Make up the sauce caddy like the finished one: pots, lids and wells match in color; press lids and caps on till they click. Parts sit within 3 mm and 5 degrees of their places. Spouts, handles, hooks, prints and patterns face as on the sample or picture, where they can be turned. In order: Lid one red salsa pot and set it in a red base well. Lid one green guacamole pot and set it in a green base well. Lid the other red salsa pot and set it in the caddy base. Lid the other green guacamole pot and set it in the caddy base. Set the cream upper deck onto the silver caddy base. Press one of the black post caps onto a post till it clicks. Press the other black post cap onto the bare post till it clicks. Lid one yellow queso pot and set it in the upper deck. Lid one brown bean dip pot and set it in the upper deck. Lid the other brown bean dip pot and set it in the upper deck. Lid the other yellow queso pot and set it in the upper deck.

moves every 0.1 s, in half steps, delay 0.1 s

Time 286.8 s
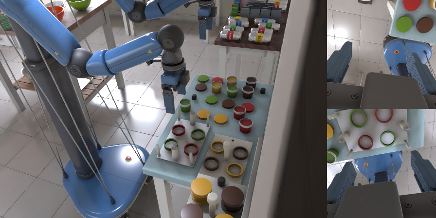C540 R496646431500600500461500408094e421610448 L535646555500600500461500408094e459613556

hold
R492504496
R481512493
R461520486
R442526475
R429530469
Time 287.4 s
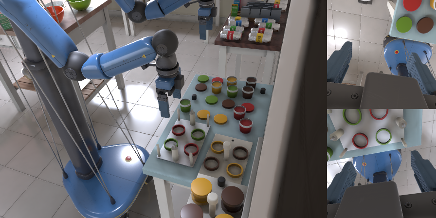C540 R488650428500600500461500408094e414614447 L535646555500600500461500408094e459613556

R420530468
R416526466
R414522463
R414520463
R412516464
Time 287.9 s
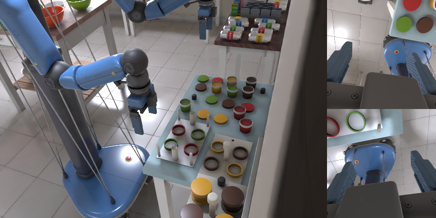C540 R465657418500600500461500408094e395621449 L535646555500600500461500408094e459613556

R411512463
R409510461
R409508461
R409506461
R408504463
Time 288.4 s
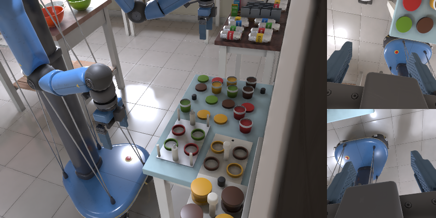C540 R440660408501600500461501408094e379624454 L535646555500600500461500408094e459613556

R407502461
R409500461
R416500463
R433500470
R451500479
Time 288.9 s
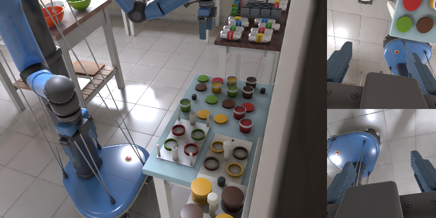C540 R417660398501600500461501408094e372624460 L535646555500600500461500408094e459613556

R471500488
hold
R499498498
hold
hold
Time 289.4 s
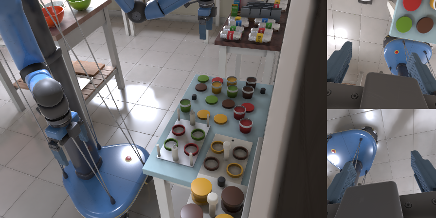C540 R413660397500600500461500408094e372624461 L535646555500600500461500408094e459613556

B502499500
B506498498
B511497497
B517495495
B523493494
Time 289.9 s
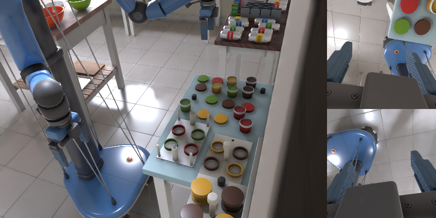C540 R415659394500600500460500408094e375624458 L539646551501600500460500408094e463613553

B527491493
B530490492
B532489491
B534489491
B535489491
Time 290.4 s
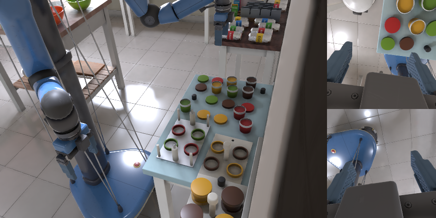C540 R425660380500600500457500410094e386624446 L553646534500600500457500410094e478613538

R500500500 B535489490
B533489491
B531490492
B528491492
B524492493
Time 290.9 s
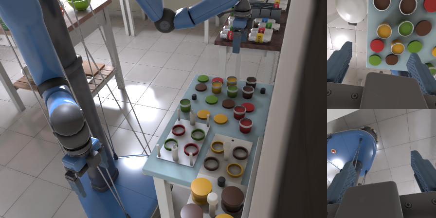C540 R435660366500600500454500411094e398624434 L569646515500600500454500411094e493613522

B519493495
B515495496
B509497497
B504499499
hold
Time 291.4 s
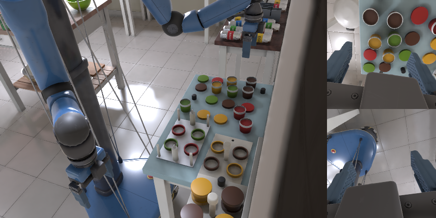C540 R439660360500600500453500412094e403624428 L574646507500600500453500412094e498613516

hold
hold
hold
hold
L491512505500502500500
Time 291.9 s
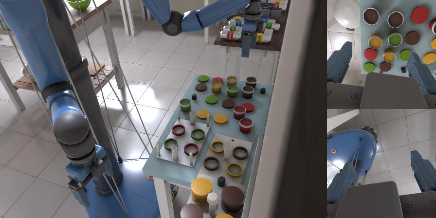C540 R438660361500600500453500412094e403624429 L574646508500600500453500412094e498613516

L480526514499506498500
L467544526497510497500
L456558538497512497472
L447568543497514497500
L444572542497514497500
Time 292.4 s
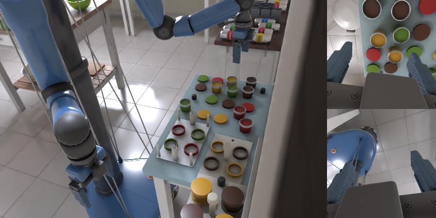C540 R438660361500600500453500412094e403624429 L564659515502600498445500417094e485619519

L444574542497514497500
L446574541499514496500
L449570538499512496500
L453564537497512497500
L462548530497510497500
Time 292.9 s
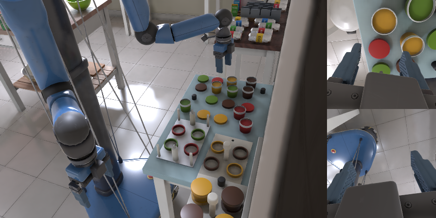C540 R438660361500600500453500412094e403624429 L550679526505600495435499424066e467623522

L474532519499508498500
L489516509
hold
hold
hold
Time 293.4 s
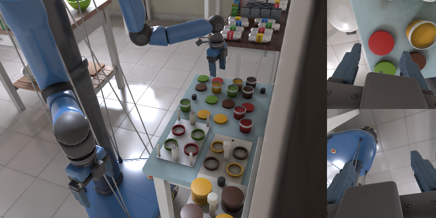C540 R438660361500600500453500412094e403624429 L546684529506600494432499427066e464623522

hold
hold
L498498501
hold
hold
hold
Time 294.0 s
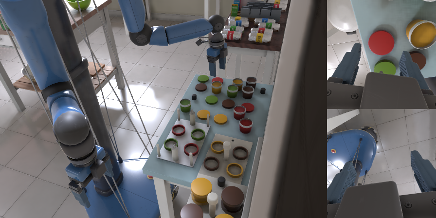C540 R438660361500600500453500412094e403624429 L546683529506600494432500427066e464623522

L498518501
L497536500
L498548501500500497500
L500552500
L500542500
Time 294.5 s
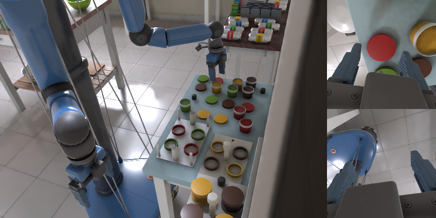C540 R438660361500600500453500412094e403624429 L546693529507600494432500427066e464623522

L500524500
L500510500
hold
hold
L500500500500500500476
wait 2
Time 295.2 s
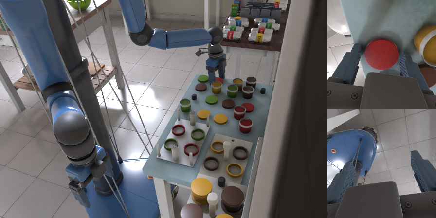C540 R438660361500600500453500412094e403624429 L546697529507600494432500427066e464623522

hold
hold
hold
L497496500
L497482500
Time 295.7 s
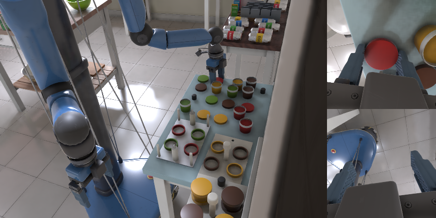C540 R438660361500600500453500412094e403624429 L546696529507600494432500427054e464623522

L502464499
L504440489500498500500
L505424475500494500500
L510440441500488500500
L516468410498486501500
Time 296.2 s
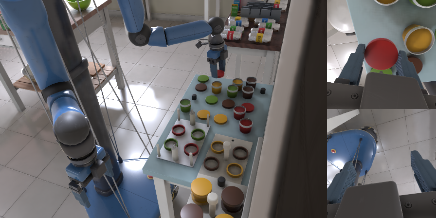C540 R438660361500600500453500412094e403624429 L547682523508600495436501423054e463623521

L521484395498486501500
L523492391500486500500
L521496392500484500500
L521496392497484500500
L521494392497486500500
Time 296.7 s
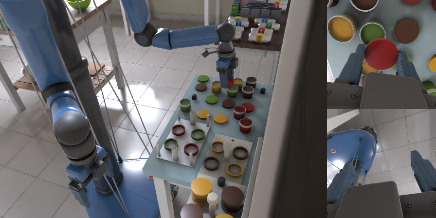C540 R438660361500600500453500412094e403624429 L553679493508600496447501415054e471622516

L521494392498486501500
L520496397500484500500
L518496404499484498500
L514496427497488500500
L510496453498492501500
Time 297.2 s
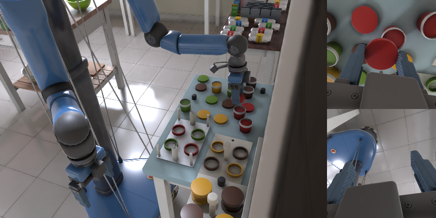C540 R438660361500600500453500412094e403624429 L558678467508600497459500409054e482618506

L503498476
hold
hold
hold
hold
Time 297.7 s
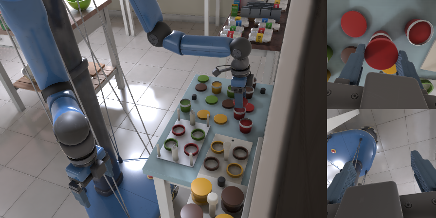C540 R438660361500600500453500412094e403624429 L558678464508600497461500408054e484618505

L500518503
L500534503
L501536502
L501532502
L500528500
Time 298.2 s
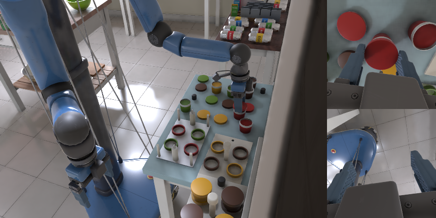C540 R438660361500600500453500412094e403624429 L559685465508600497461500408054e484617505

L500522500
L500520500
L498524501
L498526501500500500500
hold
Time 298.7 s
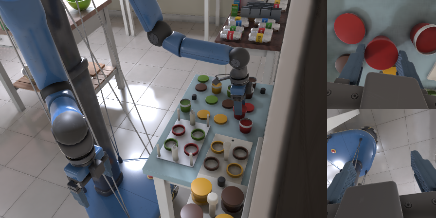C540 R437660361500600500453500412094e403624429 L559687465510599497461501408054e485617504

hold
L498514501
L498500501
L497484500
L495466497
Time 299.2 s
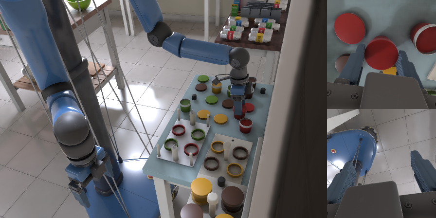C540 R439660361500600500453500412094e403624428 L559686464508600497461500408054e484618505

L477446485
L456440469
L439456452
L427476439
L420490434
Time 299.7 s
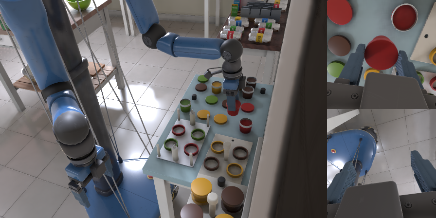C540 R438660361500600500453500412094e403624429 L546675455509600497461501408054e477620504

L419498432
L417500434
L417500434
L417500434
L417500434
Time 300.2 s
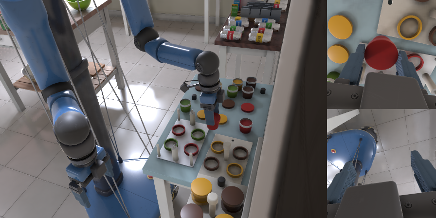C540 R438660361500600500453500412094e403624429 L523674436509600497461501408054e470621501

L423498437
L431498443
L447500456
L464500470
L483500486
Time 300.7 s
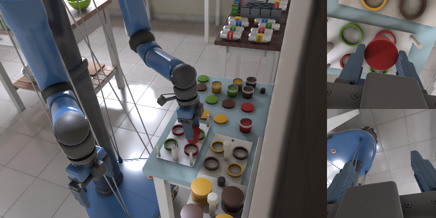C540 R438660361500600500453500412094e403624429 L507674422509600497461501408054e467620496

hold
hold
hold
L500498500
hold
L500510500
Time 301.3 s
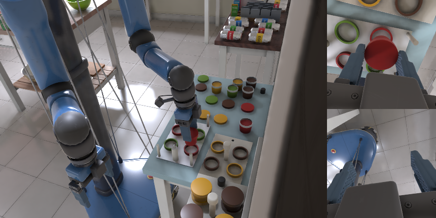C540 R438660361500600500453500412094e403624429 L506674422508600497461500408054e467620496

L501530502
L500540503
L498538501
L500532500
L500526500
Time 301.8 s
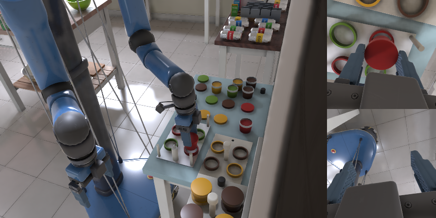C540 R438660361500600500453500412094e403624429 L506683422508600497461500408054e467620496

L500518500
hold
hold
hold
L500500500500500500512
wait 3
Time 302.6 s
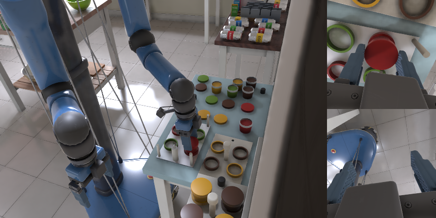C540 R438660361500600500453500412094e403624429 L506686422509600497461500408054e467620496

hold
hold
L500490503
L501476504
L507468520500498500500
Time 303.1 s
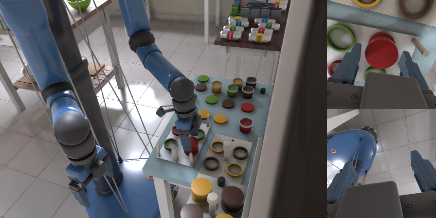C540 R438660361500600500453500412094e403624429 L506684422509600497461500408066e467620496

L517470548500492500500
L527476572500486500500
L534480586500482500500
L536486592500478500500
L536494592501478502500
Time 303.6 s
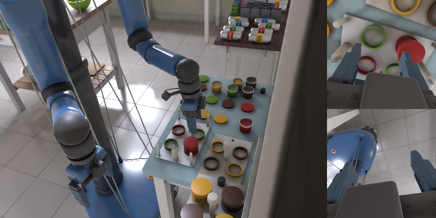C540 R438660361500600500453500412094e403624429 L514677442509600497474500403066e463623509

L536498592501478502500
L536500592502478499500
L536504595502476499500
L536508595502476499500
L538512594502478499500
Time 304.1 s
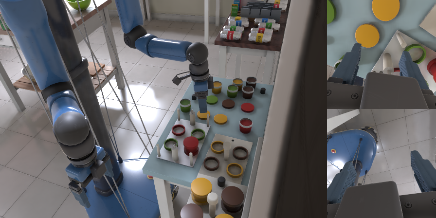C540 R438660361500600500453500412094e403624429 L524678468508600499496500400066e457624519

L536518592502478499500
L535518588502476499500
L533518582502478499500
L529516568502480499500
L519512550500484500500
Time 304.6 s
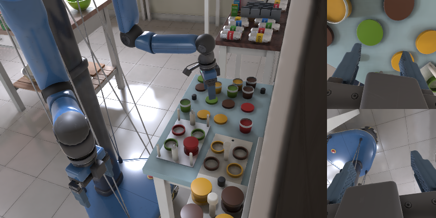C540 R438660361500600500453500412094e403624429 L533682491509600501516500401066e454624521

L512506529500490500500
hold
L501500502
hold
hold
L500518500
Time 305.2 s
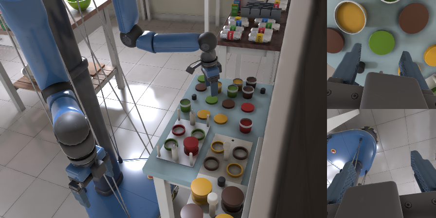C540 R438660361500600500453500412094e403624429 L534683494508600502521500402066e454624521

L500536500
L500548500
L500552500
L500540500
L500524500
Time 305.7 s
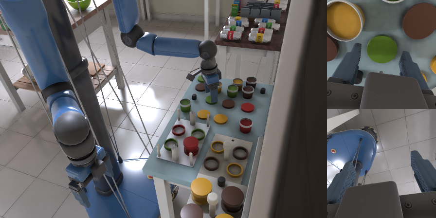C540 R438660361500600500453500412094e403624429 L534694494508600502521500402066e455624520

L500510500
hold
L500500500
L500500500502500499476
hold
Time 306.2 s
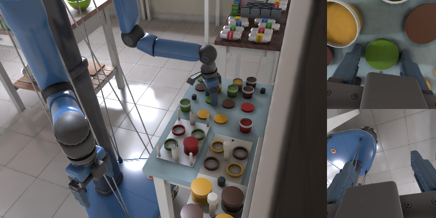C540 R438660361500600500453500412094e403624429 L534697494509600502521500402066e455624520

L500500500500500500500
hold
hold
hold
L498490501
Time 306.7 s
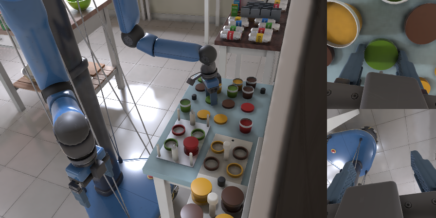C540 R438660361500600500453500412094e403624429 L534697494509600502521500402054e455624520

L497474500
L486460493500508500500
L464446486500522500500
L441444477500530500500
L420454468500534500500
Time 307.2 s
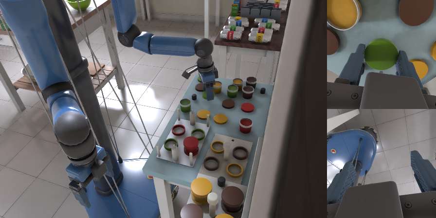C540 R439660361500600500453500412094e403624429 L527685491510600501507500400054e448623523

L411464466501534502500
L413472466500534503500
L427480470498534501500
L446488480498536501500
L468492488498528501500
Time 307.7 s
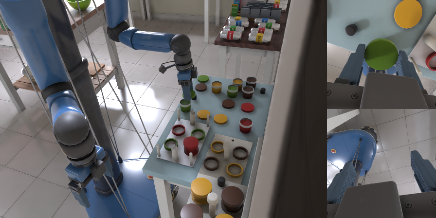C540 R438660361500600500453500412094e403624429 L507678483509600498474500403054e438621534

L488496495
hold
hold
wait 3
L500502497
hold
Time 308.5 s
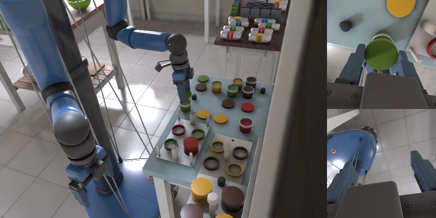C540 R438660361500600500453500412094e403624429 L505678483509600497470500405054e438621534

L500500500
hold
hold
L498516501
L497532500
L499534498
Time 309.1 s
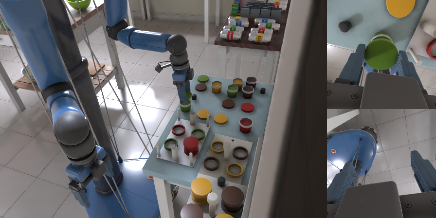C540 R438660361500600500453500412094e403624429 L505680482508600497470500405054e438621534

L502532499
L500526500
L500522500
L500520500
L498520501
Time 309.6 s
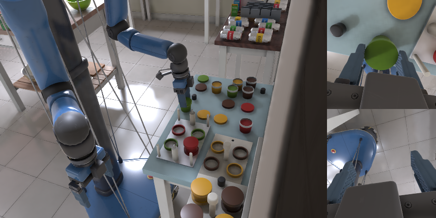C540 R438660361500600500453500412094e403624429 L505687482509600497470500405054e438621534

L498520501
hold
hold
L498510501
L498500501
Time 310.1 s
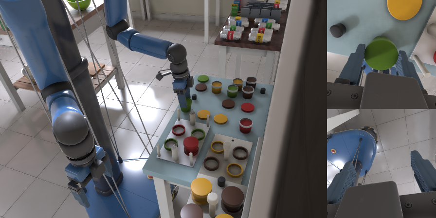C540 R438660361500600500453500412094e403624429 L505687482510599497470500405054e438621534

L498482501
L497462497501502502500
L492438481
L486424462500502500500
L479428439500504500500
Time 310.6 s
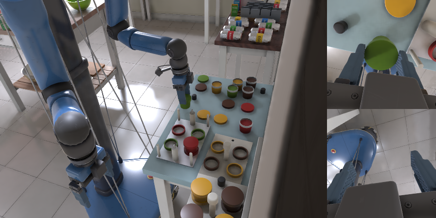C540 R438660361500600500453500412094e403624428 L504677479509600497469500405054e440621534

L477442420
L471468404500504500500
L466494395498506501500
L465512394
L466522395498504501500
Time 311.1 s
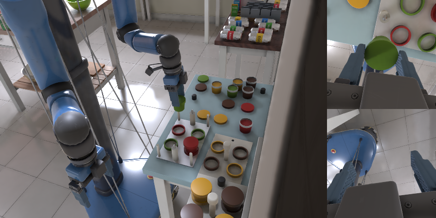C540 R439660361500600500453500412094e403624429 L496668455509600497465501406054e453624524

L467526399498506501500
L469524408
L476518429498504501500
L485512452
L493506477
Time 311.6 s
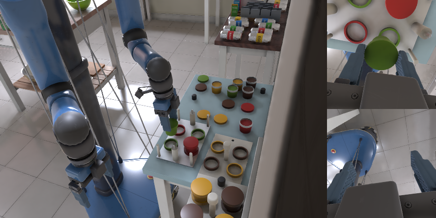C540 R438660361500600500453500412094e403624429 L488674432508600497461500408054e459623509

L498502494
hold
hold
hold
hold
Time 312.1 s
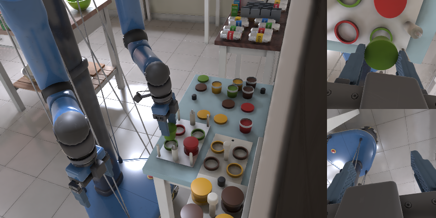C540 R438660361500600500453500412094e403624429 L488674430508600496461500408054e459623508

L500520500
L501538502
L500542503
L498538501
L500530500
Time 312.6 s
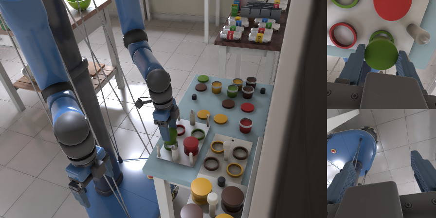C540 R438660361500600500453500412094e403624429 L488683430508600497461500408054e459623508

L500522500
L500512500
hold
hold
L500500500
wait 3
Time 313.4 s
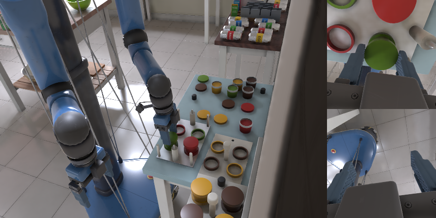C540 R438660361500600500453500412094e403624429 L488686430508600497461500408054e459623508

L500500500500500500513
hold
hold
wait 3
L501494502
L505480503
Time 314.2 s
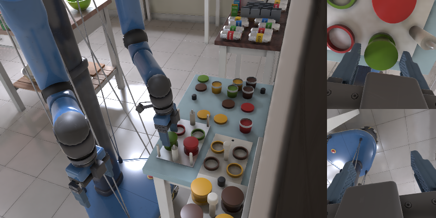C540 R438660361500600500453500412094e403624429 L488686430508600496461500408067e459623508

L519472513
L547474528
L572480541
L585484548
L590486550
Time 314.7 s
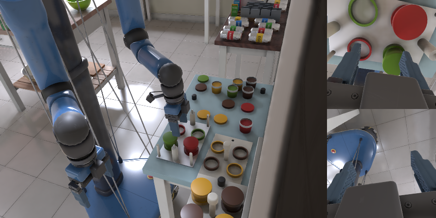C540 R438660361500600500453500412094e403624429 L502679438508600496461499408067e460623511

L591492551
L591496551
L591498551
L591500551
L591502551
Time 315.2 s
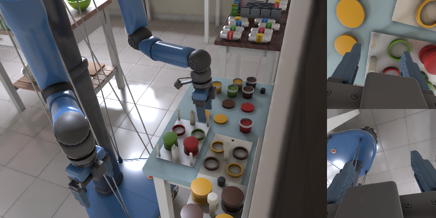C540 R438660361500600500453500412094e403624429 L527678453507600496461499408067e465623511

L594504552
L594510552
L591512551
L591512551
L590512550
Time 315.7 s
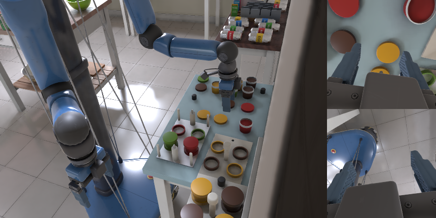C540 R438660361500600500453500412094e403624429 L552681467507600496461499408067e478620508

L584510547
L572508538
L553506528
L534504518
L515500508
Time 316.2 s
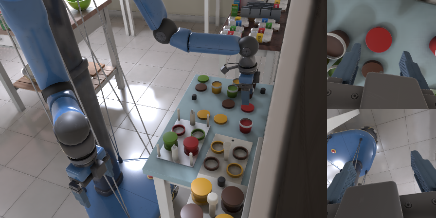C540 R439660361500600500453500412094e403624429 L570684477508600496461500408067e491615507

hold
hold
hold
hold
L500518500
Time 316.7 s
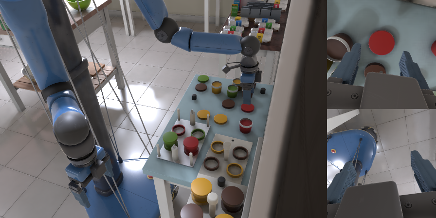C540 R438660361500600500453500412094e403624429 L570683477508600497461500408067e491615507

L499536498
L497548500
L500552500
L500542500
L500524500
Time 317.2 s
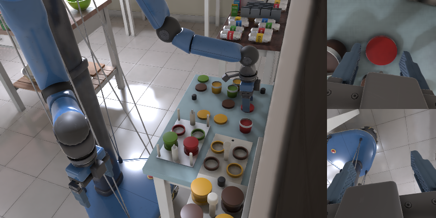C540 R438660361500600500453500412094e403624429 L570695477508600497461500408067e494614506

L500510500
hold
hold
L498500501500500500475
hold
hold
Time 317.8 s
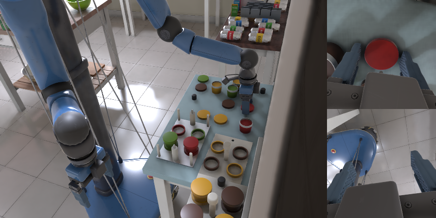C540 R438660361500600500453500412094e403624429 L570697477508600497461500408067e494614506

L500498500
hold
hold
L500496500
L499484498
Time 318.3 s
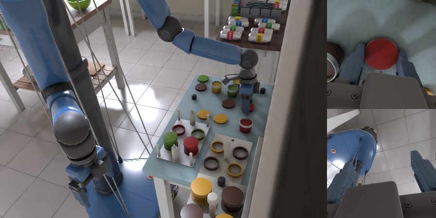C540 R438660361500600500453500412094e403624429 L570696477508600497461500408054e494614506

L499466493
L492450472
L483442449
L475450424
L473460410
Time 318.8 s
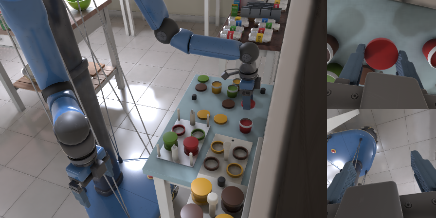C540 R438660361500600500453500412094e403624429 L567684466508600497461500408054e491615503

L473470407
L474476414
L480482433
L487488456
L495494478
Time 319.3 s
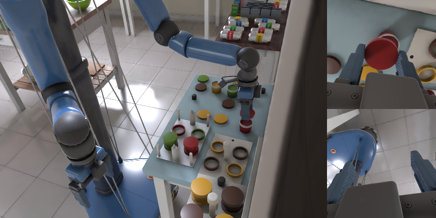C540 R438660361500600500453500412094e403624429 L561678446508600497461500408054e491612494

hold
hold
hold
L498518501
L498536501
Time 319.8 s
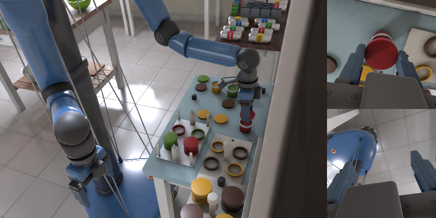C540 R438660361500600500453500412094e403624429 L560680445508600497461500408054e492612494

L500538500
L500532500
L500526500
L500522500
L500520500
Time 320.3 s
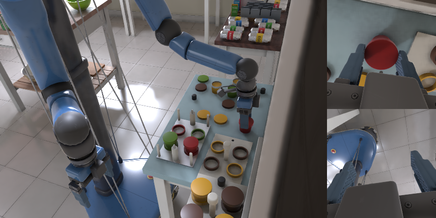C540 R438660361500600500453500412094e403624429 L561687445508600497461500408054e493611493

L498524501
L498526501
hold
hold
L498514501
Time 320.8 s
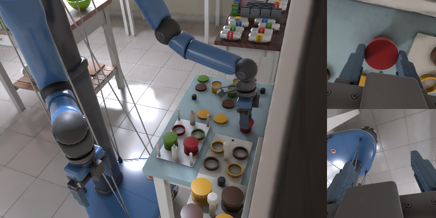C540 R438660361500600500453500412094e403624429 L561687445509600496461500408054e493610493

L498500501
L498484501
L493466501
L473448502
L446440504
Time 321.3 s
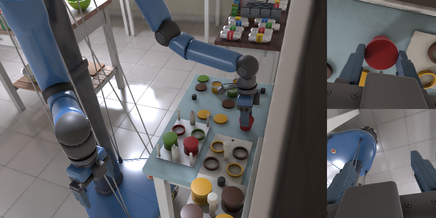C540 R439660360500600500453500412094e403624428 L558681445508600496461500408054e490613495

L423446505
L409456507
L400466506
L397474506
L395484506
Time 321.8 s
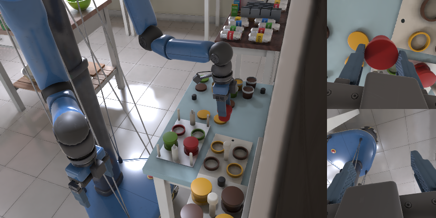C540 R438660361500600500453500412094e403624428 L534670447509600496461500408054e472621504

L393492507
L391498508
L394504508
L403516506
L415526504
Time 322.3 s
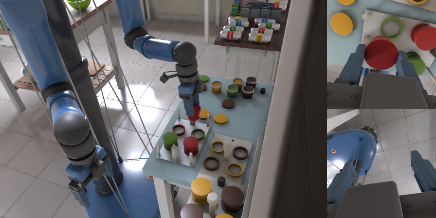C540 R438660361500600500453500412094e403624428 L506670448509600497461500408054e458624517

L437526503
L459520504
L479512503
hold
hold
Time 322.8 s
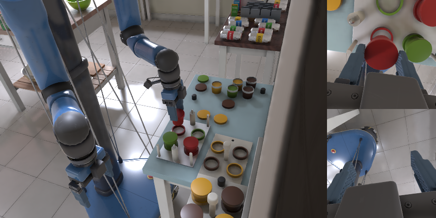C540 R438660361500600500453500412094e403624429 L495675449508600496461500408054e454624522

hold
L499520498
L499538498
L499542498
L500536500
L500530500
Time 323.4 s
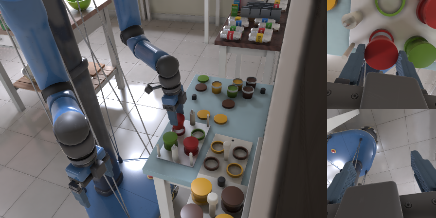C540 R438660361500600500453500412094e403624429 L495682449508600497461500408054e454624522

L498522501
L498512501
hold
hold
L500502500500500500512
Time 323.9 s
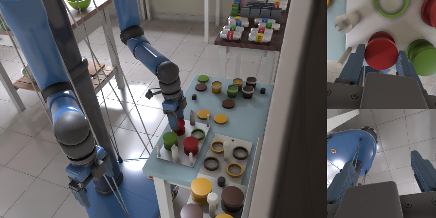C540 R438660361500600500453500412094e403624429 L495686449508600496461500408054e454624522

hold
hold
hold
hold
L500498500
L501488502
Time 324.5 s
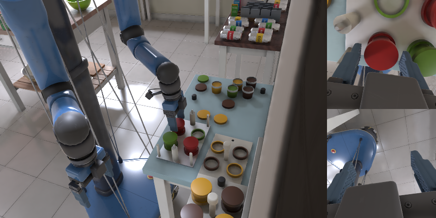C540 R438660361500600500453500412094e403624429 L495687449508600496461500408066e454624522

L501472502
L507462518500498500500
L518458545500492500500
L528468573500484500500
L534484592502476499500
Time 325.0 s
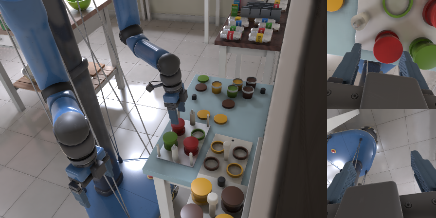C540 R438660361500600500453500412094e403624429 L498678455508600496465499406066e451623527

L537498600502472499500
L539504601500472500500
L540508600500472500500
L540510600502470499500
L540510600502470499500
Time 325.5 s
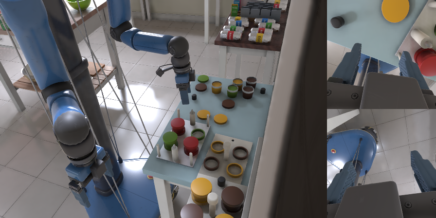C540 R438660361500600500453500412094e403624429 L508678483508600498490499400066e439622532

L541510601503472500500
L541510601503472500500
L540510603502470499500
L540510603502470499500
L541510601502472499500
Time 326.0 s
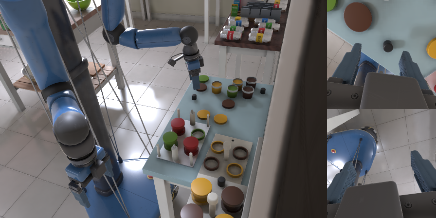C540 R438660361500600500453500412094e403624429 L519681510508600501518499402066e436622523

L540510597502472499500
L538510594503472500500
L530508579503474500500
L524506559503480500500
L514502535502488499500
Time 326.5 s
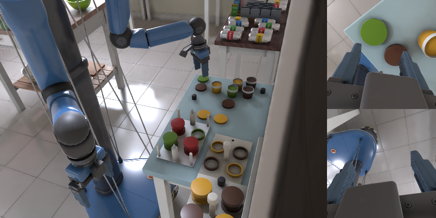C540 R438660361500600500453500412094e403624429 L528683534508600503542500409066e446623519

L506500513502494499500
hold
L500500500
hold
L500510500
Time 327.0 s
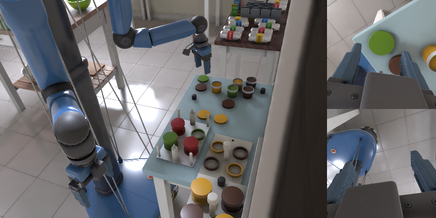C540 R438660361500600500453500412094e403624429 L530683537508600504546500411066e447623519

L500526500
L500542500
L500552500
L499546498
L499532498
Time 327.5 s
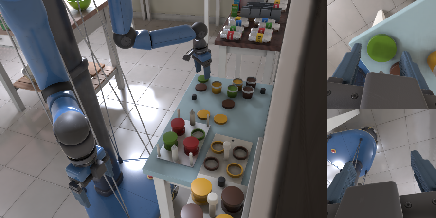C540 R438660361500600500453500412094e403624429 L530693537508600504546500411066e448623519

L500518500
hold
hold
L500500500500500500476
hold
hold
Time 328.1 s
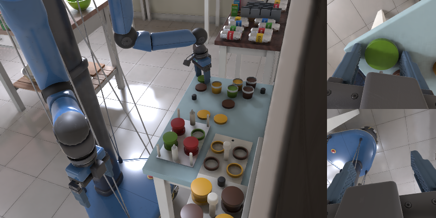C540 R438660361500600500453500412094e403624429 L530697537508600504546500411066e448623519

L500498500
hold
hold
L500498500
L500484500
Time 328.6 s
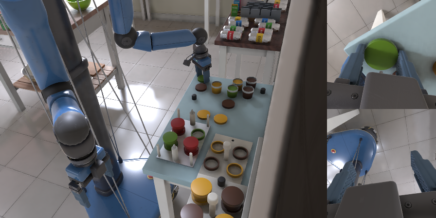C540 R438660361500600500453500412094e403624429 L530697537508600504546500411054e448623519

L503466495
L517450477500502500500
L535442457
L551450436500504500500
L563466423500506500500
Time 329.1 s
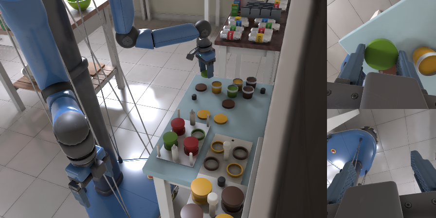C540 R438660361500600500453500412094e403624429 L536684528508600505544501410054e452624520

L568476419498506501500
L566482417498506501500
L563484420499506498500
L558484427499506498500
L544486444
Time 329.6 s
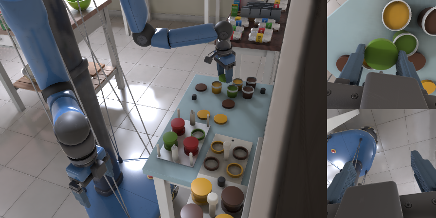C540 R439660361500600500453500412094e403624429 L554679506508600504539501408054e471622518

L529490463498504501500
L514496483
hold
hold
hold
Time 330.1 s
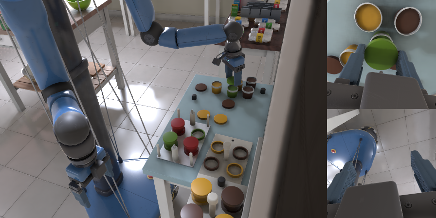C540 R438660361500600500453500412094e403624429 L558678501508600503537500407054e476621516

L498518501
L500536500
L500538500
L500532500
L500528500
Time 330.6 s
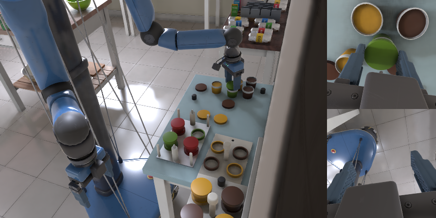C540 R438660361500600500453500412094e403624429 L558685501508600503537500407054e476621516

L498522501
L498520501
L498526501
L498528501500500500500
hold
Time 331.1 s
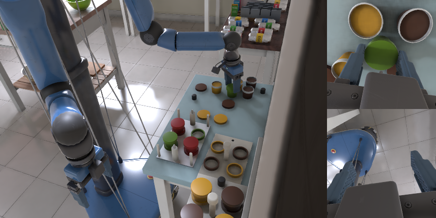C540 R437660361500600500453500412094e403623429 L558687501510599504537500407054e476621516

hold
L498514501
L498500501
L498484501
L497466497
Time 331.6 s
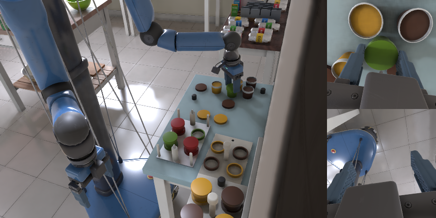C540 R439660361500600500453500412094e403624429 L558686501508600504537500407054e475622516

L484446482
L470436465
L458444444
L448460426
L441476419
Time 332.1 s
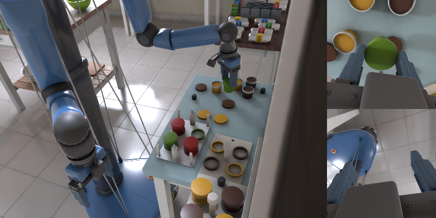C540 R438660361500600500453500412094e403624428 L549673490509600504537500407054e470622515

L440484417
L439486416
L437484414
L436486415
L436488415
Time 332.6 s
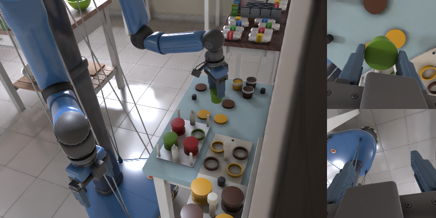C540 R438660361500600500453500412094e403624429 L533668467509600504537500407054e465623513

L437492414
L440500414
L444516422
L450530432
L464534452
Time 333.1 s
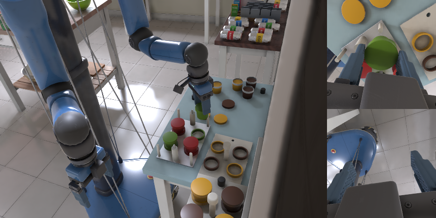C540 R438660361500600500453500412094e403624429 L517671445509600504537501407054e465622507

L478526468
L490514485
hold
hold
hold
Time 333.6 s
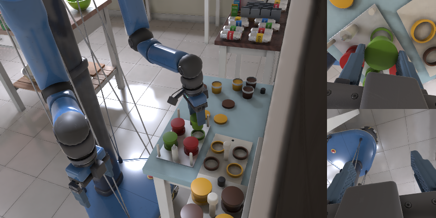C540 R438660361500600500453500412094e403624429 L514674441508600503537500407054e465622505

L499520498
L499538498
L500542500
L500538500
L500530500
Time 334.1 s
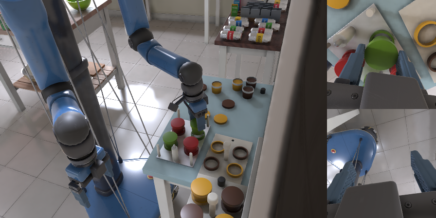C540 R438660361500600500453500412094e403624429 L514683441508600504537500407054e465622505

L500522500
L500512500
hold
hold
L500500500
hold
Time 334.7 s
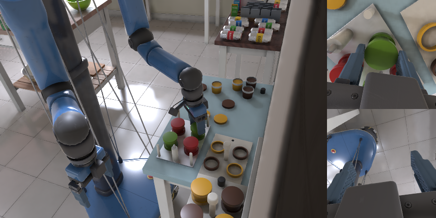C540 R438660361500600500453500412094e403624429 L514686441509600504537500407054e465622505

hold
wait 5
L500500500500500500512
hold
hold
hold
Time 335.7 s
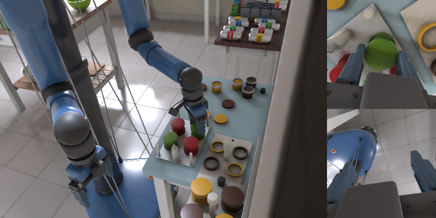C540 R438660361500600500453500412094e403624429 L514686441509600504537500407064e465622505

L502496499500504500500
L503482495500516500500
L510468484500530500500
L529462460500536500500
L546462434500536500482
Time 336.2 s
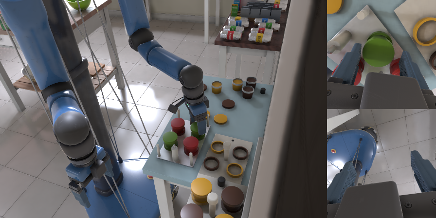C540 R438660361500600500453500412094e403624429 L516682438509600502522500402066e468621502

L556462421501536502500
L559466415500536500500
L558474417500536500500
L553484426500536500500
L539490444499536498500
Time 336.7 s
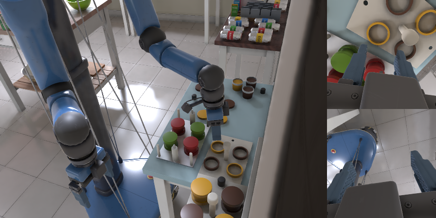C540 R439660361500600500453500412094e403624429 L531673416509600500487501401048e482610481

L526492462497532500500
L511496482498518501500
hold
L500500500499500498500
hold
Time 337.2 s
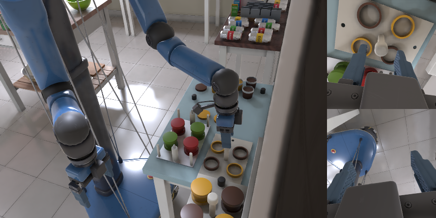C540 R438660361500600500453500412094e403624429 L536672409508600497469500405048e486606476

L498504501
L500518500
L501534502
L501546502
L500548500
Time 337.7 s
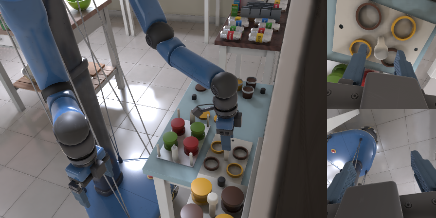C540 R438660361500600500453500412094e403624429 L536677409509600497469500405048e486606475

L500536500
L500522500
L500510500
hold
hold
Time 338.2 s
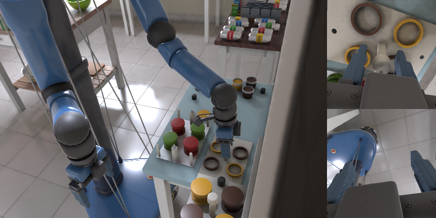C540 R438660361500600500453500412094e403624429 L536685409509600497469500405048e487604474

L498500501500500500465
hold
hold
hold
hold
hold
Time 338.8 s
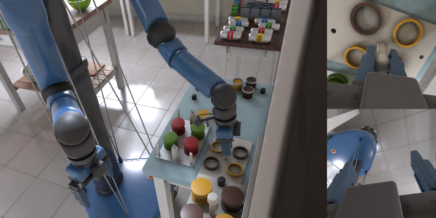C540 R438660361500600500453500412094e403624429 L536685409509600497469500405025e487604474

L500496500
L500484500
L498464501
L491442505
L482426513
L468422524
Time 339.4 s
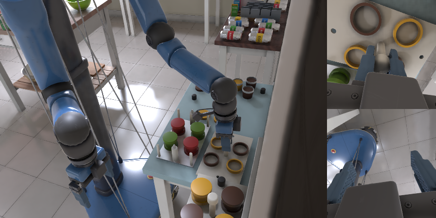C540 R439660361500600500453500412094e403624429 L535676410509600497469500405025e484608478

L453426535500498500500
L437446546
L426468555
L421484559501498502500
L421490559
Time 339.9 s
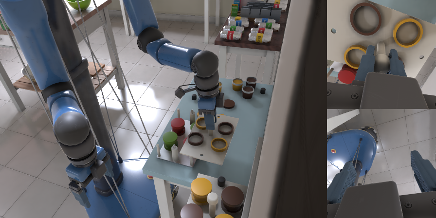C540 R438660361500600500453500412094e403624428 L519661422509600497470500404025e472618492

L424496556
L434500549502498499500
L450504537
L467504523
L483502511
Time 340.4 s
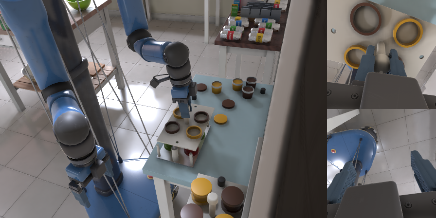C540 R438660361500600500453500412094e403624429 L502661435509600498472500404025e462622506

hold
hold
hold
L500510500
L500520500
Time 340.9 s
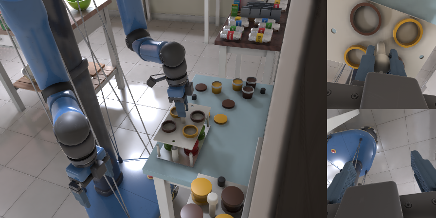C540 R438660361500600500453500412094e403624429 L501662435509600498472500404025e462622506

L498522501500498500500
L498520501
L500518500
L500516500
L500508500
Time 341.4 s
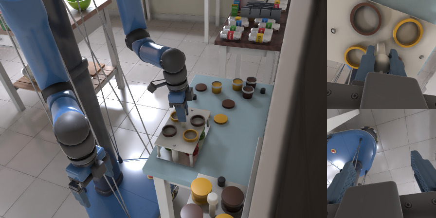C540 R438660361500600500453500412094e403624429 L501668435509600498473501404025e461623507

hold
hold
L500500500500500500523
hold
hold
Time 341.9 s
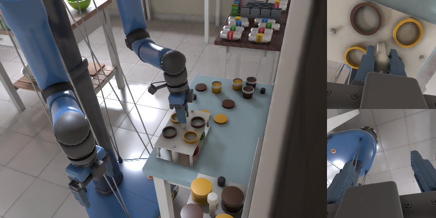C540 R438660361500600500453500412094e403624429 L501669435509600497473500404032e461623508

hold
hold
hold
L498490501
L500474500
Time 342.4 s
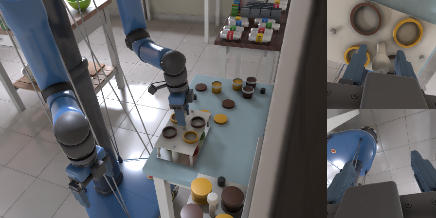C540 R438660361500600500453500412094e403624429 L501668435509600498473500404048e461623508

L502454506
L503432516
L508438540500502500500
L515468574500504500500
L519504594501504502487
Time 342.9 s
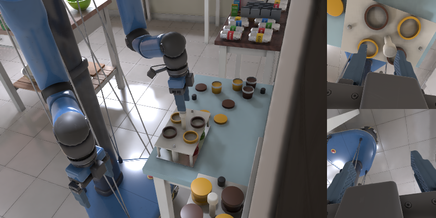C540 R438660360500600500453500412094e403624429 L503655444509600497471500404048e460623511

L521530595501504502500
L520544591502506499500
L518550589502506499500
L520550588502504499500
L520550588502504499500
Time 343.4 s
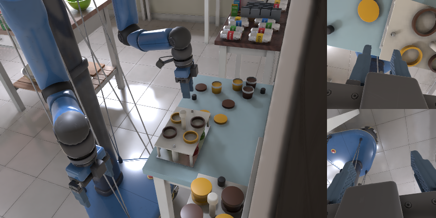C540 R438660361500600500453500412094e403624429 L509666470508600497467500406035e449623527

L520550588500504500500
L520550588500504500500
L520548585502504499500
L519546581502506499500
L516538568
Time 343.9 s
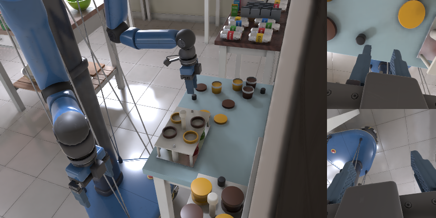C540 R438660361500600500453500412094e403624429 L514679493508600496462499407035e437622529

L510528549502502499500
L506516529502502499500
hold
hold
L500500500
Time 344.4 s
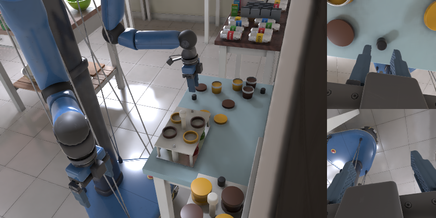C540 R438660361500600500453500412094e403624429 L515683500508600497461500408035e435621527

hold
L500510500
L500524500
L500538500
L500546500
L500544500
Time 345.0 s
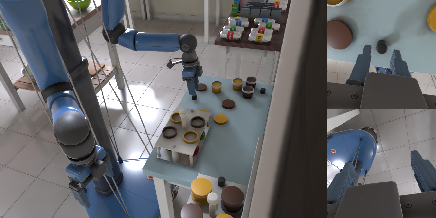C540 R438660361500600500453500412094e403624429 L515690500508600497461500408035e436621527

L502530499
L502516499
hold
hold
L498500501500500500475
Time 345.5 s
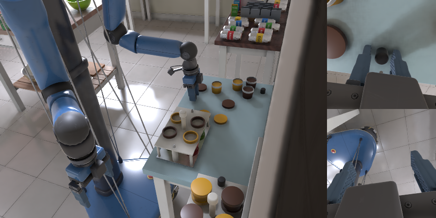C540 R438660361500600500453500412094e403624429 L516696500508600497461500408035e436622526

L498500501
hold
hold
hold
hold
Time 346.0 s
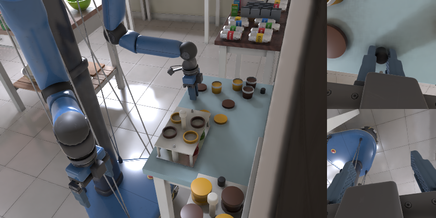C540 R438660361500600500453500412094e403624429 L516696500508600497461500408020e436622526

L500496500
L499482498
L499466493
L497450471
L494442447
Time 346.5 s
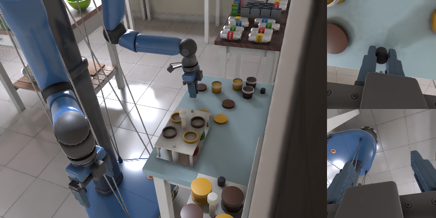C540 R438660361500600500453500412094e403624429 L515689498508600497461500408020e436621528

L492444426
L489452410
L490460401
L488464400
L488466403
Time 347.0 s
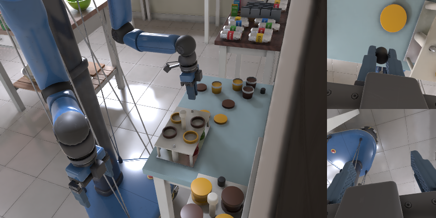C540 R438660361500600500453500412094e403624429 L512676473509600497461501408020e447623527

L489468413
L493474433
L495482454
L497492479
hold
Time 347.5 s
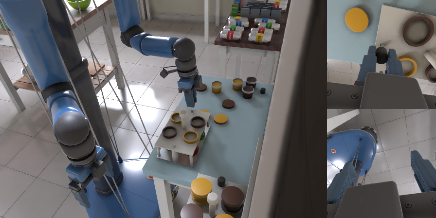C540 R438660361500600500453500412094e403624429 L510670457508600497461500408020e455624520

L500500500
hold
L500502500
L501514502
L500526503
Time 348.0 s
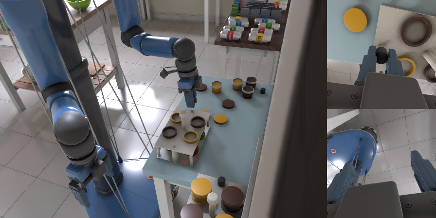C540 R438660361500600500453500412094e403624429 L510672458508600497461500408020e455624520

L498528501
L500524500
L500520500
L500520500
L500520500
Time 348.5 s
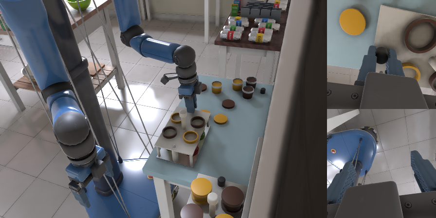C540 R438660361500600500453500412094e403624429 L510678458508600497461500408020e455624521

L500520503
L500522503
hold
hold
L500512503
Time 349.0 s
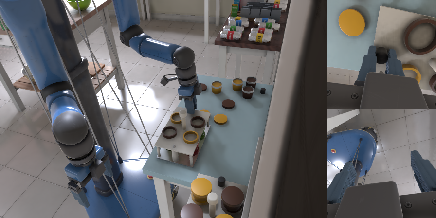C540 R438660361500600500453500412094e403624429 L510678457509600496461500408020e455624521

L500502503501500502515
L500500503
hold
hold
hold
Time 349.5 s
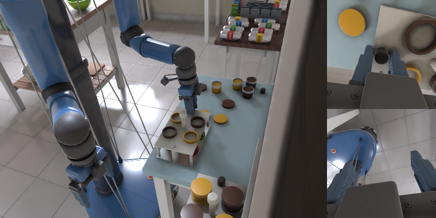C540 R438660361500600500453500412094e403624428 L510678458508600497461500408035e454624521

hold
L500496500
L500482500
L504466502
L527458514
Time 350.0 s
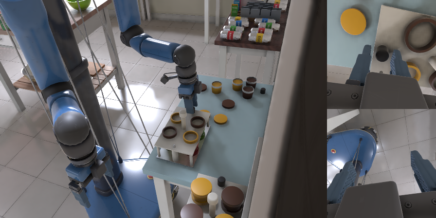C540 R438660361500600500453500412094e403624429 L511674458508600497461500408035e455624521

L553460528
L576480540
L590504547499500498500
L595514550
L595518550500500497500
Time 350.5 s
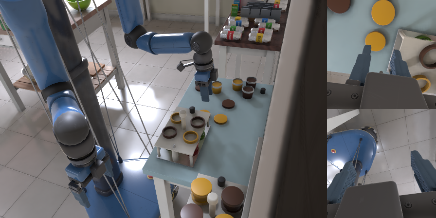C540 R438660361500600500453500412094e403624429 L531671469508600496461499408035e461623516

L595518550
L594518552500500497500
L594518552
L594518549500500497500
L595516550499500496500
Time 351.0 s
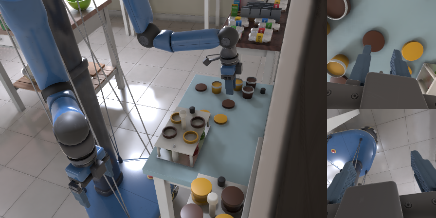C540 R438660361500600500453500412094e403624429 L557676483510599495461499408035e476621513

L595516550
L595518550500500497500
L594518549
L589518545500500497500
L580516542
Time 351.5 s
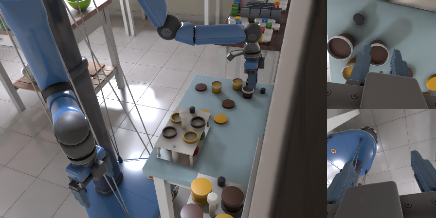C540 R438660361500600500453500412094e403624429 L583681497512599494461499408035e498613513

L561514532500500497500
L542510522
L519504510500500497500
hold
hold
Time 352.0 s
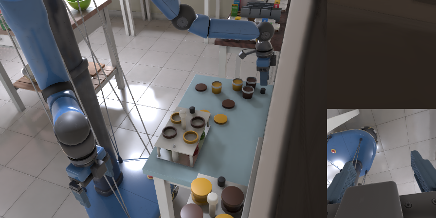C540 R439660361500600500453500412094e403624429 L593683502513599494461500408035e508607514

hold
L500518500
L502536499
L502546499
L500546500
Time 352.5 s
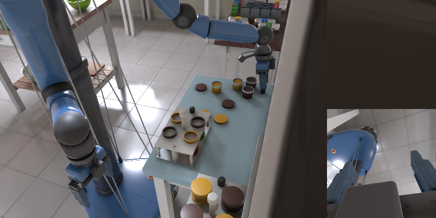C540 R438660361500600500453500412094e403624429 L593690502513599494461500408035e510605514

L498536501
L498522501
L500510500
hold
hold
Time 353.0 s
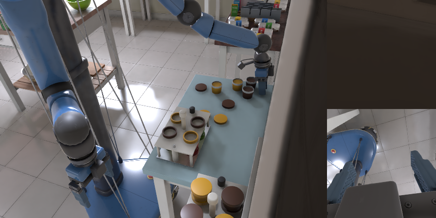C540 R438660361500600500453500412094e403624429 L593696502514599494461500408035e514602513

L497500500500500500474
hold
L500498500
hold
hold
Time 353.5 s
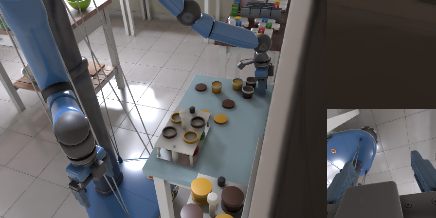C540 R438660361500600500453500412094e403624429 L593695502514599494461500408023e513602513

L500500500
L500498500
L499482498
L495464494
L479450478
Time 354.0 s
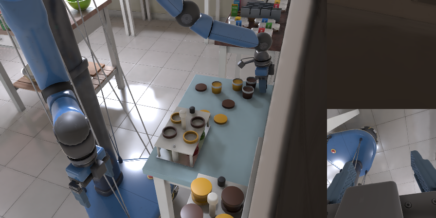C540 R439660361500600500453500412094e403624429 L593691501514599494461500408020e510605514

L456442461
L438452442
L426468429
L420482421
L419488420
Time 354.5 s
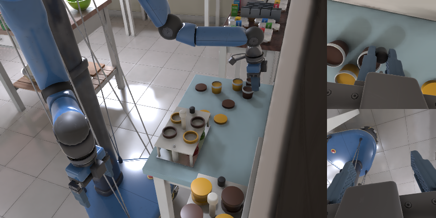C540 R438660361500600500453500412094e403624429 L576680485514599495461501408020e491616510

L420488421
L420488421
L418488422
L418488422
L420488421
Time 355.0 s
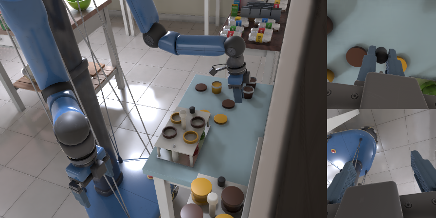C540 R438660361500600500453500412094e403624429 L554677464514599495461501408020e477620508

L420488421
L420488421
L420488421
L420488421
L420488421
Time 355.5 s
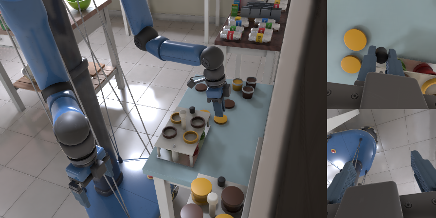C540 R438660361500600500453500412094e403624429 L531674442514599495461501408020e470621504

L420488421
L418490422
L415492428
L412492433
L411492445
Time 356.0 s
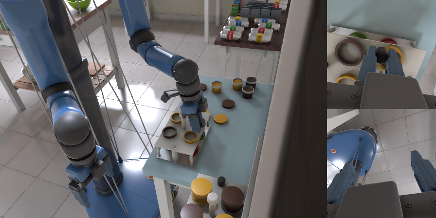C540 R438660361500600500453500412094e403624429 L508671422514599495461501408020e466620497

L411494455
L429496469
L451496479
L475496489
L493498495
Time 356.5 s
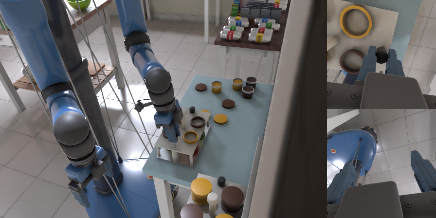C540 R438660361500600500453500412094e403624429 L491670414514599495461500408020e462619494

hold
hold
hold
hold
L500514500
L502528499
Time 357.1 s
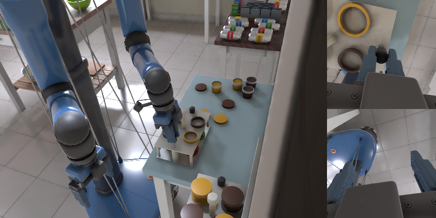C540 R438660361500600500453500412094e403624429 L492670413514599494461500408020e463619493

L500528500
L500522500
L500520500
L500520500
L500520500
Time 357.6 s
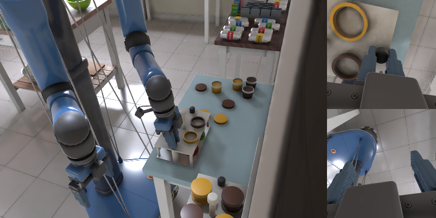C540 R438660361500600500453500412094e403624429 L492677413513599494461500408020e463619493

L500520500
hold
L501520502
hold
hold
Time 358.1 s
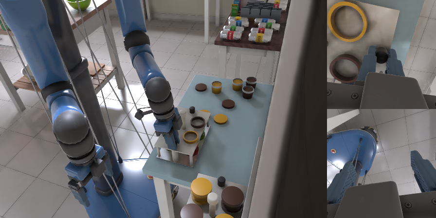C540 R438660361500600500453500412094e403624429 L491678413514599494461500408020e463619493

L501510502
L501502502501500502514
L501500502
hold
hold
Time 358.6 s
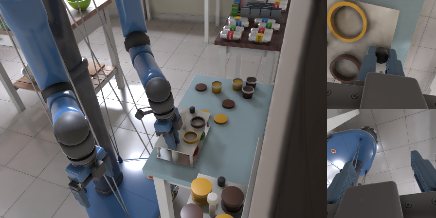C540 R438660361500600500453500412094e403624428 L492678413514599494461500408033e462620494

L500494500
L501480502
L510466502
L536462511
L565464524501500502532
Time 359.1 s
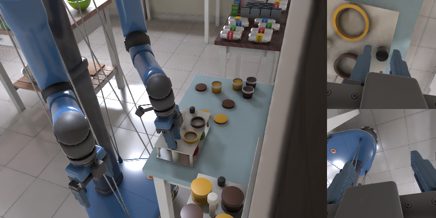C540 R438660361500600500453500412094e403624429 L493673414513599494461500408034e463619494

L579480546
L580496566501500502500
L576506580501500502500
L570510585501500502500
L565512586501500502500
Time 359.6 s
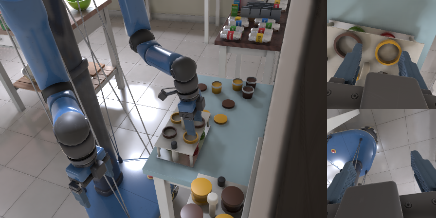C540 R439660361500600500453500412094e403624429 L514670430511599495461500408066e467621502

L565512586501500502500
L566514583501500502500
L566520581
L559536576501500502500
L550546565
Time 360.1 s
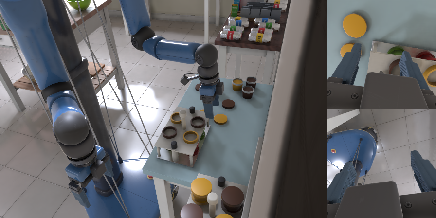C540 R438660361500600500453500412094e403624429 L532675453509599495461499408066e468622509

L535542547503500500500
L522532529503500500500
L510516512
L503504503
hold
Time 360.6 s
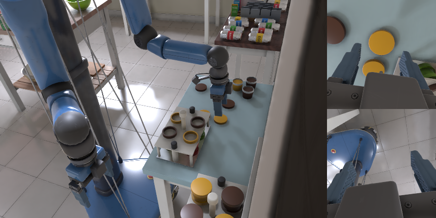C540 R438660361500600500453500412094e403624429 L539683462508600496461500408066e469622510

hold
L500518500
L500536500
L499548498
L499552498
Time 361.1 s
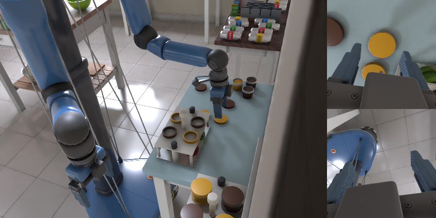C540 R438660361500600500453500412094e403624429 L539689462508600497461500408066e470622510

L500542500
L500524500
L500510500
hold
hold
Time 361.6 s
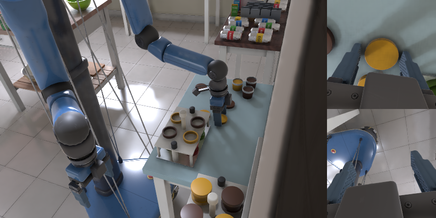C540 R438660361500600500453500412094e403624429 L539697462508600497461500408066e471622509

L500500500500498500476
L500500500
hold
hold
hold
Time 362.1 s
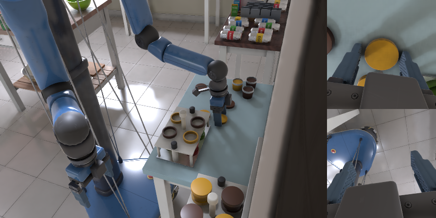C540 R438660361500600500453500412094e403624429 L539697462508600497461500408055e471622509

hold
L500496500
L501482502
L502466506
L512450527
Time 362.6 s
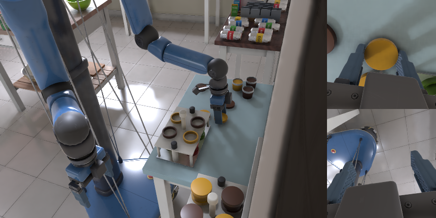C540 R438660361500600500453500412094e403624429 L540693462508600497461500408054e470622510

L524444550
L537454571
L547468586
L551480593
L551486593
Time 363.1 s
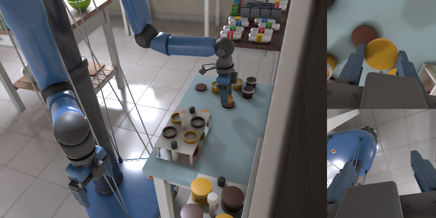C540 R438660361500600500453500412094e403624429 L550682482508600496461500408054e471622514

L549488595
L549486595
L548486590
L544488583
L533492564
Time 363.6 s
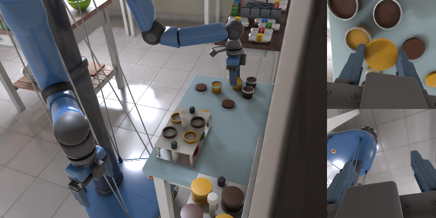C540 R438660361500600500453500412094e403624429 L563679507508600496461500408054e479621518

L522494542
L511496519
hold
hold
hold
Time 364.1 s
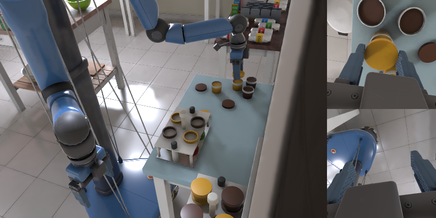C540 R438660361500600500453500412094e403624429 L566678513508600497461500408054e481620519

hold
L501518502
L501536502
L502540499
L502534499
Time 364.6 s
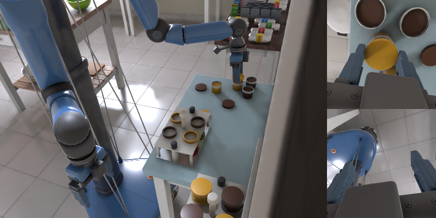C540 R438660361500600500453500412094e403624429 L566684513508600497461500408054e482620519

L500526500
L498522501
L498520501
L498526501
L498528501
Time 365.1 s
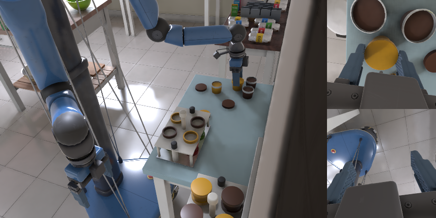C540 R438660361500600500453500412094e403623429 L566687513509600496461500408054e483619519

hold
hold
L498514501
L498500501
L498484501
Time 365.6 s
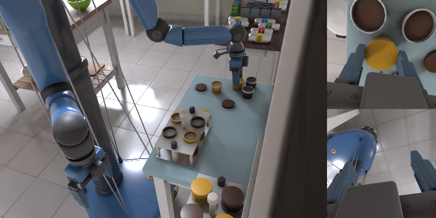C540 R438660361500600500453500412094e403624429 L566687513509600496461500408054e482620519

L496466495
L483448477
L469442458
L458448438
L449462425
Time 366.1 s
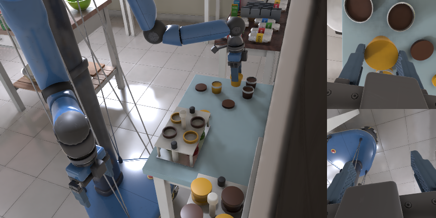C540 R438660361500600500453500412094e403624429 L561675504509600497461501408054e477621517

L446474418
L446478415
L443480415
L443480415
L443480415
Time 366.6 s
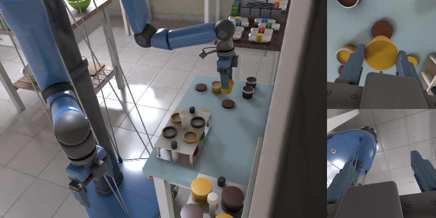C540 R438660361500600500453500412094e403624429 L546669481509600497462501408054e468623515

L443478415
L443478415
L443480415498502501500
L445480413
L445478413
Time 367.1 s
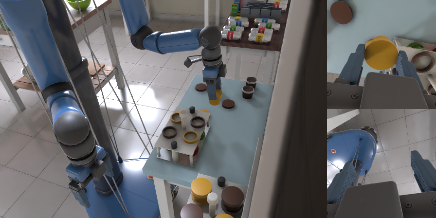C540 R438660361500600500453500412094e403624429 L530663458508600497461501408054e466623511

L443478412
L442480413
L445478413
L444482416
L448498421
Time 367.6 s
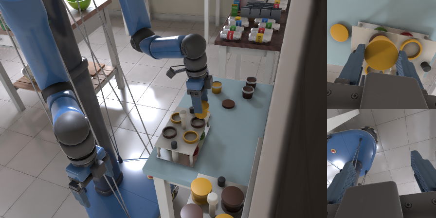C540 R438660361500600500453500412094e403624429 L514657434509600497461501408054e468621501

L453514430
L467522449
L480522470
L491514487
L497504497
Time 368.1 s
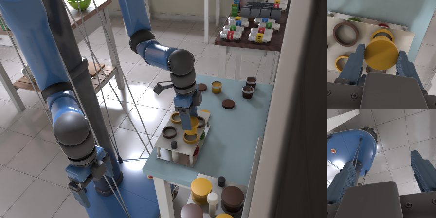C540 R438660361500600500453500412094e403624429 L506662422508600497461500408054e467619495

hold
hold
L501512502
L500526500
L498528501
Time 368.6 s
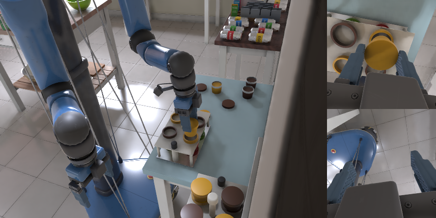C540 R438660361500600500453500412094e403624429 L506665422508600497461500408054e467619495

L500522500
L500520500
L500516500
L498510501
hold
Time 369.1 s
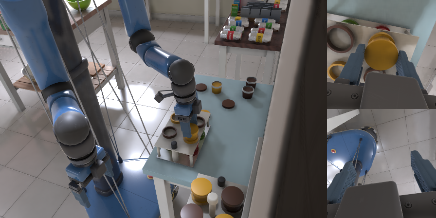C540 R438660361500600500453500412094e403624429 L506670422508600497461500408054e467620496

hold
L500502500500500500512
hold
hold
hold
hold
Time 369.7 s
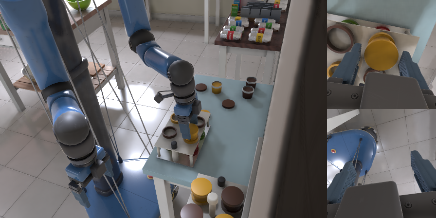C540 R438660361500600500453500412094e403624429 L506670422509600496461500408066e467620496

hold
L501490502
L503474503
L513468518
L530474545
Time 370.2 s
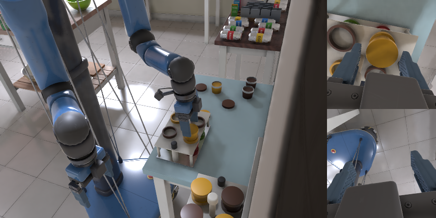C540 R438660361500600500453500412094e403624429 L508666424509600496461500408066e467620497

L546486566
L556496578
L560510583
L559522581
L556530578
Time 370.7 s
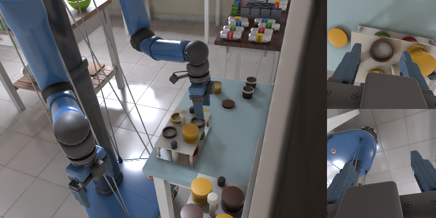C540 R438660361500600500453500412094e403624429 L522667444508600496461499408066e467622507

L556532578
L556532578
L556532581
L557534580
L557532580
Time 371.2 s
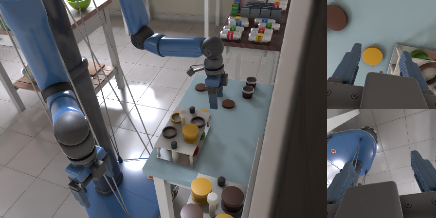C540 R438660361500600500453500412094e403624429 L538676466508600496461499408066e467623513

L555530577
L552530571
L544524557
L531516542
L518510524
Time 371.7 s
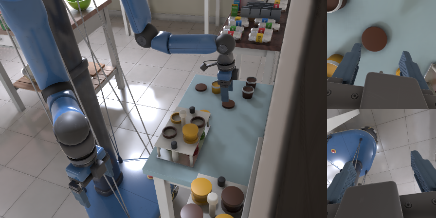C540 R438660361500600500453500412094e403624429 L550683484508600496461500408066e471622514

L508504509
hold
hold
hold
hold
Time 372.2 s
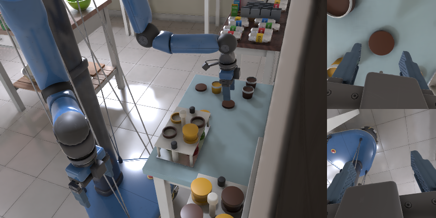C540 R438660361500600500453500412094e403624429 L551683485508600496461500408066e471622514

L500518500
L500536500
L500548500
L500550500
L500540500
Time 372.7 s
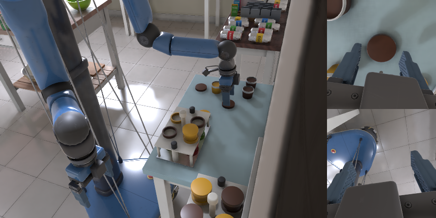C540 R438660361500600500453500412094e403624429 L551693485508600497461500408066e472622514

L500526500
hold
hold
L498500501500500500476
hold
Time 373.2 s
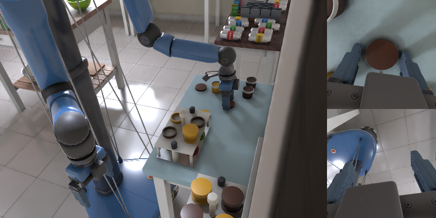C540 R438660361500600500453500412094e403624429 L551697485508600496461500408066e473622514

L500500500
hold
hold
hold
L500496500
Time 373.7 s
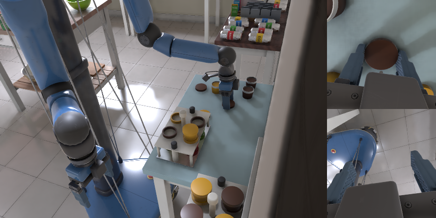C540 R438660361500600500453500412094e403624429 L551697485508600497461500408054e473622514

L500486500
L503472503
L518458509
L534448518
L556448529
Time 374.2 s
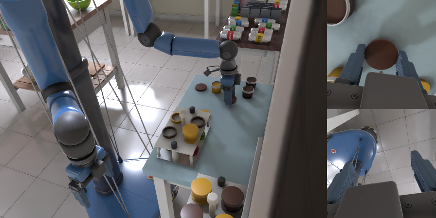C540 R438660361500600500453500412094e403624429 L555688487508600496461500408054e475621514

L569454535
L571462537
L565472534
L549480527
L531486518
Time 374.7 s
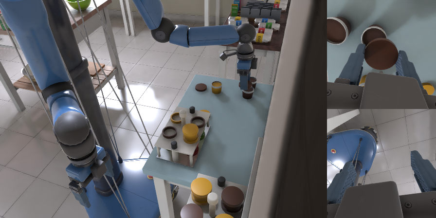C540 R439660361500600500453500412094e403624429 L573679496508600496461500408054e489617514

L515492508
hold
hold
hold
L500518500
L500534500
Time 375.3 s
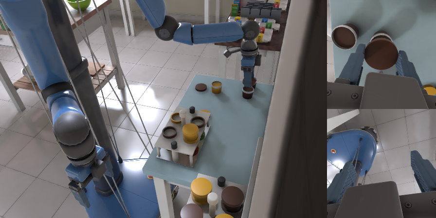C540 R438660361500600500453500412094e403624429 L575678497508600496461500408054e491616514

L500536500
L500532500
L498526501
L498522501
L500520500
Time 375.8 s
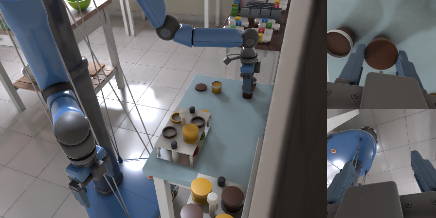C540 R438660361500600500453500412094e403624429 L574687497508600496461500408054e492616514

L500524500
hold
L498524501
hold
hold
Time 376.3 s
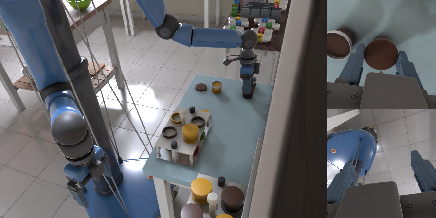C540 R438660361500600500453500412094e403624429 L575687497509600496461500408054e492615514

L498512501
L498500501
L497484500
L495464497
L474446485
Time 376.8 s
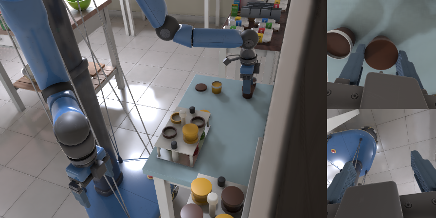C540 R439660361500600500453500412094e403624428 L575685497508600496461500408054e491616514

L451438473
L429446460
L415460452
L409472449
L409476446
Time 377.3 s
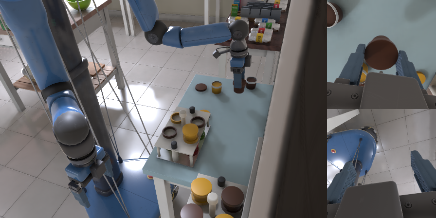C540 R438660361500600500453500412094e403624428 L558672488509600497461501408054e475621514

L408478444
L407478446
L405476447
L405476447
L407478446
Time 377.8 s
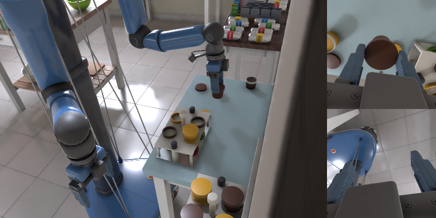C540 R438660361500600500453500412094e403624429 L532665473509600497461501408054e460624517

L407478446
L407480446
L407482446
L407482446
L408482441
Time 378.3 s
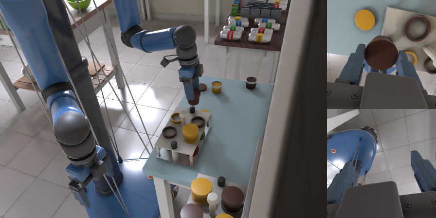C540 R438660361500600500453500412094e403624429 L507660458509600497461501408054e455624521

L419484430
L437486417
L456500411
L470514415
L481524435
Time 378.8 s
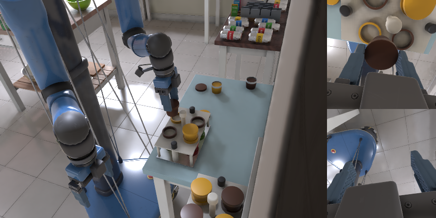C540 R438660361500600500453500412094e403624429 L490658438509600497461501408054e459623510

L489524459
L493514482
hold
L500500500
hold
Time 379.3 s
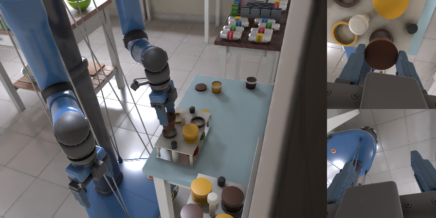C540 R438660361500600500453500412094e403624429 L487662430508600496461500408054e459623506

hold
hold
L500514500
L500526500
L501526502
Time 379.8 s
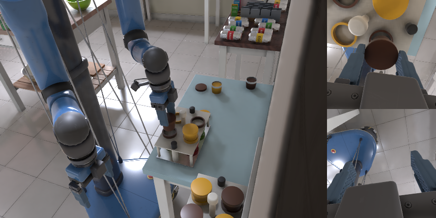C540 R438660361500600500453500412094e403624429 L488664430508600497461500408054e459623507

L500522503
L500520500
L499518498
hold
L500502500
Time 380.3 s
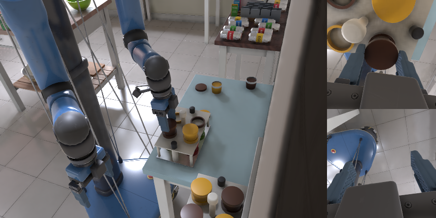C540 R438660361500600500453500412094e403624429 L488670430508600497461500408054e459623508

hold
hold
L500500500500500500513
hold
hold
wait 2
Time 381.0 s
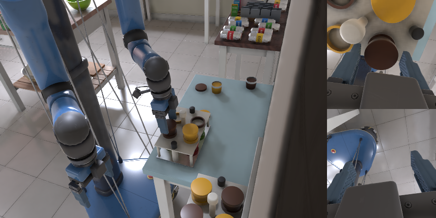C540 R438660361500600500453500412094e403624429 L488670430508600496461500408067e459623508

hold
L500490503
L502474506
L511468525
L524476556
L534490584
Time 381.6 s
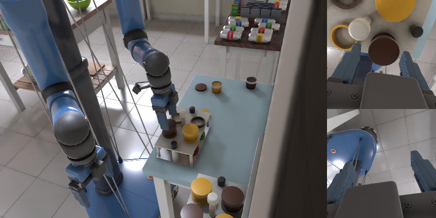C540 R438660361500600500453500412094e403624429 L489665434508600496461500408067e458623512

L540502597
L541512601
L540520600
L542526598
L543528597
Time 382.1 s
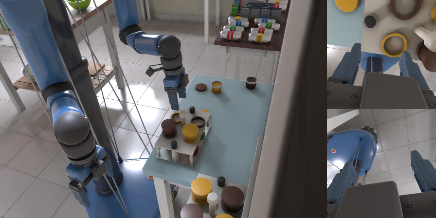C540 R438660361500600500453500412094e403624429 L500667461508600496461499408067e449623528

L542528596
L542526598
L542526598
L542528598
L543528600
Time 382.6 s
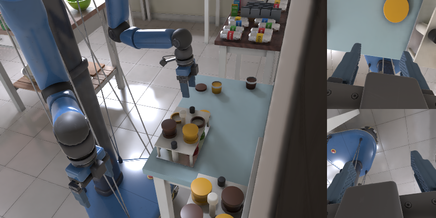C540 R438660361500600500453500412094e403624429 L512675487508600496461499408067e438622530

L544526599
L542526596
L541526591
L534522577
L525514557
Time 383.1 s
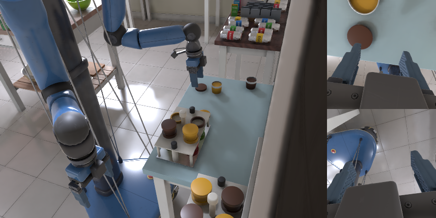C540 R438660361500600500453500412094e403624429 L522682513508600496461499408067e439622521

L516508534
L507504515
hold
hold
hold
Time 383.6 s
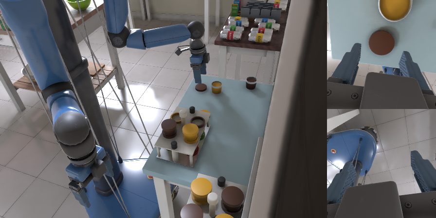C540 R438660361500600500453500412094e403624429 L525683519508600496461500408067e440623520

hold
hold
L502500499
hold
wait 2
L500516500
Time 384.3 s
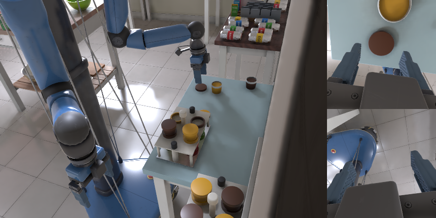C540 R438660361500600500453500412094e403624429 L525683519508600496461500408067e441623520

L500536500
L500550500
L500552500
L498540501
L498524501
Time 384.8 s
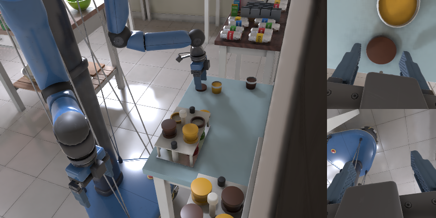C540 R438660361500600500453500412094e403624429 L525694519508600496461500408067e442623520

L499510498
hold
L500500500
L500500500500500500476
hold
hold
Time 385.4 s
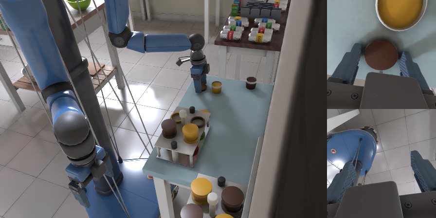C540 R438660361500600500453500412094e403624429 L525697519508600496461500408067e442623520

hold
hold
hold
L500496500
L501482502
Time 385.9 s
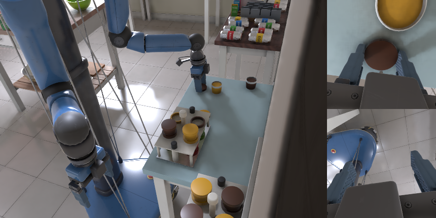C540 R438660361500600500453500412094e403624429 L525696519508600496461500408054e442623520

L504464502
L517442499
L539430496
L573446493
L599470490
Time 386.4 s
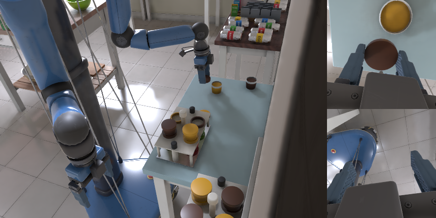C540 R438660361500600500453500412094e403624429 L534682518509600496461500408054e450624520

L610486490
L612490489
L612490489
L607488490
L603488491
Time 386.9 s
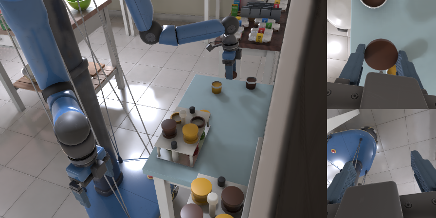C540 R439660361500600500453500412094e403624429 L565679515508600496461500408054e480620520

L594490491
L573492493
L550494497
L524496498
hold
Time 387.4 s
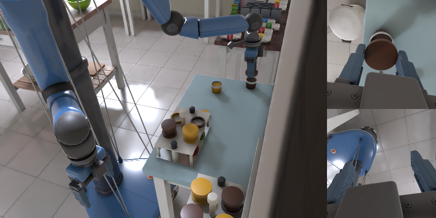C540 R439660361500600500453500412094e403624429 L582678514508600496461500408054e498613519

hold
hold
L500500500
hold
L500510500
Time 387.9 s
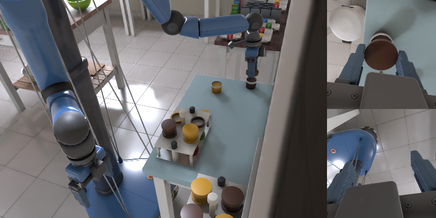C540 R438660361500600500453500412094e403624429 L582678514508600496461500408054e498613519

L500528500
L500536500
L500534500
L500528500
L500524500
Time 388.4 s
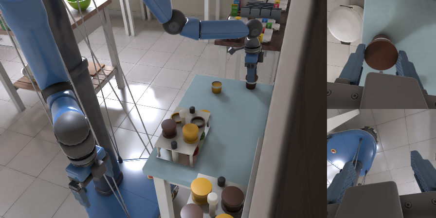C540 R438660361500600500453500412094e403624429 L582686514508600496461500408054e499612519

L500522500
L500522500
L498526501
hold
hold
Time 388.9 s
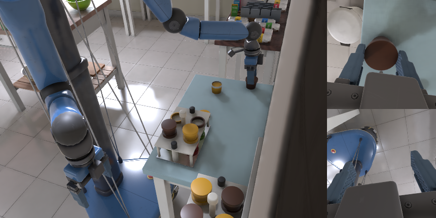C540 R437660361500600500453500412094e403624429 L583687514509599496461500408054e500612519

hold
hold
L497514500
L497500500
L497484500
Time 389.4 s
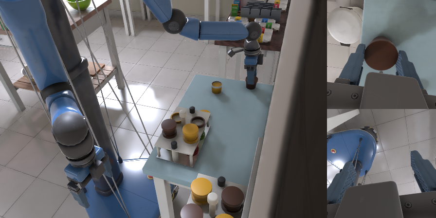C540 R438660361500600500453500412094e403624429 L582687514509600496461500408054e499612519

L496466495
L482448481
L463440463
L446450446
L437466432
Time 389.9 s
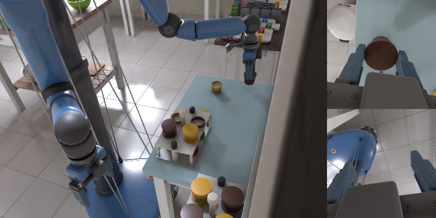C540 R438660361500600500453500412094e403624428 L576675506509600497461500408054e491616517

L432478426
L431484425
L428488425
L428486425
L428486425
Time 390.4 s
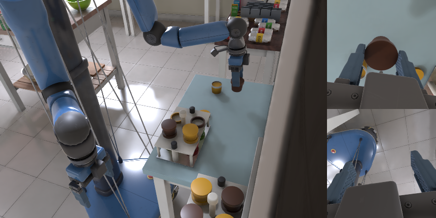C540 R439660361500600500453500412094e403624429 L557670486509600497461500408054e476621513

L428486425
L430486423
L430486423
L431486425
L431486425
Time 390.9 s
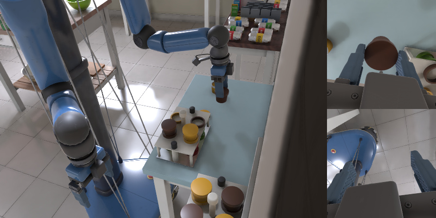C540 R438660361500600500453500412094e403624429 L537666465509600497461501408054e467622512

L430486423
L430486423
L433486428
L440488436
L454490449
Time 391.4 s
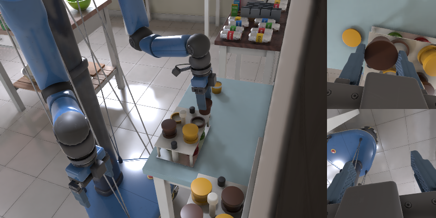C540 R438660361500600500453500412094e403624429 L519663445509600497461500408054e465622508

L470494468
L486496483
hold
hold
hold
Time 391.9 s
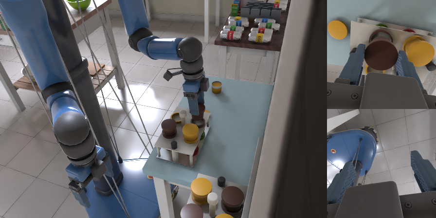C540 R438660361500600500453500412094e403624429 L515662441508600496461500408054e465622506

L501514502
L500528500
L500528500
L500522500
L500518500
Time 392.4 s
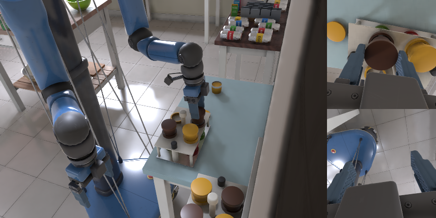C540 R438660361500600500453500412094e403624429 L515667440508600496461500408054e464622507

L500516500
L500510500
hold
hold
L498500501501500502513
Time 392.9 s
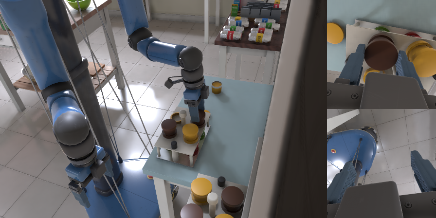C540 R438660361500600500453500412094e403624429 L515670440508600496461500408054e464622507

hold
hold
hold
hold
hold
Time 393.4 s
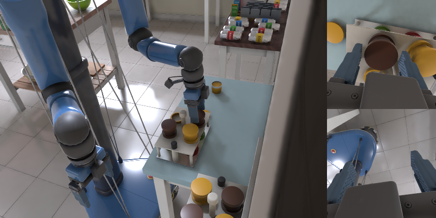C540 R438660361500600500453500412094e403624429 L514670441508600497461500408067e464622507

L503490503
L502472506
L509466529
L520478567
L527500593
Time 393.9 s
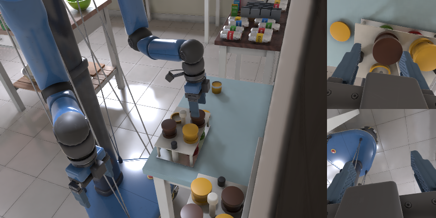C540 R438660360500600500453500412094e403624429 L517664448508600497461500408067e463623511

L527522600
L525548589
L519574568
L512578545
L508560525
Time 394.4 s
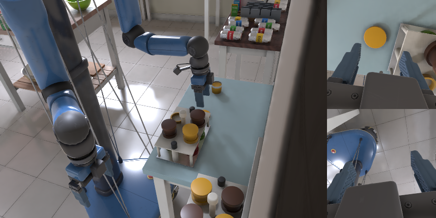C540 R438660361500600500453500412094e403624429 L523679469507600496461500408067e456624520

L503536513
L500516506
hold
L500498500
hold
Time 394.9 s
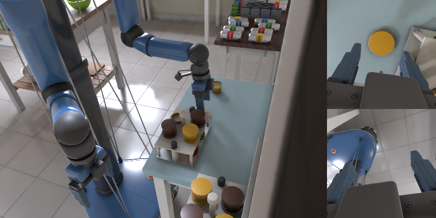C540 R438660361500600500453500412094e403624429 L523683471508600497461500408067e455624521

hold
L502518499
L500538500
L500548500
L500550500
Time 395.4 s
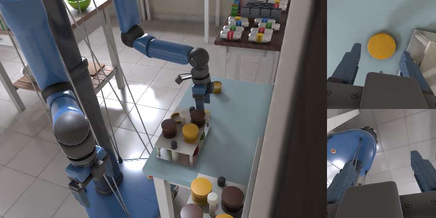C540 R438660361500600500453500412094e403624429 L523690471508600497461500408067e455624520

L500540500
L498526501
L498512501
hold
L500500500
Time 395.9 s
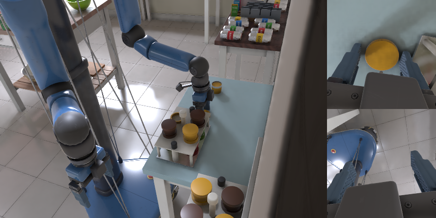C540 R438660361500600500453500412094e403624429 L523697471508600497461500408067e456624520

L500500500500498500476
hold
hold
hold
hold
hold
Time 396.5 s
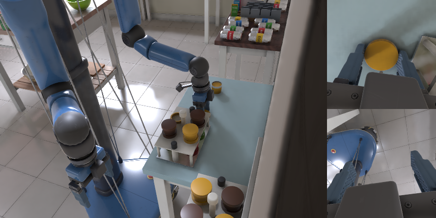C540 R438660361500600500453500412094e403624429 L523697471508600497462500408054e456624520

L500496500
L501482502
L504466507
L512452527
L522444547
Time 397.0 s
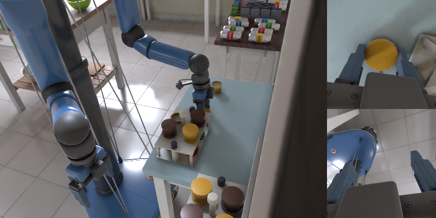C540 R438660361500600500453500412094e403624429 L524692472508600497461500408054e455624521

L533450569
L541464586
L545476593
L546482595
L544484589502500499500
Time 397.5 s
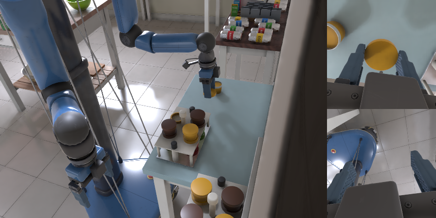C540 R438660361500600500453500412094e403624429 L534681493507600496461499408054e454624521

L540486581
L532488562
L521492543
L511496522
hold
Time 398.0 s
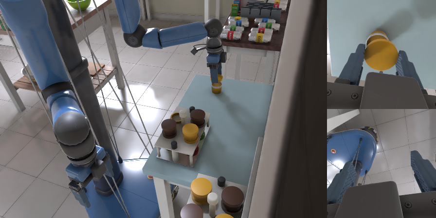C540 R438660361500600500453500412094e403624429 L542678510508600497461500408054e458624520

hold
hold
L499518498
L499534498
L500538500
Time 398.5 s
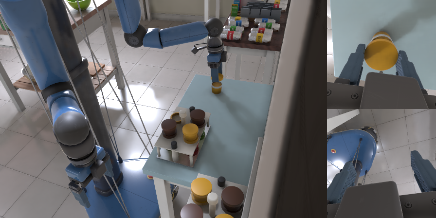C540 R438660361500600500453500412094e403624429 L542680510508600497461500408054e458624520

L500532500
L500526500
L500522500
L500520500
L500524500
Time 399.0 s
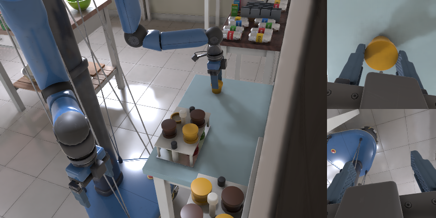C540 R438660361500600500453500412094e403624429 L543687510508600497461500408054e459624520

L500526500
hold
hold
L500512500
L500500500
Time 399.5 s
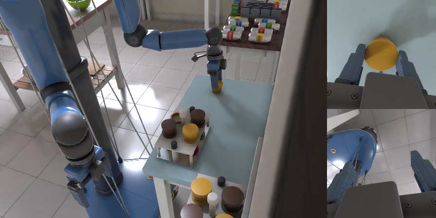C540 R438660361500600500453500412094e403624429 L543687511509600497461500408054e459624520

L499484498
L496466495
L482448479
L466440460
L452446441
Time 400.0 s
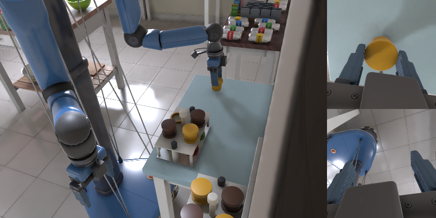C540 R439660361500600500453500412094e403624428 L540679507508600497461500408054e455624520

L445458426
L441466419
L439472418
L439474418
L439472418
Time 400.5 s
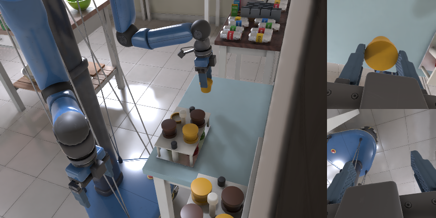C540 R438660361500600500453500412094e403624429 L525669487508600498462501408054e449623524

L437472417
L437474417
L437480417
L437490414
L440496417
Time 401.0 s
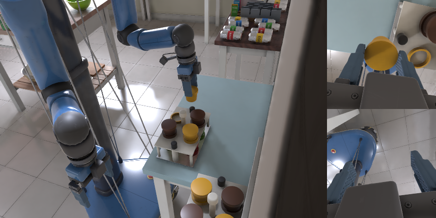C540 R438660361500600500453500412094e403624429 L507662464509600497462501408054e452624524

L445498426
L458500441
L472502461
L486500480
hold
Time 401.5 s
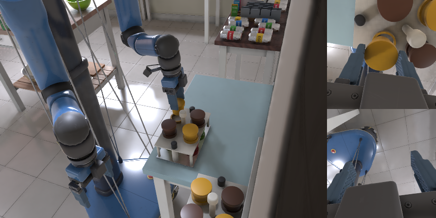C540 R438660361500600500453500412094e403624429 L496662448508600497461501408054e456624519

hold
hold
hold
L500512500
L501526502
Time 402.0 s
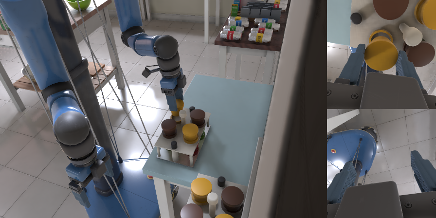C540 R438660361500600500453500412094e403624429 L496662448508600497461500408054e456624519

L501528502
L501524502
L500520500
L498516501
L500508500
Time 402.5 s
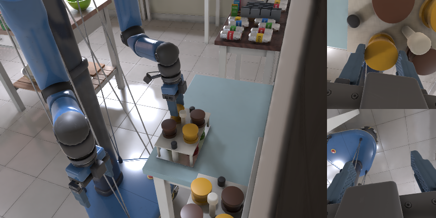C540 R438660361500600500453500412094e403624429 L496669449508600497461500408054e455624521

hold
hold
L500502500500502500513
hold
hold
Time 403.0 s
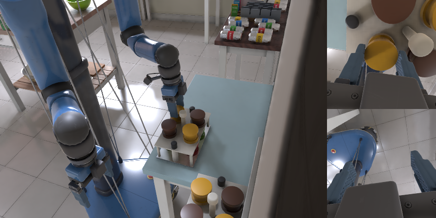C540 R438660361500600500453500412094e403624429 L496670449508600497461500408054e455624521

hold
L500500500
hold
L498488501497500497500
L494470502496500493500
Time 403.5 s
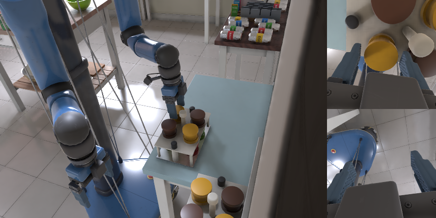C540 R438660361500600500453500412094e403624429 L496669449509600496461500408067e455624521

L477456509494500484500
L452448520491500477500
L444452524491500477527
L453462522493500482500
L472476513494500490500
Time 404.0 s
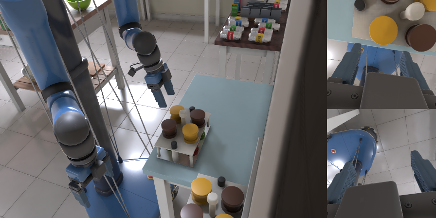C540 R438660361500600500453500412094e403624428 L485657453527596489461500408067e452623534

L490492506
hold
hold
hold
hold
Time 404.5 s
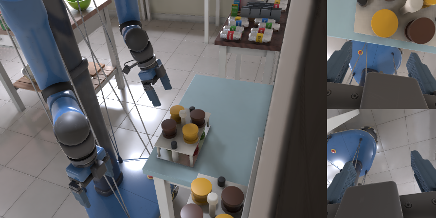C540 R439660361500600500453500412094e403624429 L484656454528595488461500408094e452622536

hold
hold
hold
L499500498
hold
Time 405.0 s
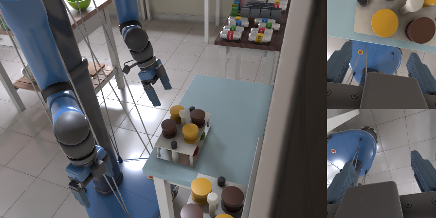C540 R438660361500600500453500412094e403624429 L484656454528595488461500408094e452622536

hold
hold
hold
hold
hold
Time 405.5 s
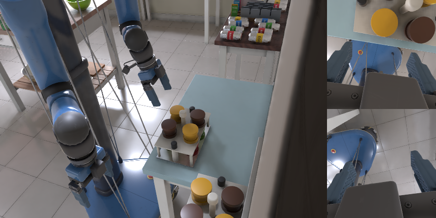C540 R438660361500600500453500412094e403624429 L484656454528595488461500408094e452622536

hold
hold
hold
hold
hold
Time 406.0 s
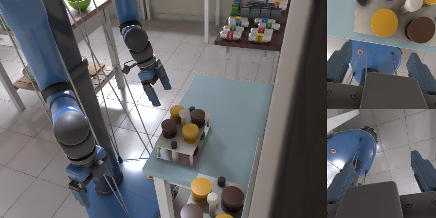C540 R438660361500600500453500412094e403624429 L484656454528595488461500408094e452622536

done
